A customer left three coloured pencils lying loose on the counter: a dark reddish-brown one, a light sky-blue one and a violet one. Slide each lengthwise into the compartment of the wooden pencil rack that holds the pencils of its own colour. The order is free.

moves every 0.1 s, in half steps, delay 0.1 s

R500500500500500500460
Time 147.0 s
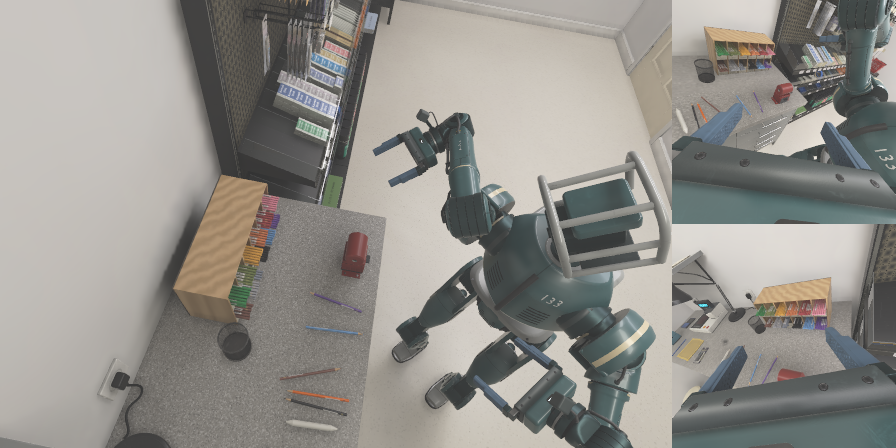C558 R547702418414542471474513596110e583667362 L599702298448540576579488561110e656747242

R498498508505504495460
R494494519515512489460
R490486531526522485460
R488478540535530481460
R485464544541536478460
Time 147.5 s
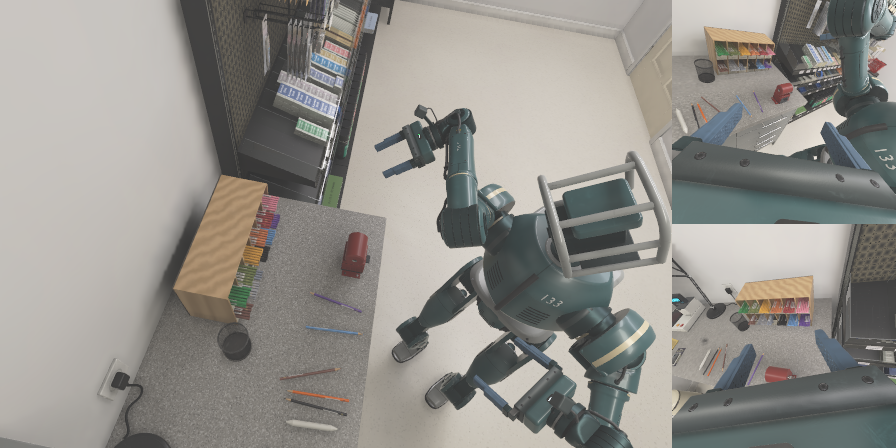C558 R545698426418557498493494600070e580675356 L599702298448540576579488561110e656747242

R484450540545538481460e459580463
R484438529548538487463e437598479
R482430519551538492500e439602487
R481422504552536496500e455594489
R479416492553534499500e453594502
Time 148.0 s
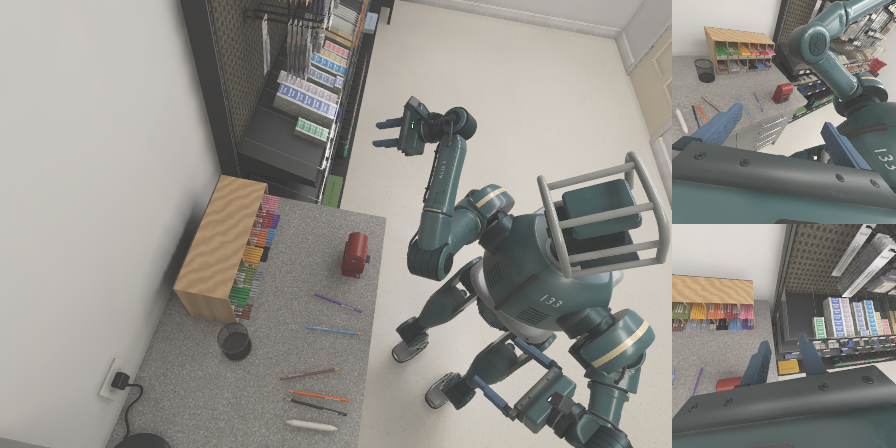C558 R541681431431555547522454586029e567699350 L598701298448540575579488561110e656747242

R476416479555532501500e460590508
R472418468556530503500e474582505
R471422453558526506500e483580505
R471426443558524508500e481578512
R469434434560522508500e481574521
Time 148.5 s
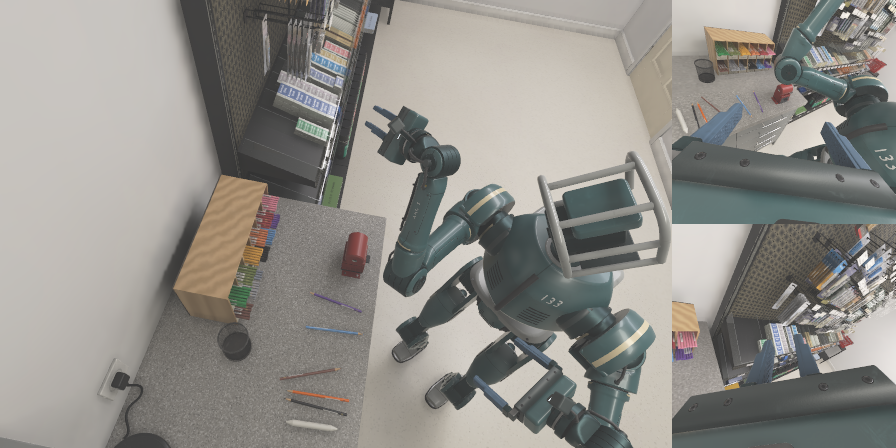C558 R533659420448516584543420542028e559722352 L599702298448540576579488561110e656747242

R466442428560520506500e483574525
R467450422560518506500e489570522
R468458416560518506500e490566527
R471466412560518506500e486562538
R471476412562516507500e482560549
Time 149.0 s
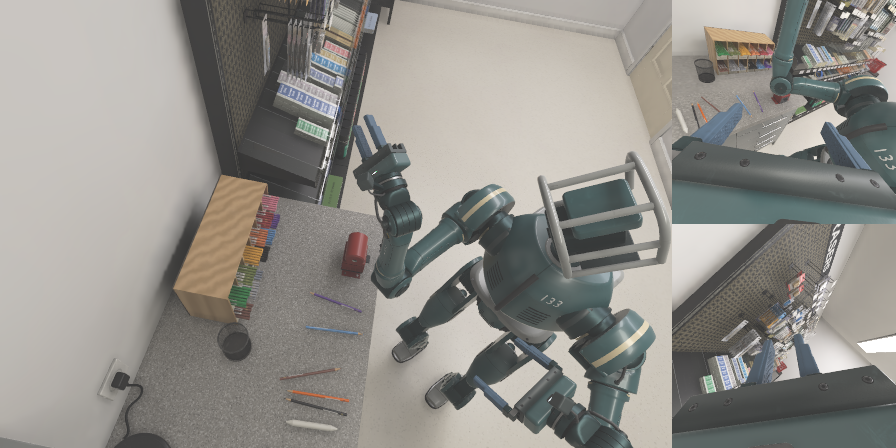C558 R525646398465463586551416484028e556740360 L599701298448540576579488561110e656747242

R475484411562516507500e482556556
R480490408560516506500e482546560
R484496409560516508500
R488502408560518508500
R492508409559518510500
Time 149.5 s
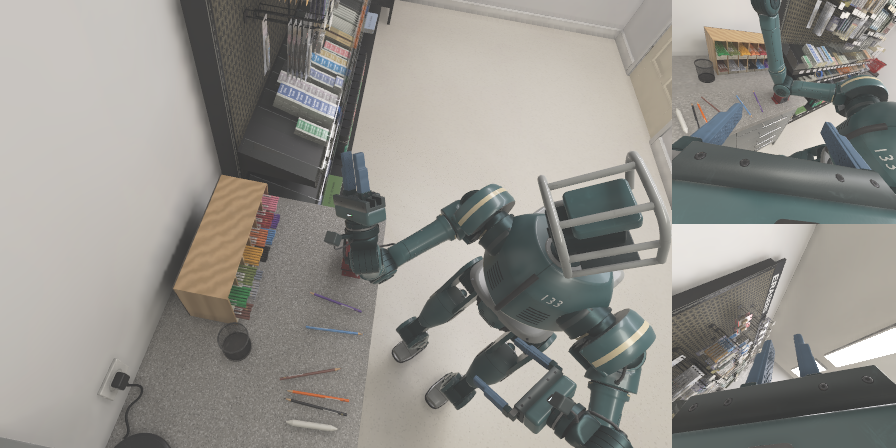C558 R520644372481419555550444434028e551753376 L599702298448540576579488561110e657747242

R499514408561516511500
R503520409561516511500
R509526408559516512500
R511532408558516514500e484494576
R513540409558516514500
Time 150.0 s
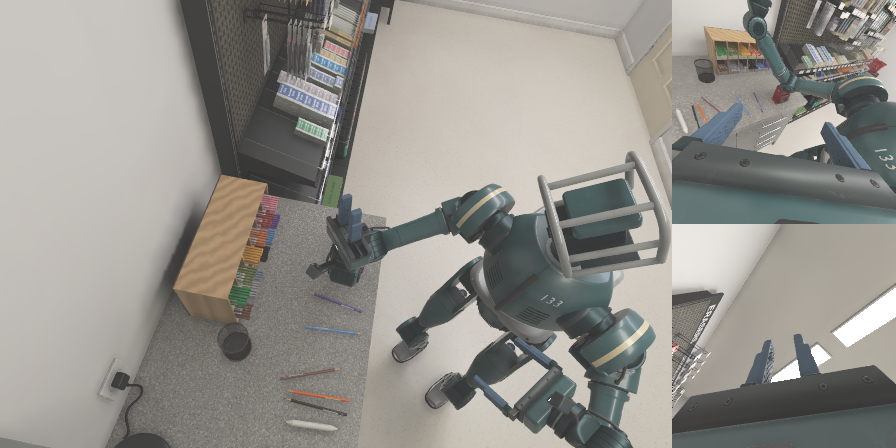C558 R522650347497400506542494410028e547756395 L599701298448540576579488561110e656747242

R495500503498500500500
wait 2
R500500502
hold
R500500500500500500500
R502496488509502504500
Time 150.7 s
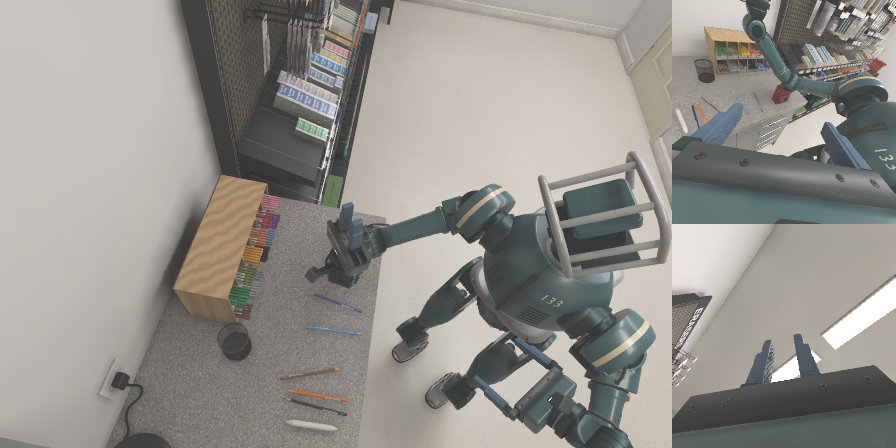C558 R522650347497400506542493410028e547756394 L599701298448540576579488561110e656747242

R506490471523504509500
R507488455534510511500
R508490440546514516500
R501500435552518517500
R492514439554522513500
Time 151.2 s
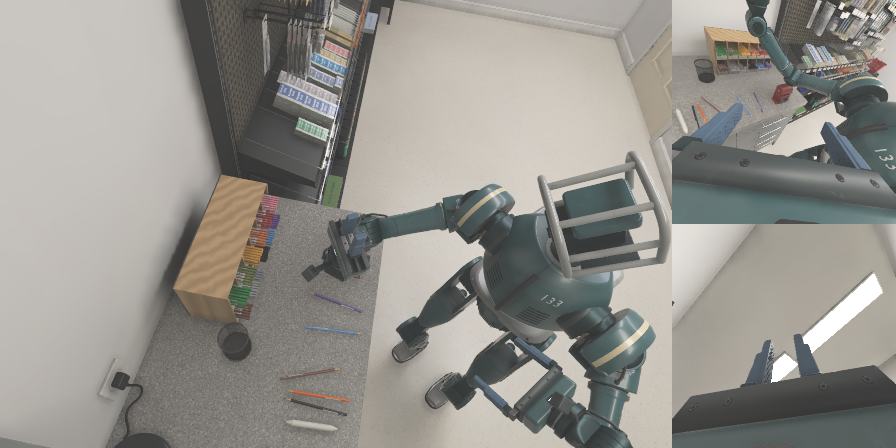C558 R524648336507403476534525409028e543746405 L599701298448540576579488561110e656747242

R485528444555526511500
R482540449555528509500
R481554453556530507500
R482568459554532507500
R485584464553532509500
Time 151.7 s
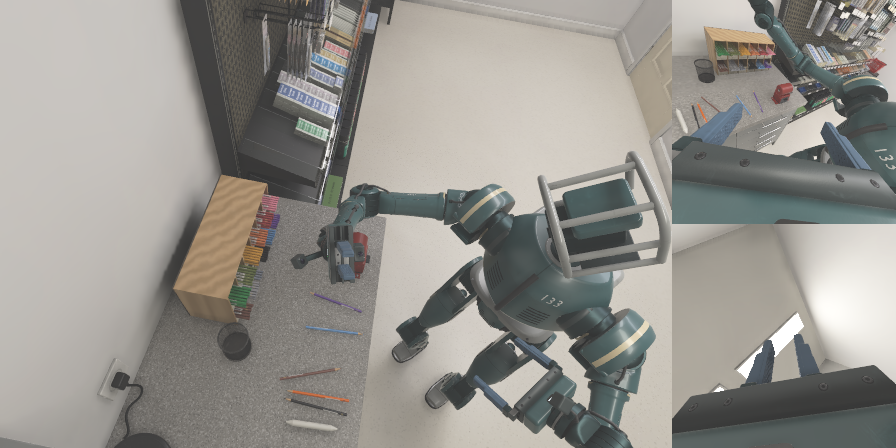C558 R520661320502433426504574433028e542734423 L599701298448540576579488561110e656747242

R490598467554530507500
R500612471552530507500
R508624473551528509500
R513630474551526509500
R517630475551526509500e507476518
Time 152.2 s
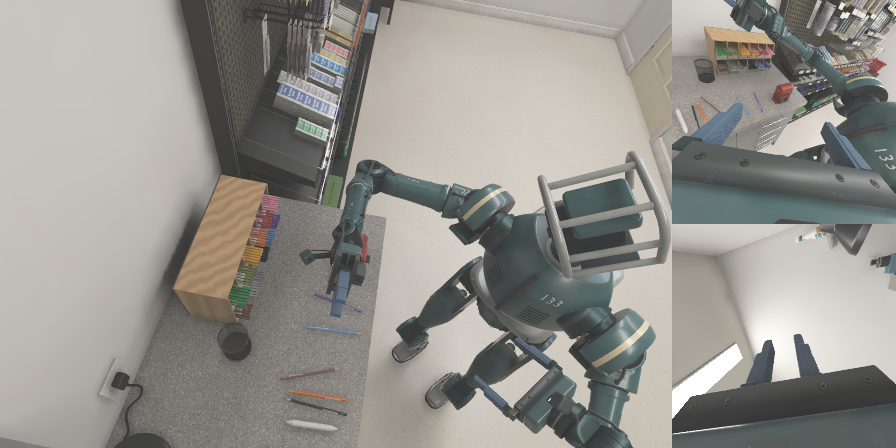C558 R520693311482475405484596478028e546726436 L599702298448540576579488561110e656747242

R519632477551524509500e501478506
R519634479553522509500e494480489
R510630482555522509500e490480478 Le500498500
R504626482557522510500
R495622487557520510500
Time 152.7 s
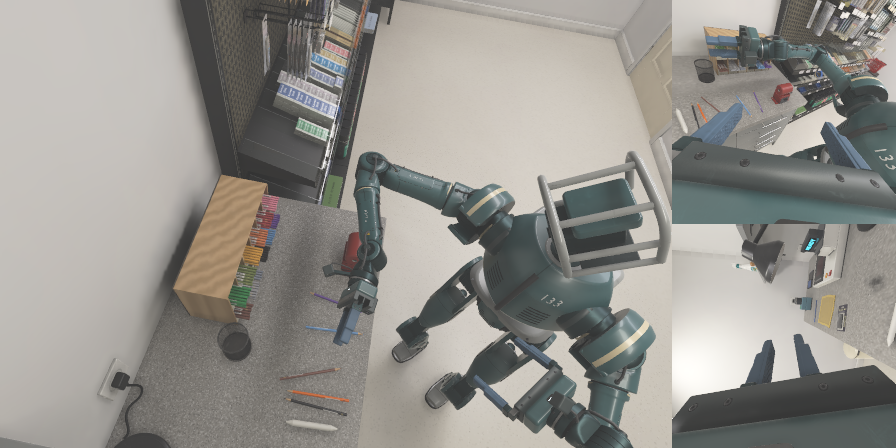C558 R524726307463517409475593527028e544722432 L599701298448540576579488561110e657747242

R490618490560518508500
R487616493560518508500
R488614498560516508500 L500500500
R491614504560516508500e488486420
R494610509560514508500
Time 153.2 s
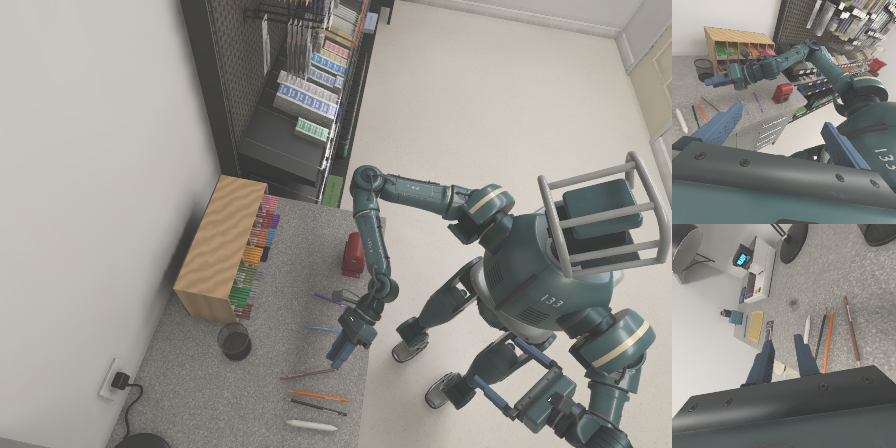C558 R521762305445559441475555579028e539718412 L598701298448540575579488561110e657747242

R501604513558512508500
R507598516553512509500
R511582517545510509500
R513564515537506510500
R512546513529504508500
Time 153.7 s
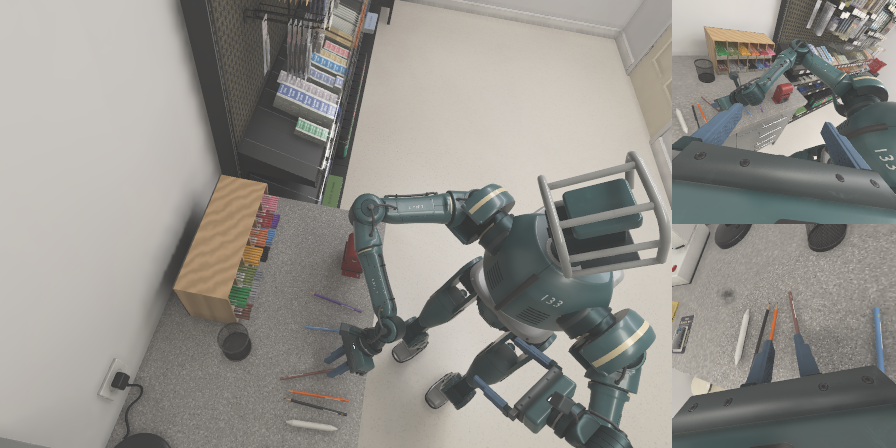C558 R523786310434572478480511597028e540721391 L599702298448540576579488561110e657747242

R506530509521504506500
R505518507512502502500
hold
hold
hold
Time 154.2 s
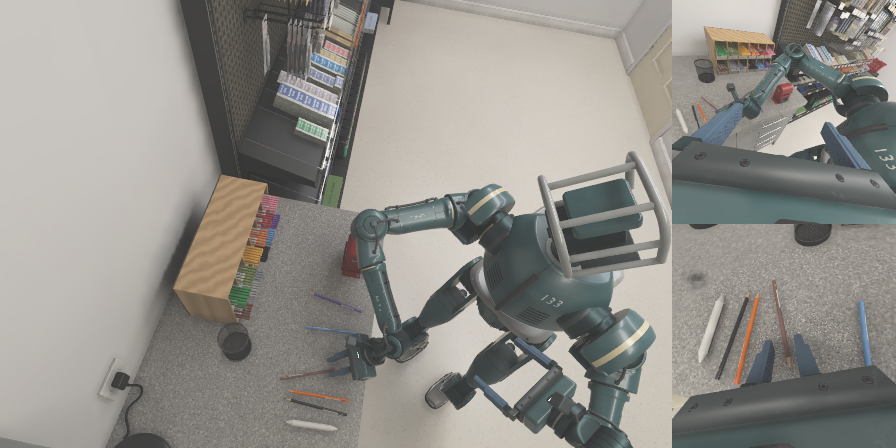C558 R524790311432572487481500598028e541723387 L599701298448540576579488561110e657747242

hold
R500504498
R502508498
R502510500
R502510500
R502512500500498500500
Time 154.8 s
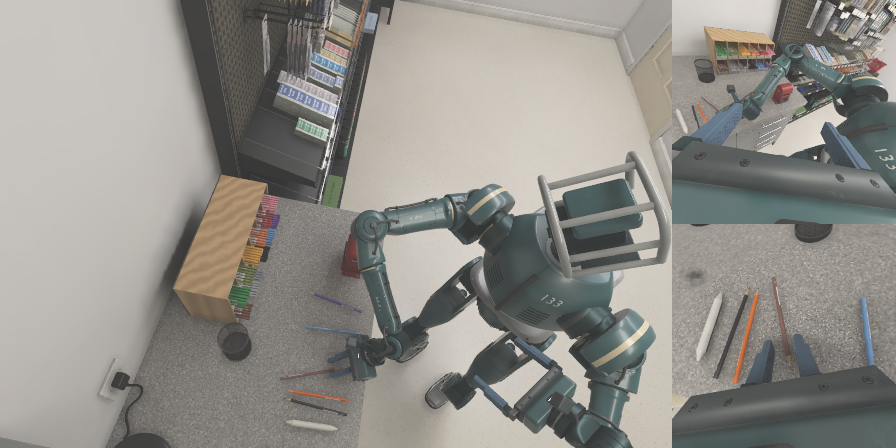C558 R524792311432572487481501598028e541724386 L599701298448540576579488561110e657747242

R502512500
R502512500
R502510500
R502510500502500500500
R502510500
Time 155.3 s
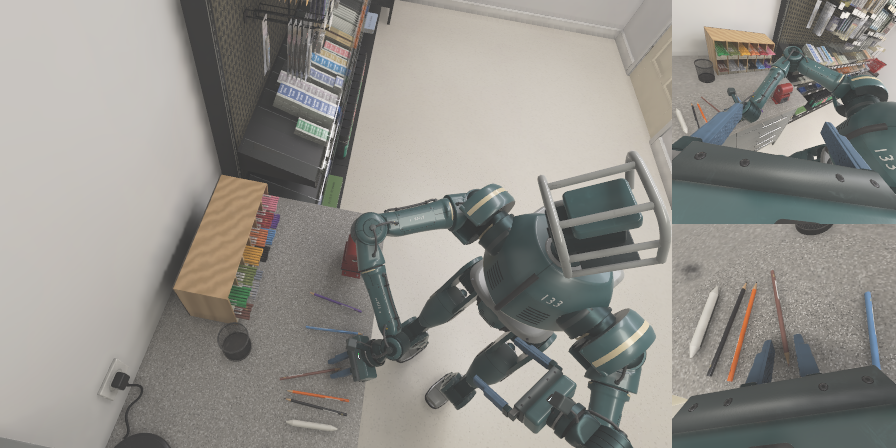C558 R525796311432572487480500598028e541726386 L599701298448540576579488561110e657747242

R502512498e501498496
R502512498
R500500500
hold
hold
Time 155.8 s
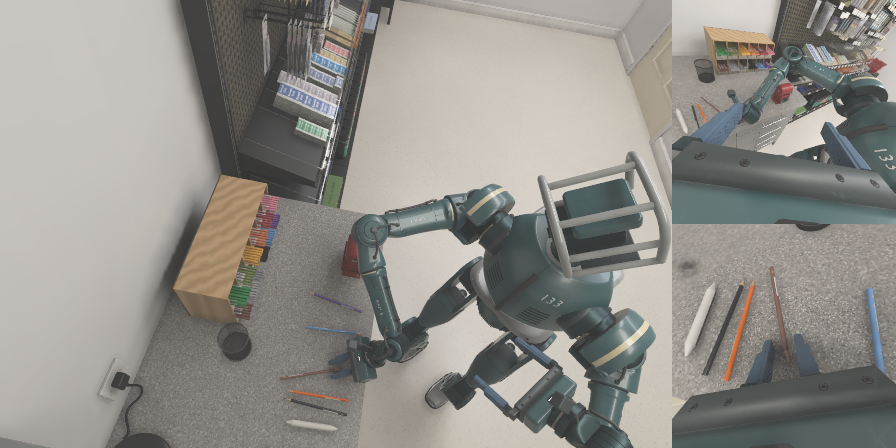C558 R525797311432572487480500598028e542726385 L599701298448540576579488561110e656747242

hold
hold
hold
R500500500500500500472
R502500500
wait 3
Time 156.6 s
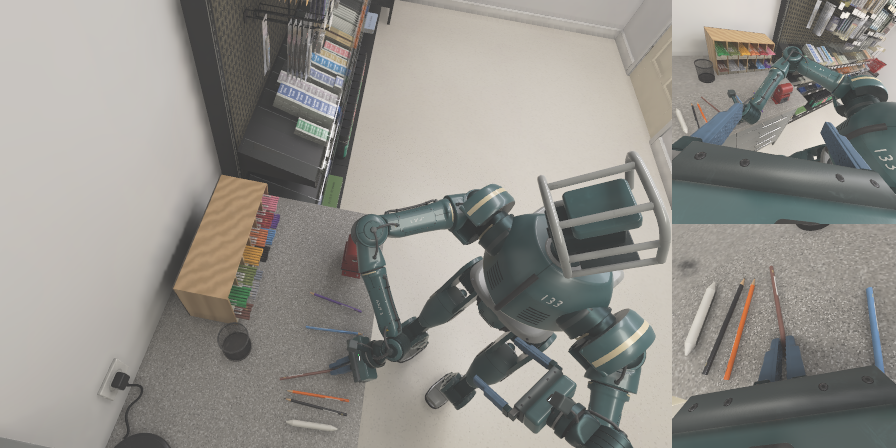C558 R526797311432572487480500598007e541726385 L599701298448540576579488561110e656747242

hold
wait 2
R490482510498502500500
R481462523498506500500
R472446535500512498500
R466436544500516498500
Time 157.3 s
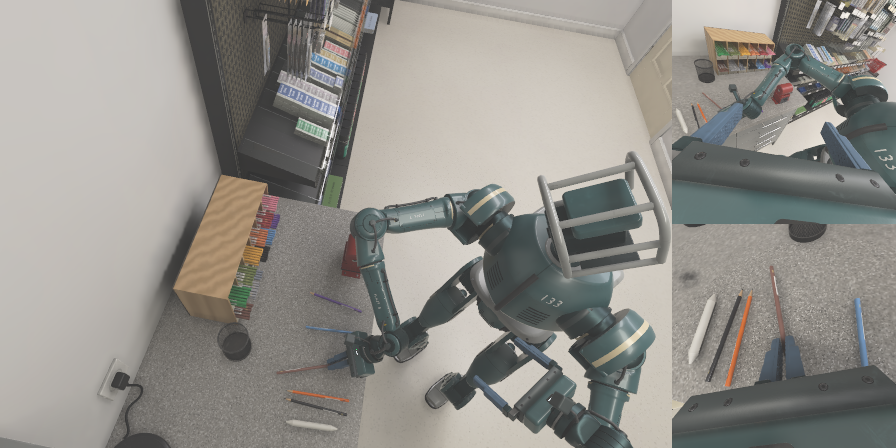C558 R522790316432572490485500599007e540722390 L599701298448540576579488561110e656747242

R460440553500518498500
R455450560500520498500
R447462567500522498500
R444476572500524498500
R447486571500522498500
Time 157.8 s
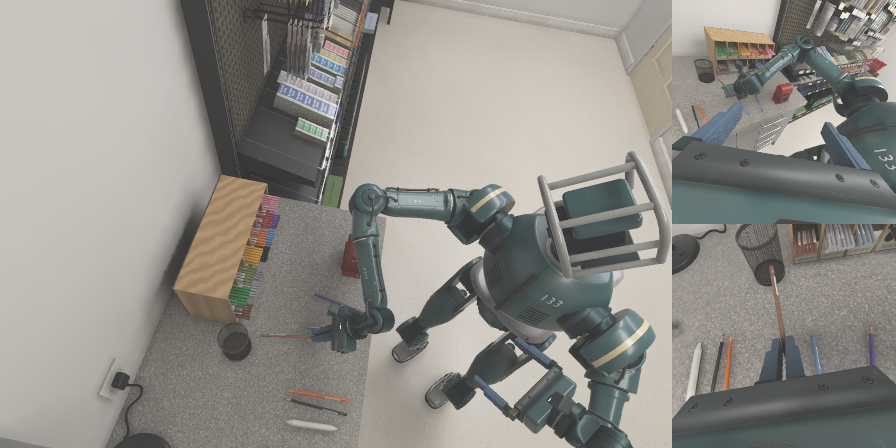C558 R508777332433574503505500600007e539716404 L599701298448540576579488561110e656747242

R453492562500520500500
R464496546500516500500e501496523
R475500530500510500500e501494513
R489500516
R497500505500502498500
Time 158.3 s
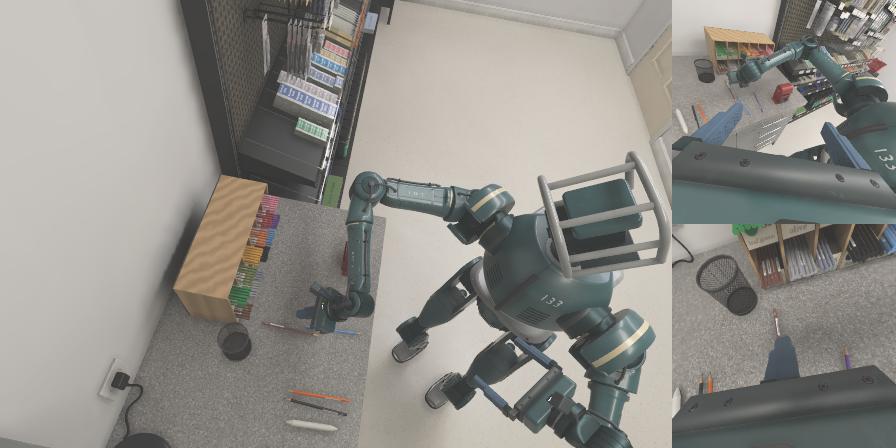C558 R499776344434574511517500599000e540715411 L599702298448540576579488561110e656747242

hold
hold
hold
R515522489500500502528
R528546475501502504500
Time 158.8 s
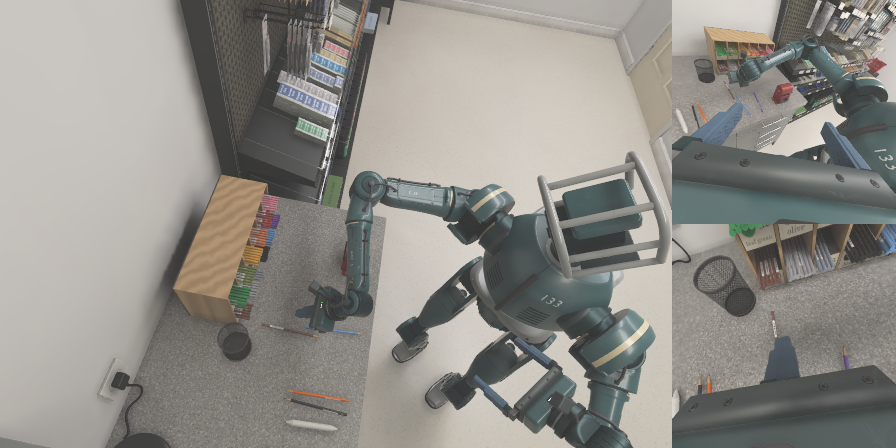C558 R502779342434574512517500598006e539716410 L599701298448540576579488561110e656747242

R535562468501504504500
R537564467501502504500
R532554476
R522538484500502502500
R510520492
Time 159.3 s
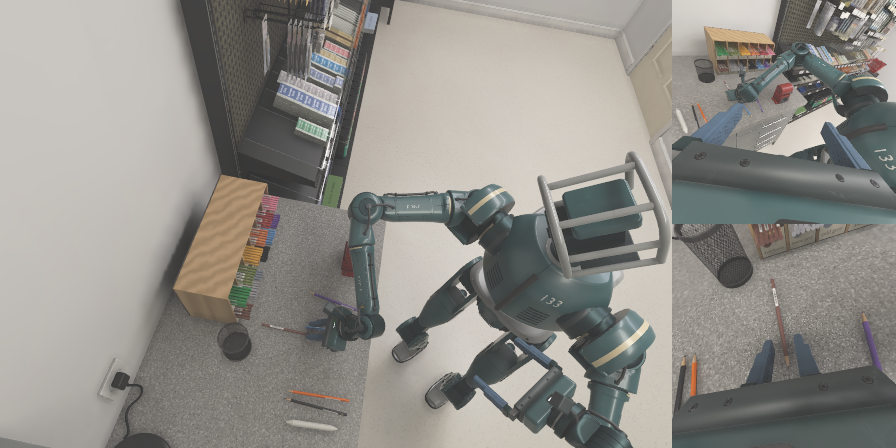C558 R509792336432572513520500598028e539724399 L599701298448540576579488561110e656747242

hold
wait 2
R498500500500498500487
R496502499502496500500
R496506499502496500500
R498510500
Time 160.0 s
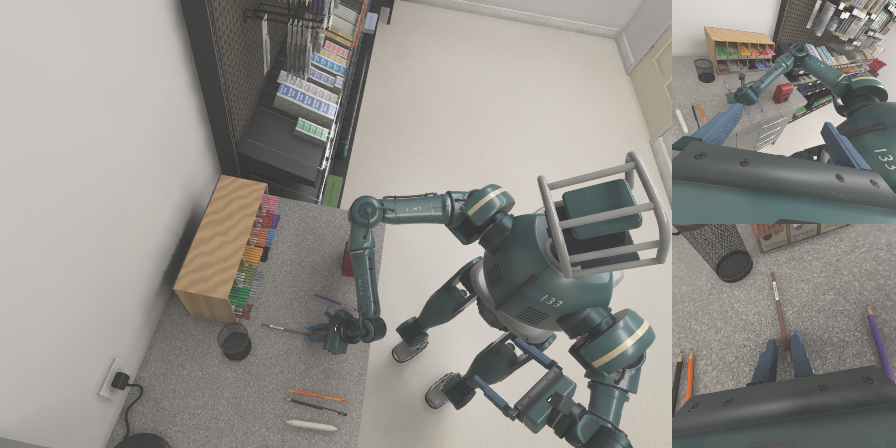C558 R509794335432572513518500598015e539725398 L599701298448540576579488561110e656747242

R500512500
R500512500
R500510500
R500510500
R500512500
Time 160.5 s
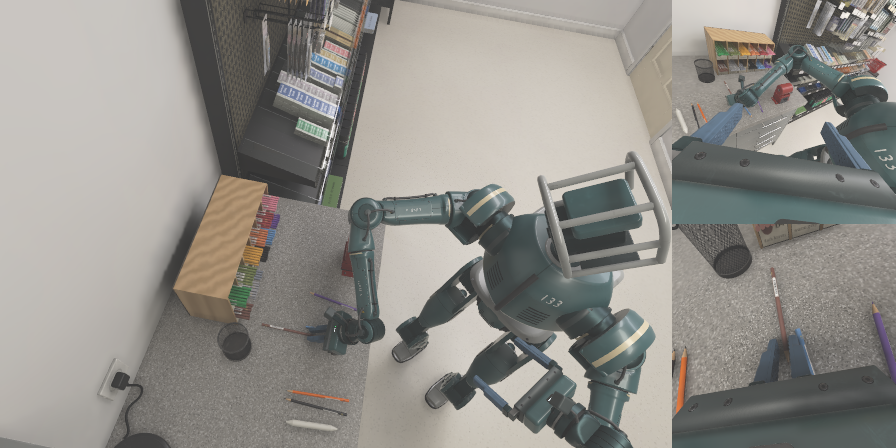C558 R509797335432572512517500598015e539726398 L599701298448540576579488561110e656747242

R500500500
hold
hold
hold
hold
hold
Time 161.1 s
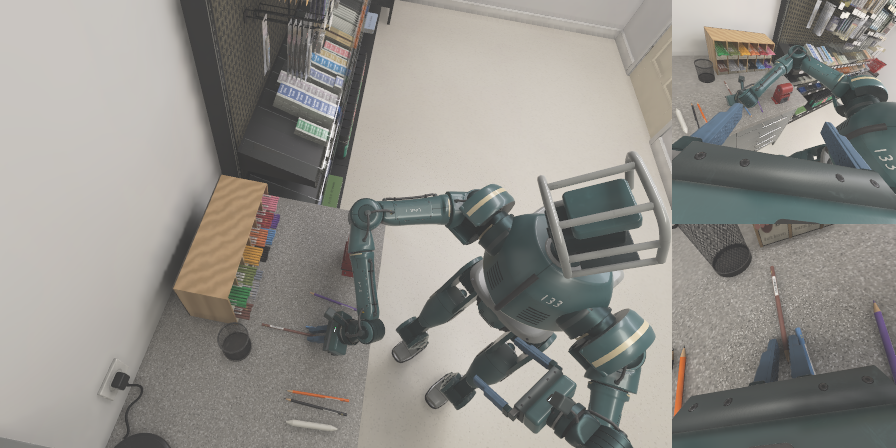C558 R509797335432572512517500598015e539726398 L599701298448540576579488561110e656747242

R500500500500500500485
hold
hold
hold
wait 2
R498476502
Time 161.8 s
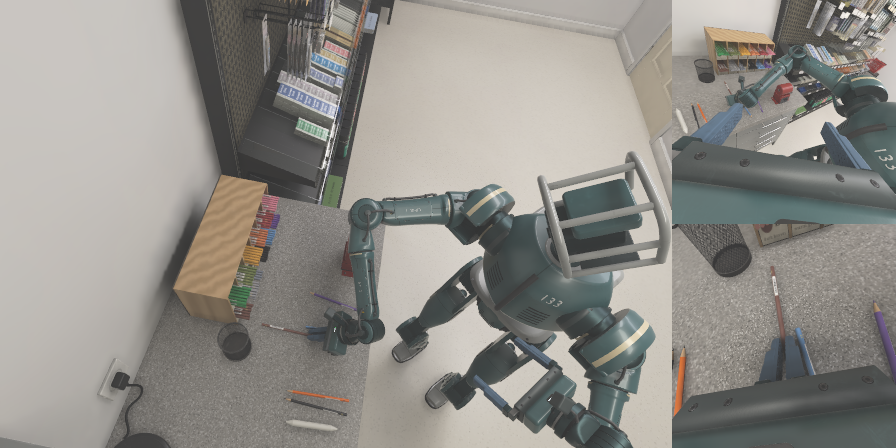C558 R509797335432572512517500598007e539726398 L599701298448540576579488561110e656747242

R495450505498500498500
R491430506
R485422511
R473432523500500498500
R465454532499500496500
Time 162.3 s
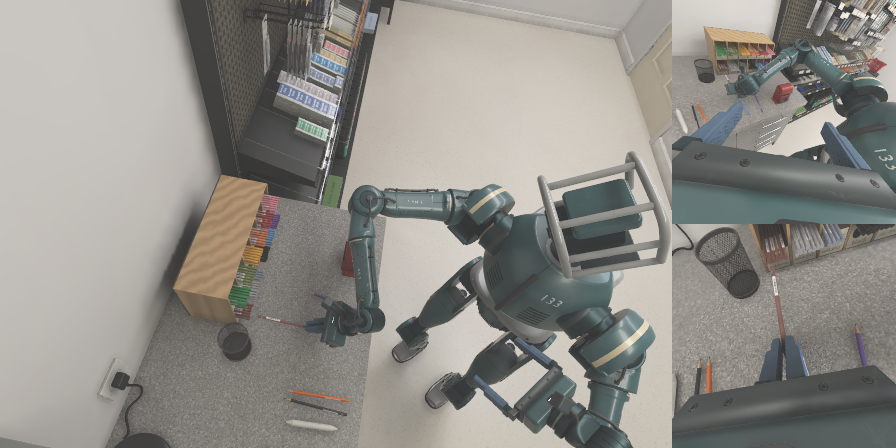C558 R505779338433573512517500599007e539718405 L599701298448540576579488561110e656747242

R465476532
R470490525500500498500
R483498513
hold
hold
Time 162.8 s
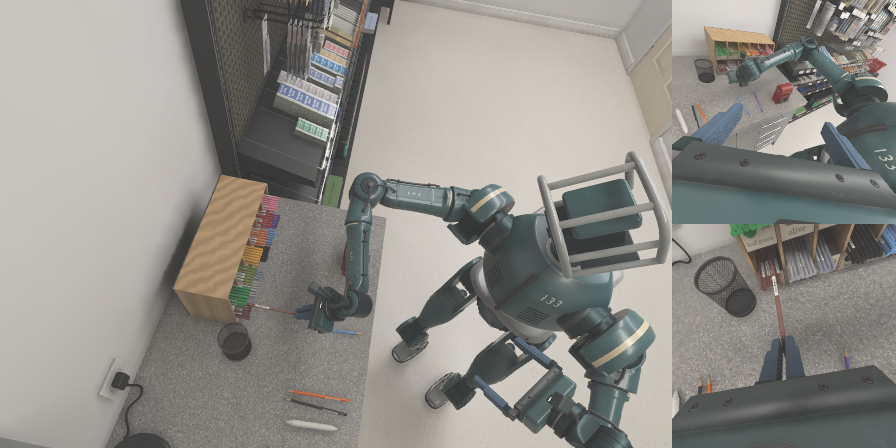C558 R499776343434574512517500598007e539717411 L599701298448540576579488561110e656747242

hold
R479502504
R455504509
R436506513500498502500e501500506
R425508515e500500500
R423508517
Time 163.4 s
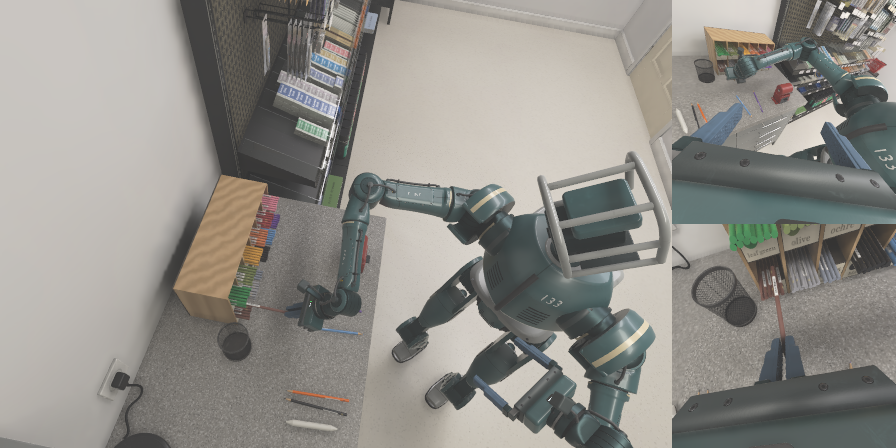C558 R488777345434574511517500599007e539717411 L599701298448540576579488561110e656747242

R423510517500500502500
R425510515
R432508514
R442508513500500502500
R451508508
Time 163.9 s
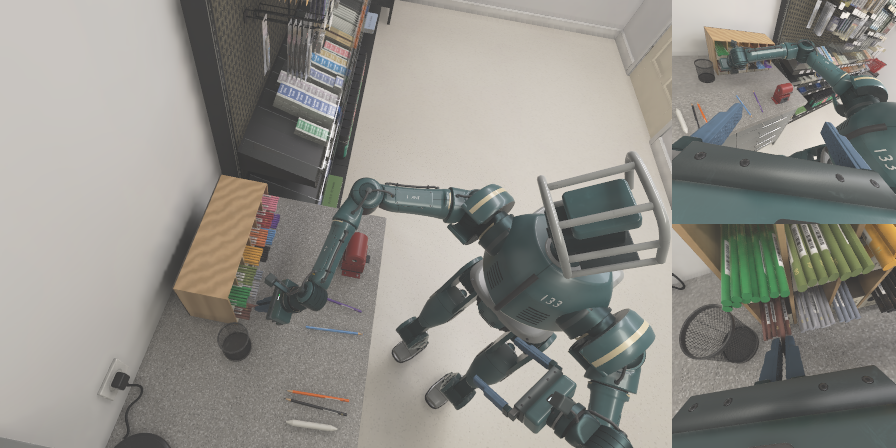C558 R467780349433573511517500599007e539720408 L599701298448540575579488561110e656747241

R462508506
R472508506
R483504503
R492502500500500500515
hold
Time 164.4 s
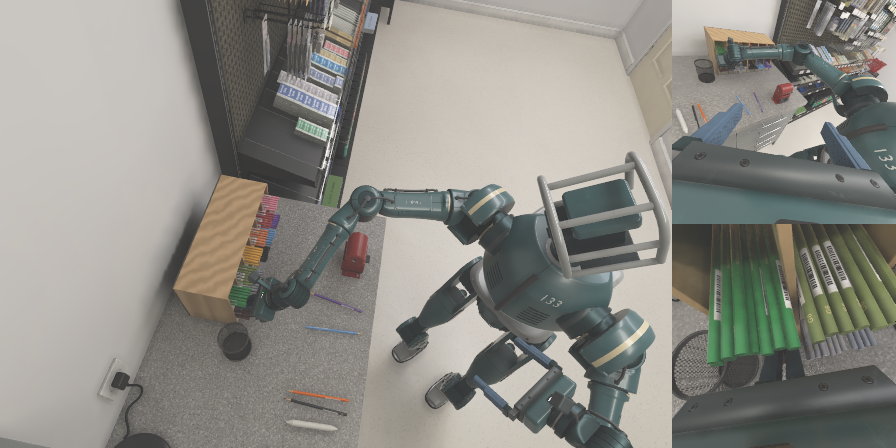C558 R459782350433573511517501599007e539723404 L599701298448540576579488561110e656747242

hold
hold
hold
hold
hold
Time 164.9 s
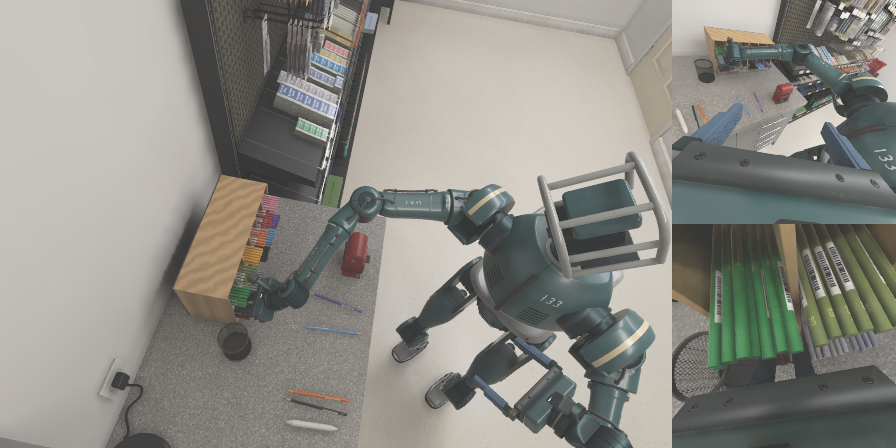C558 R459782350433573511517501599022e539723404 L599701298448540576579488561110e656747242

R523488497502500500500
R551478490502500500507
R570482486
R583494484500498500500e503482527
R591510484500496500500e502486521
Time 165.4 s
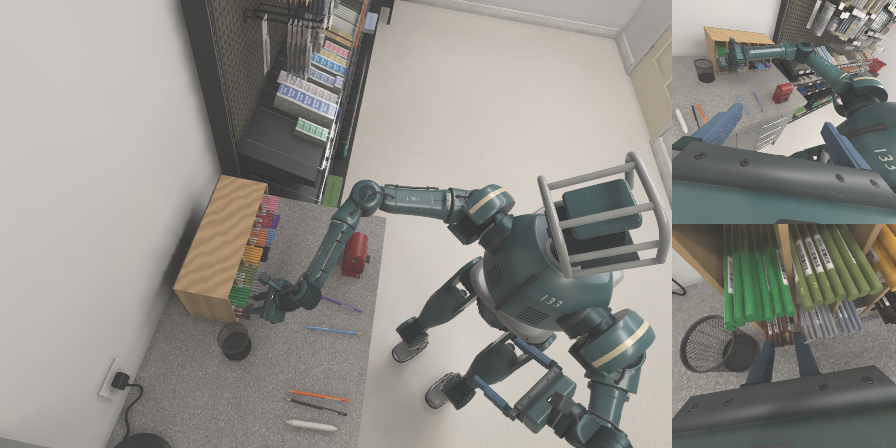C558 R471778348432573511516500599029e539719410 L599701298448540576579488561110e656747242

R597524483
R600528482500498500500
R600530482502498500500
R596528481502498500500
R593524483500498500500
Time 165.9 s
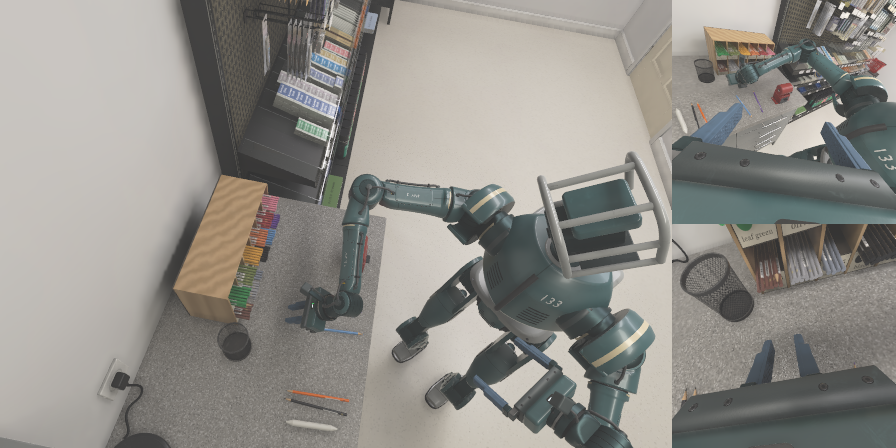C558 R501785344431572510513499599029e539720411 L599701298448540576579488561110e656747242

R593522483500498500500
R592520482500498500500
R592520482500498500500
R592520482500498500500
R587520483e501514453
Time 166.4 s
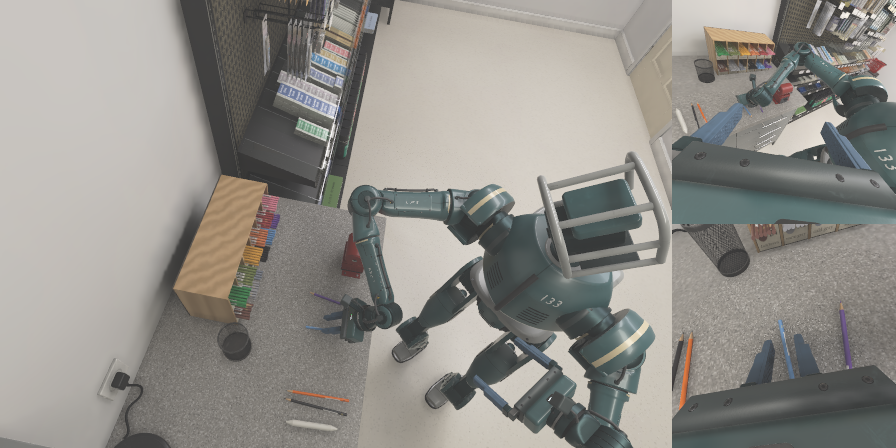C558 R524790340431572508511500599029e539725402 L599701298448540576579488561110e656747241

R579518486500498500500e503514454
R561514490e503512464
R542508492
R521504496
hold
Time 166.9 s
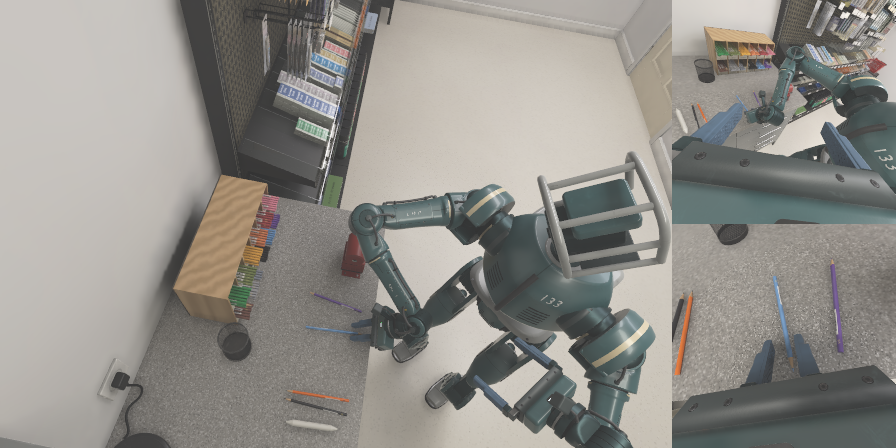C558 R541793337430571507510500599029e540727393 L599701298448540576579488561110e656747242

hold
R498502500
R500504500500498498500
R502508502
R501512504
R501512504500498500500
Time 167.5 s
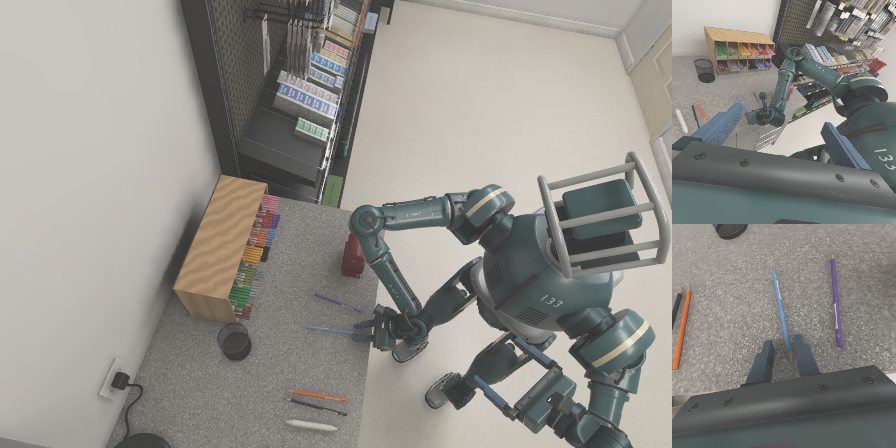C558 R542795338431572507509500600029e540728393 L599701298448540576579488561110e656747242

R500510502
R500508502
hold
hold
R502502500500500498472
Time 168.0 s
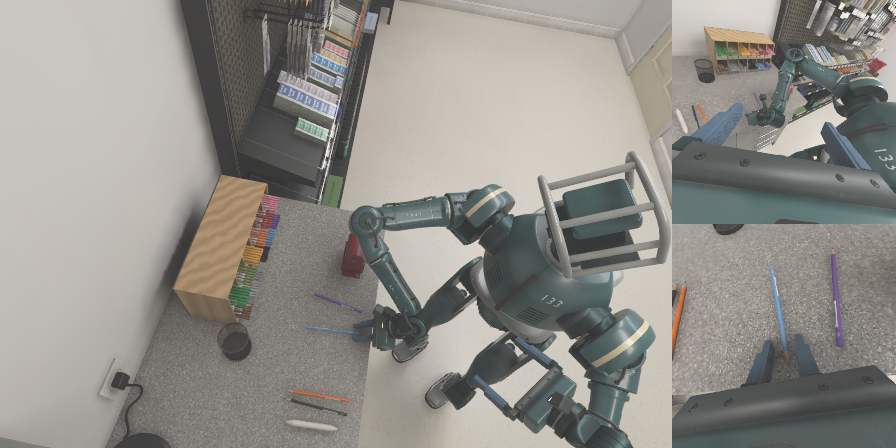C558 R542796338431572506509500600028e540729394 L599701298448540576579488561110e656747242

hold
hold
hold
R498502500
hold
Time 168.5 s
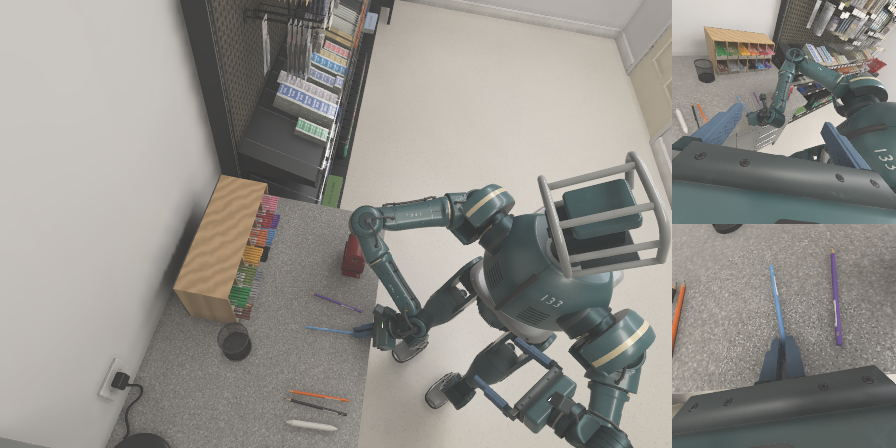C558 R542796338431572506509500600007e540729394 L599701298448540576579488561110e656747242

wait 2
R487486514
R474468529
R462452543498500498500
R457444552499502496500
R454440554
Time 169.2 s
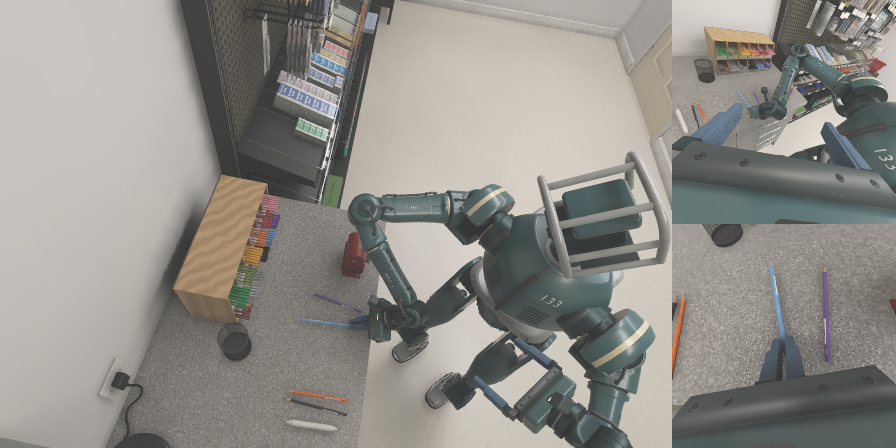C558 R535789345432573506509500600007e539722408 L599701298448540576579488561110e656747242

R454440556498502498500
R455446560499504496500
R458452567501504496500
R458462575501502494500
R461470582499502494500
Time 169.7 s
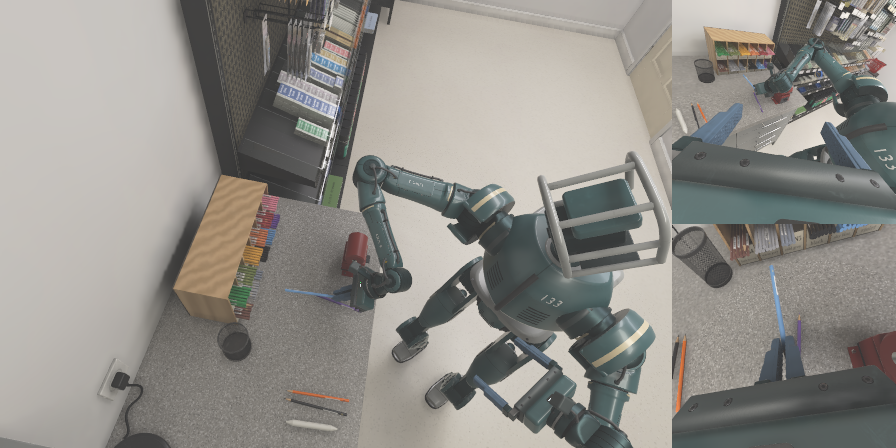C558 R523774362435576507511500599007e545716434 L599701298448540576579488561110e656747242

R466480587499504494500
R467490589499504494500
R469498592500504492500
R472502594500504492500
R478504587499504494500
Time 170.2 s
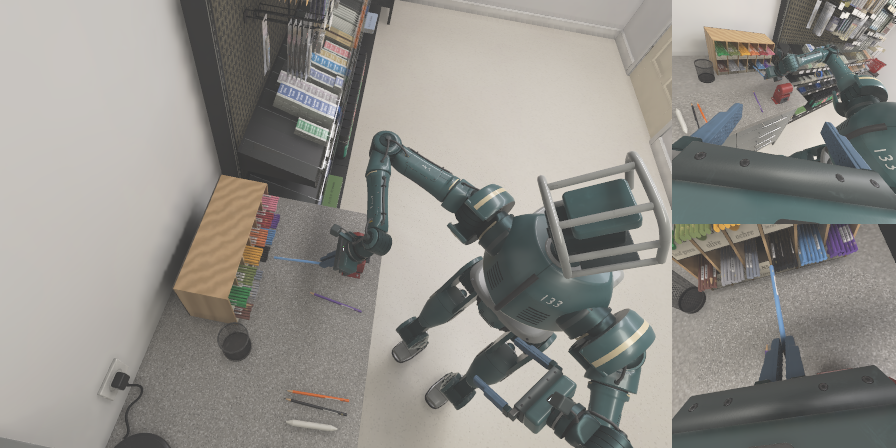C558 R513770386441581508514500599007e561721459 L599701298448540576579488561110e656747242

R481504574499504496500
R485502554499502496500
R490502539501502496500
R494500519
hold
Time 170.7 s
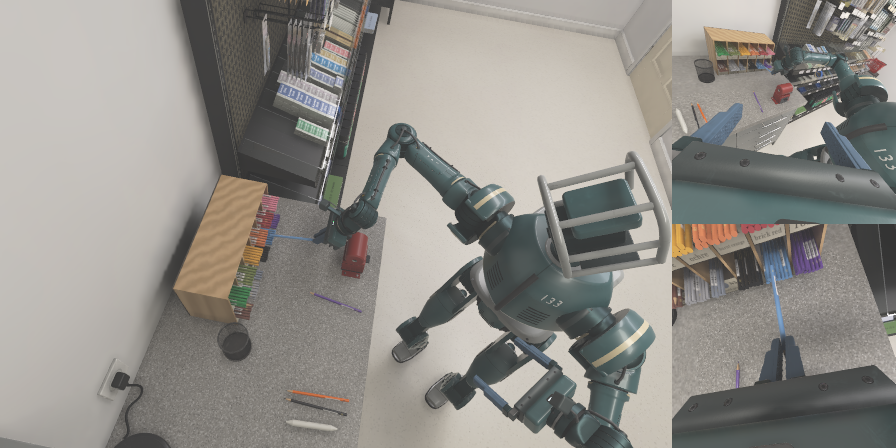C558 R508771402445583509516500599007e570724467 L599701298448540576579488561110e656747242

R500500500
hold
R498502502
R480506508499500504500
R460512516501498506500
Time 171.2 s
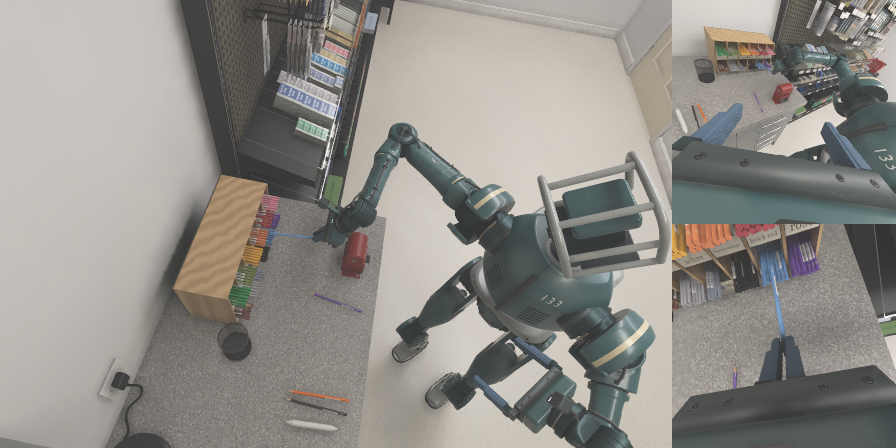C558 R506771403444582509516500599007e570724467 L599701298448540576579488561110e656747242

R441518520502498509500
R428520520501500513500
R425520517501500513500
R425520515501500513500
R428518514502500511500
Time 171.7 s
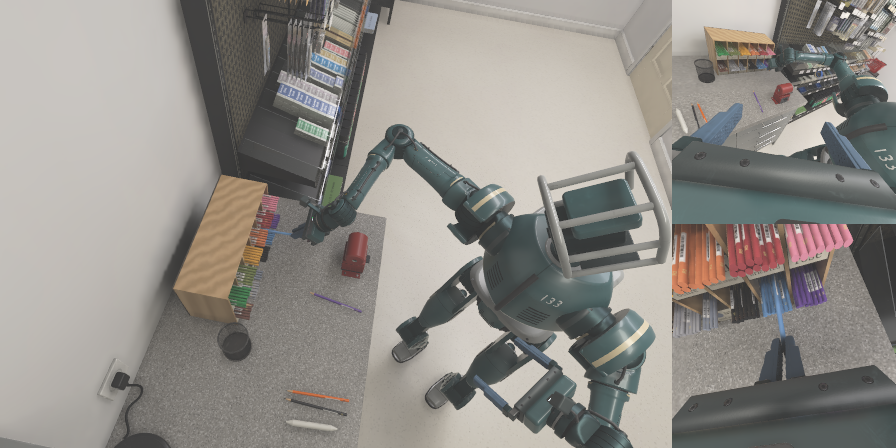C558 R487777407436576510516501599007e566723464 L599701298448540576579488561110e656747242

R432516514502500511500
R440512512e478492479
R451510510501500504500e480490479 Le504498499
R462506506
R473502505
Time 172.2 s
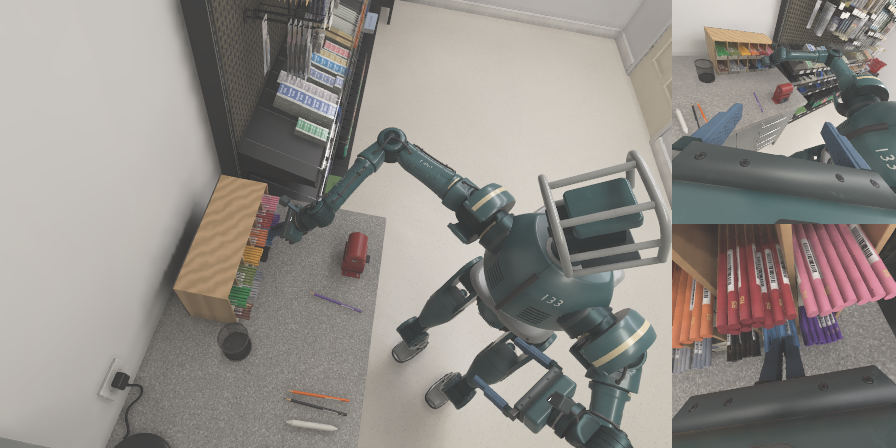C558 R471780410432573511516500599007e560722458 L599702298448540575579488561110e657747241

R485502503
R493502503500500500515
hold
hold
hold
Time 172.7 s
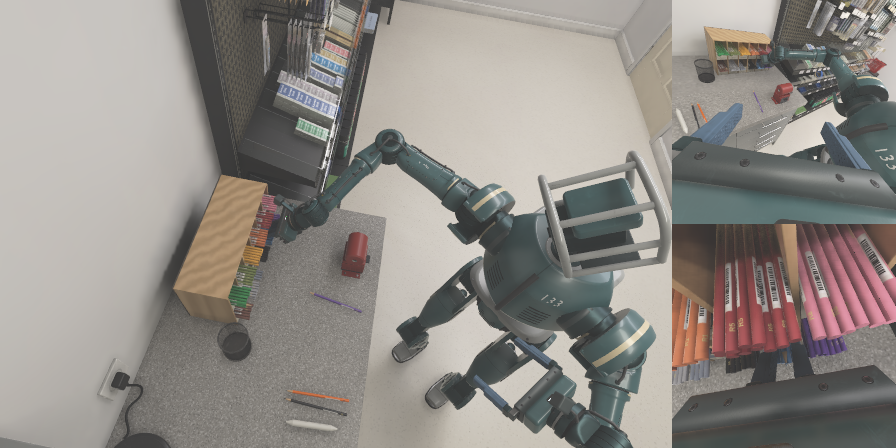C558 R470781411432573511516500599022e559722457 L599701298448540576579488561110e657746241

hold
R500500500
hold
hold
R522488494
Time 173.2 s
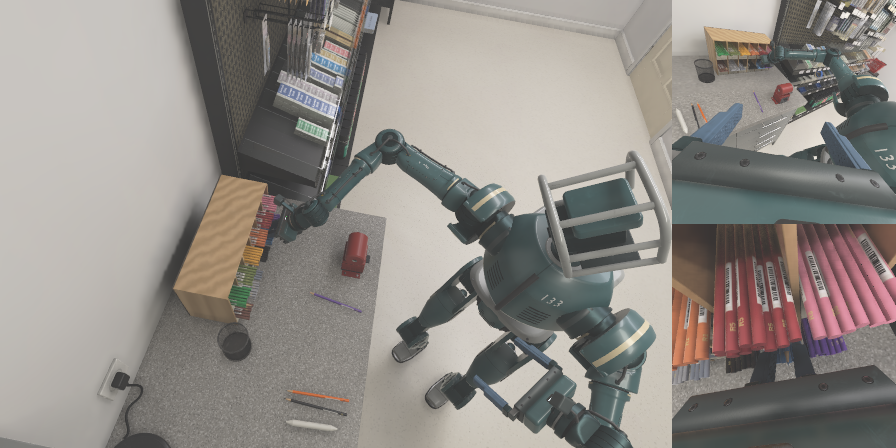C558 R470781411432573511516500599022e559722457 L599701298448540576579488561110e657746241

R545478489500500500507
R560470478500502500500
R567470463500504498500
R565472442500506498500
R560472427498508498500
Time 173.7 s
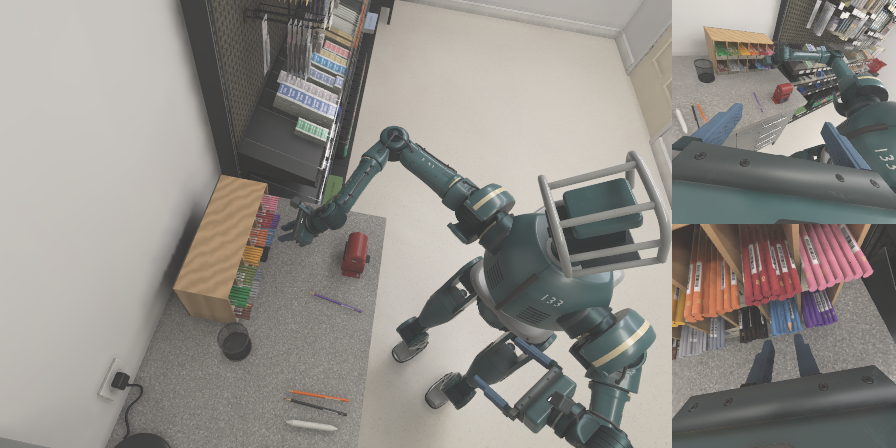C558 R487772400433573513519500598029e562722460 L599701298448540576579488561110e657746241

R559472420498508498500
R559474420500508498500e461476451
R561480423500508498500
R564486425498508498500
R568502430498508498500
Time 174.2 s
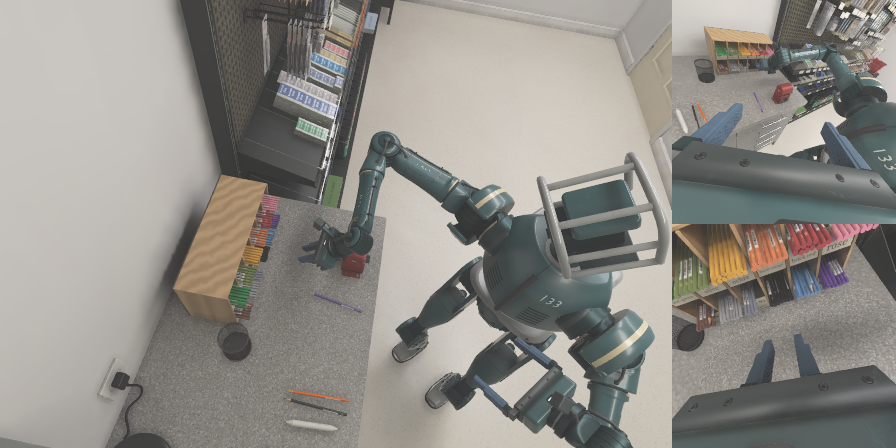C558 R505767380435574518526500596029e552716447 L599701298448540576579488561110e656747241

R568516436500508498500
R569528443500506498500
R568538449498504498500
R566548456e476506438
R565554460500502500500
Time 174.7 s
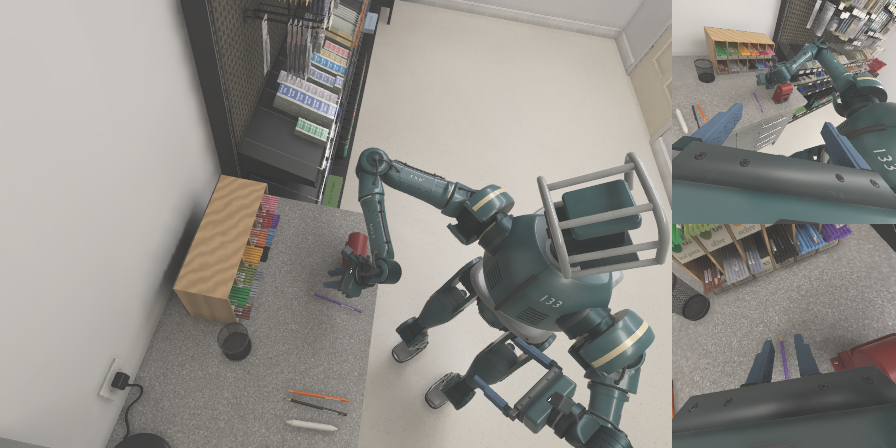C558 R523775367437575520531500595029e543716429 L599701298448540576579488561110e657747241

R565554462500504500500
R565554464
R562552468500502498500
R555548471500502498500e492522431
R542538474498502498500e496504440
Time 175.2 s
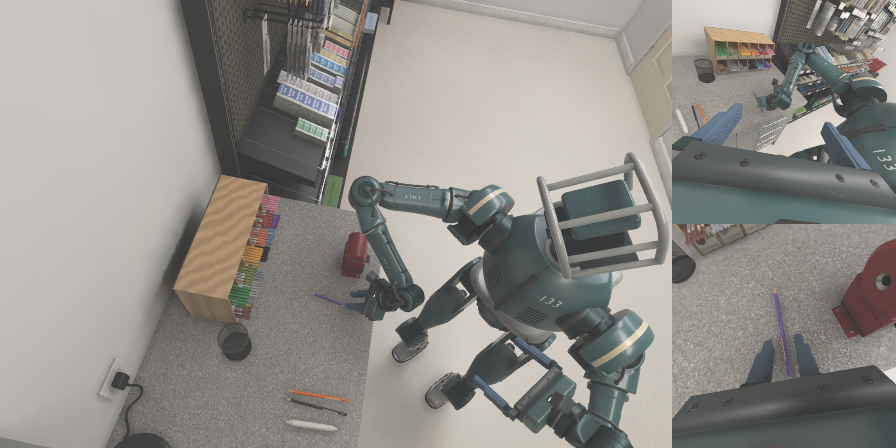C558 R540790358438575522533500594029e539723409 L598701298448540576579488561110e657747241

R530524484e499500457
R516512493e501502478
R504504499500500500500e501504494
hold
hold
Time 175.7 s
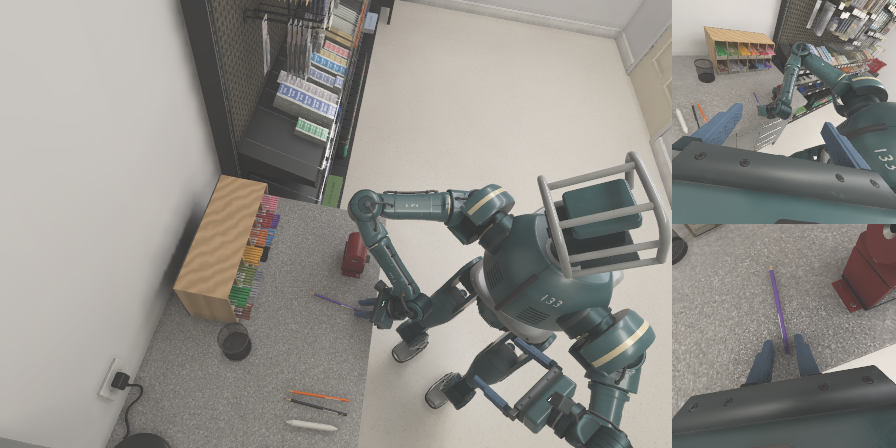C558 R544793356438575522534500594029e539724403 L599701298448540576579488561110e657746241

hold
R498504500
R498510502500498500500
R498512502
R498510502500498500500
R498510502
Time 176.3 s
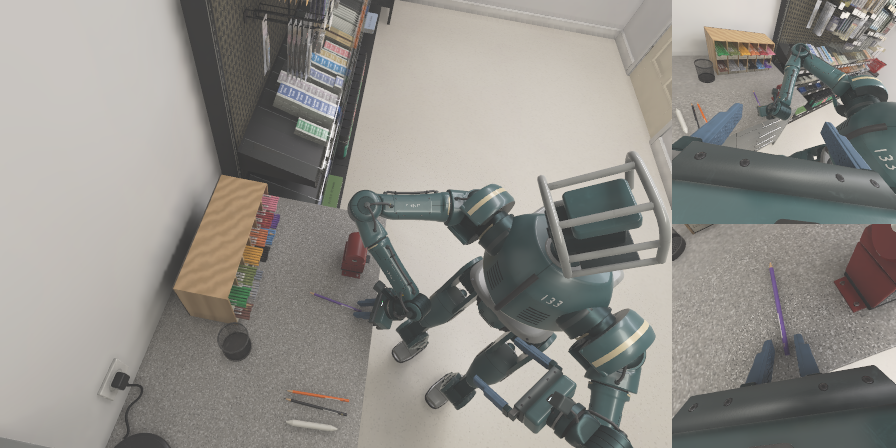C558 R544795356438576521533500595029e539725403 L599701298448540576579488561110e657747241

R497510504500498500500
hold
hold
R500502500500500500472
hold
hold
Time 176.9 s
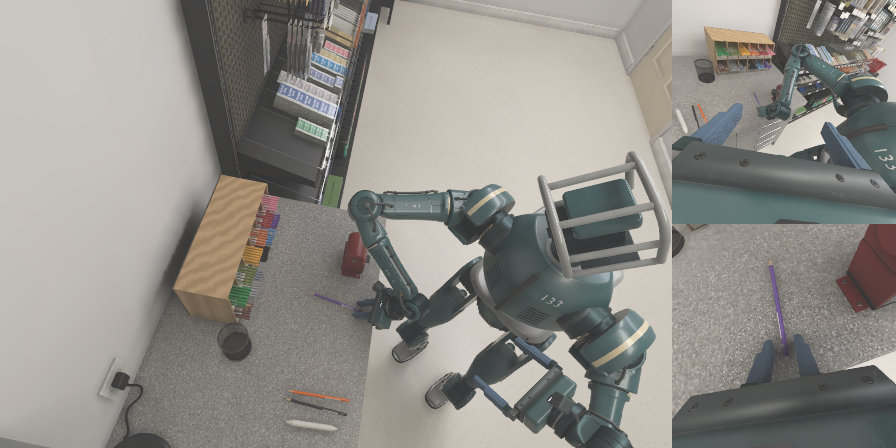C558 R544796357438575521532500595018e539725404 L599701298448540576579488561110e657747241

hold
hold
hold
hold
hold
R484480507498500498500
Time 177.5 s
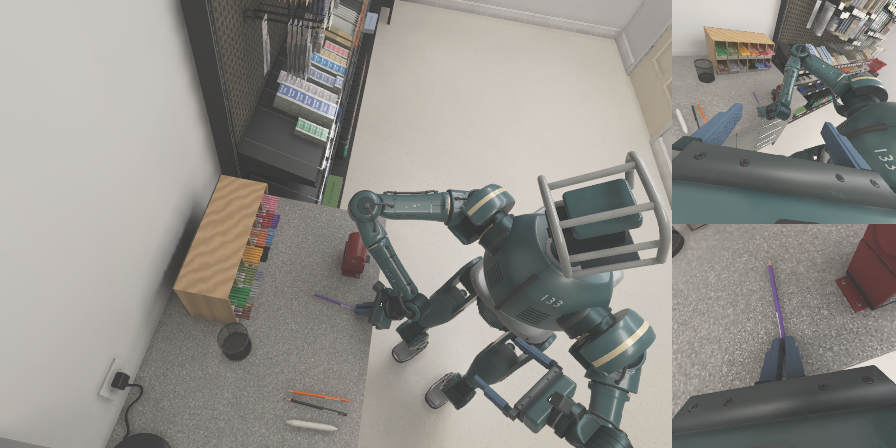C558 R543796357438575521532500595006e539725404 L599701298448540576579488561110e657747241

R468456516
R456436524498498498500
R451424529499498496500
R446422532
R448424536498498498500
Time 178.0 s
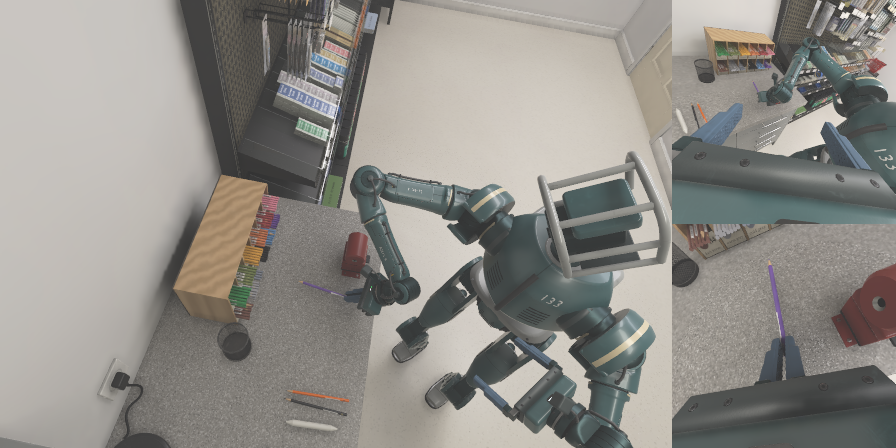C558 R531779363440578519531500595006e541715422 L599701298448540576579488561110e657747241

R448430544499496496500
R451440557499496496500
R458456575499496496500
R465474589499494494500
R476494597499492494500
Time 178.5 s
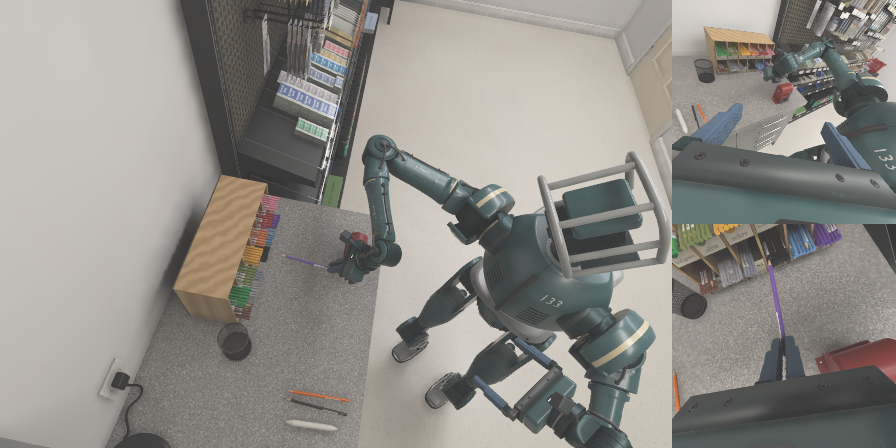C558 R519765380443581515526500596006e553715448 L599701298448540576579488561110e657747241

R485508601499492494500
R489516604499492494500
R489518602499492494500
R490518596499492494500e586548557
R493516584499494494500e577544544
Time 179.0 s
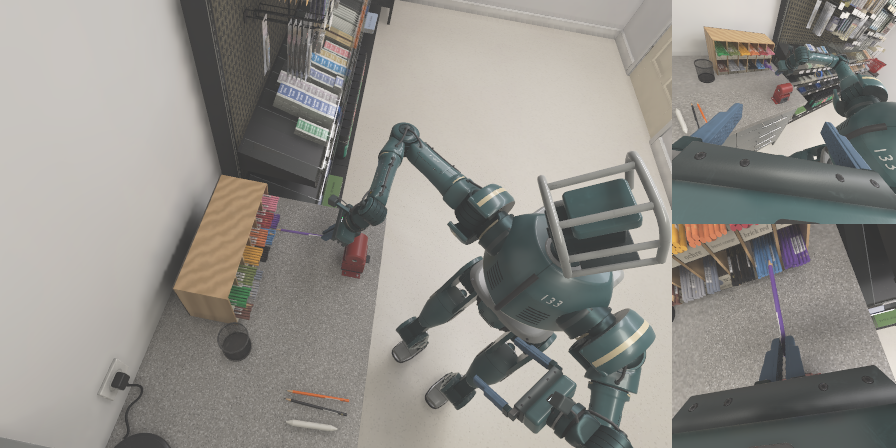C558 R514769410448585509518501598006e576727471 L599701298448540576579488561110e657747241

R495512562499496494500
R497508544501496496500
R498504522
hold
R500500500
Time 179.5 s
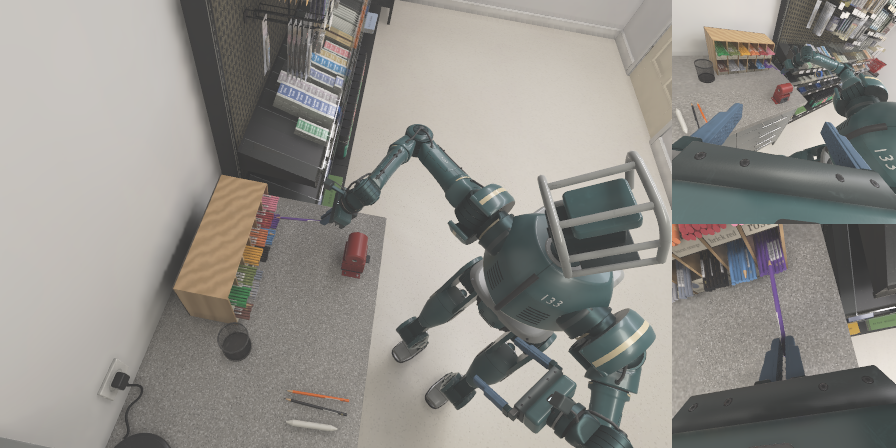C558 R513770418449586508516500599006e585732475 L599701298448540576579488561110e657746241

R500500500
R496500501
R478504506501500504500
R457508510502500509500
R438512514502502511500
R427516518501502513500
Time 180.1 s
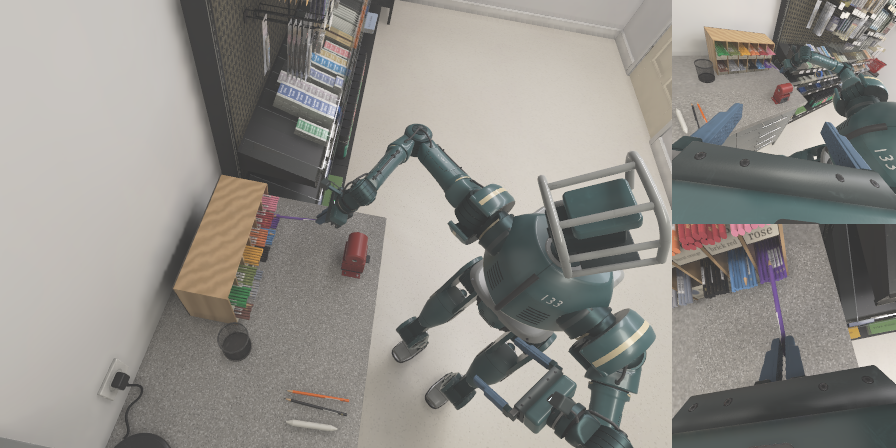C558 R507771419446584509516500599006e582730474 L599701298448540576579488561110e657746241

R425520517503500513500
R425522515503498513500
R428522514501500513500
R432518513501500513500
R440514512
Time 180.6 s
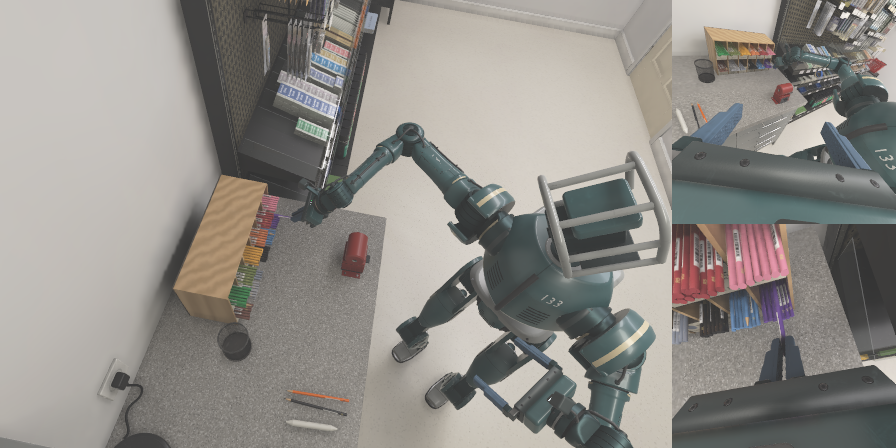C558 R486777423437577511517500599006e574726470 L599701298448540575579488561110e657746241

R451508510501500504500
R462506506
R473504505
R485502505
R493500503500500500515
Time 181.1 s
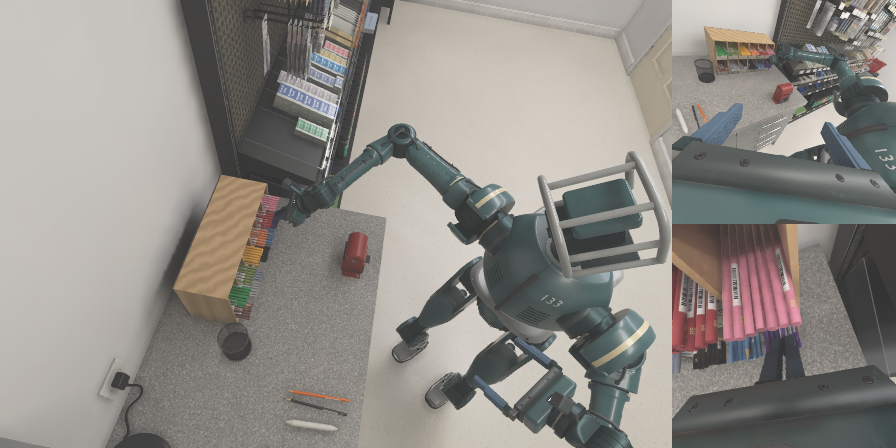C558 R475779425435575511516500599006e569724466 L598701298448540576579488561110e657746241

hold
hold
R500500500
hold
hold
R519492496500500500504
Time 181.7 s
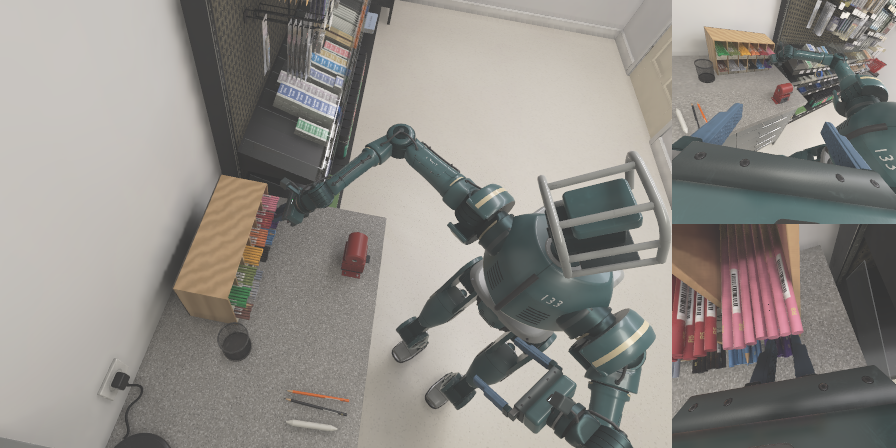C558 R474779425435575511516500599021e569724466 L599701298448540576579488561110e657746241

R540482492498500500514
R553470491
R557460489500500500511e536518522
R555446489e533522519
R551436488500500500512e526518513
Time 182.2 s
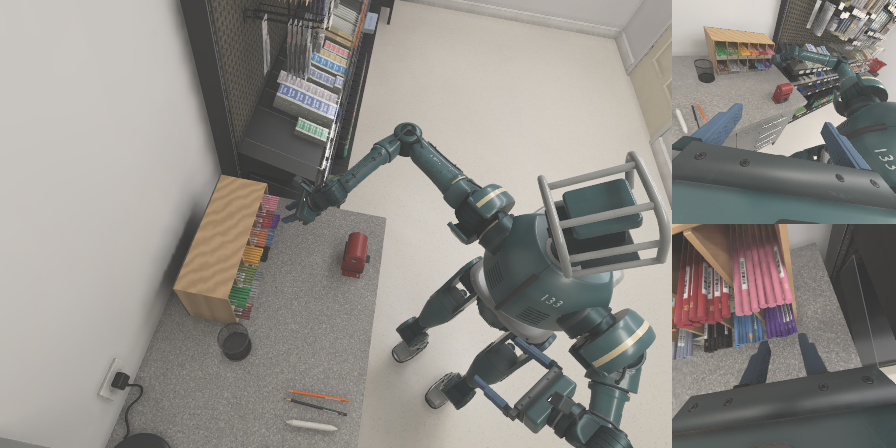C558 R487771423435575511516500599045e578728472 L599702298448540576579488561110e657747241

R545438491e517512508
R536446493500500498512
R526458493
R517472495
R509486498
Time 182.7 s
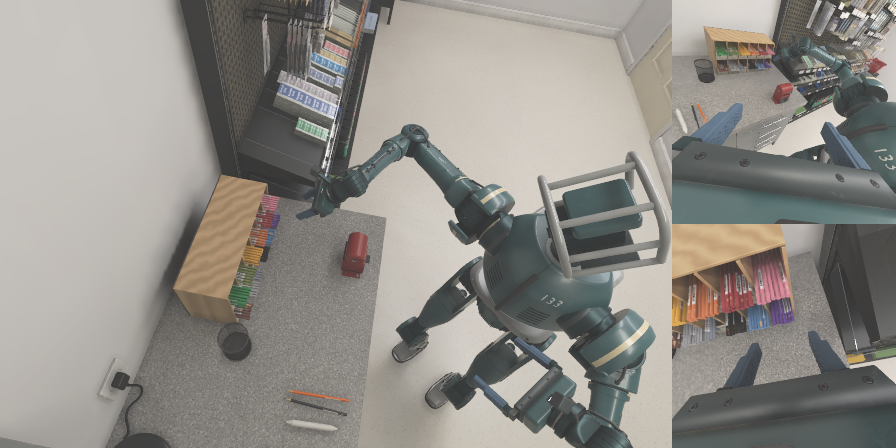C558 R497757421435575511516500599066e581730473 L599701298448540576579488561110e657747241

hold
R500500500
hold
hold
hold
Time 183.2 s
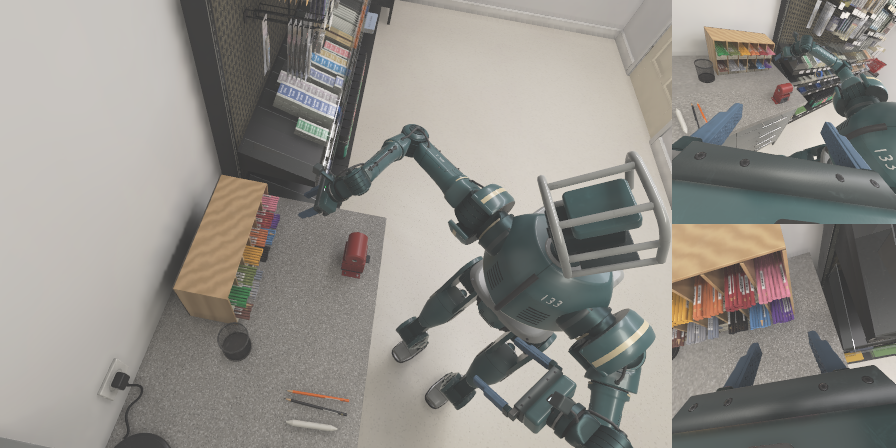C558 R498756421435575511516500599066e581730473 L599701298448540576579488561110e657747241

hold
hold
hold
hold
hold
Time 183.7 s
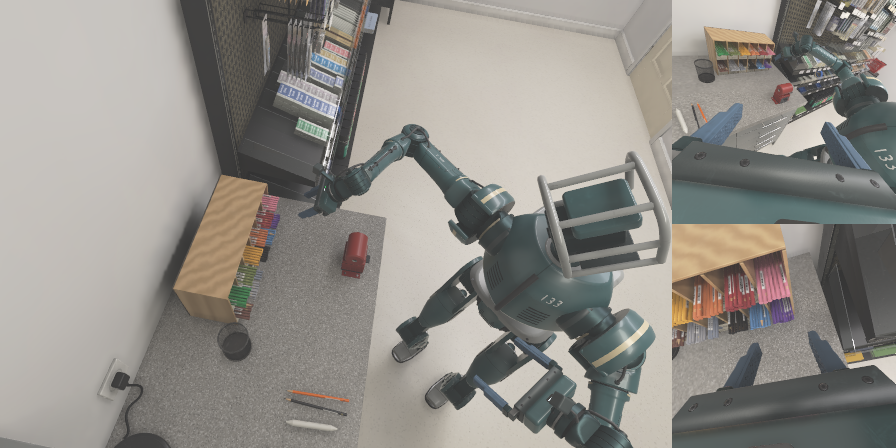C558 R498756421435575511516500599066e581730473 L599701298448540576579488561110e657747241

done
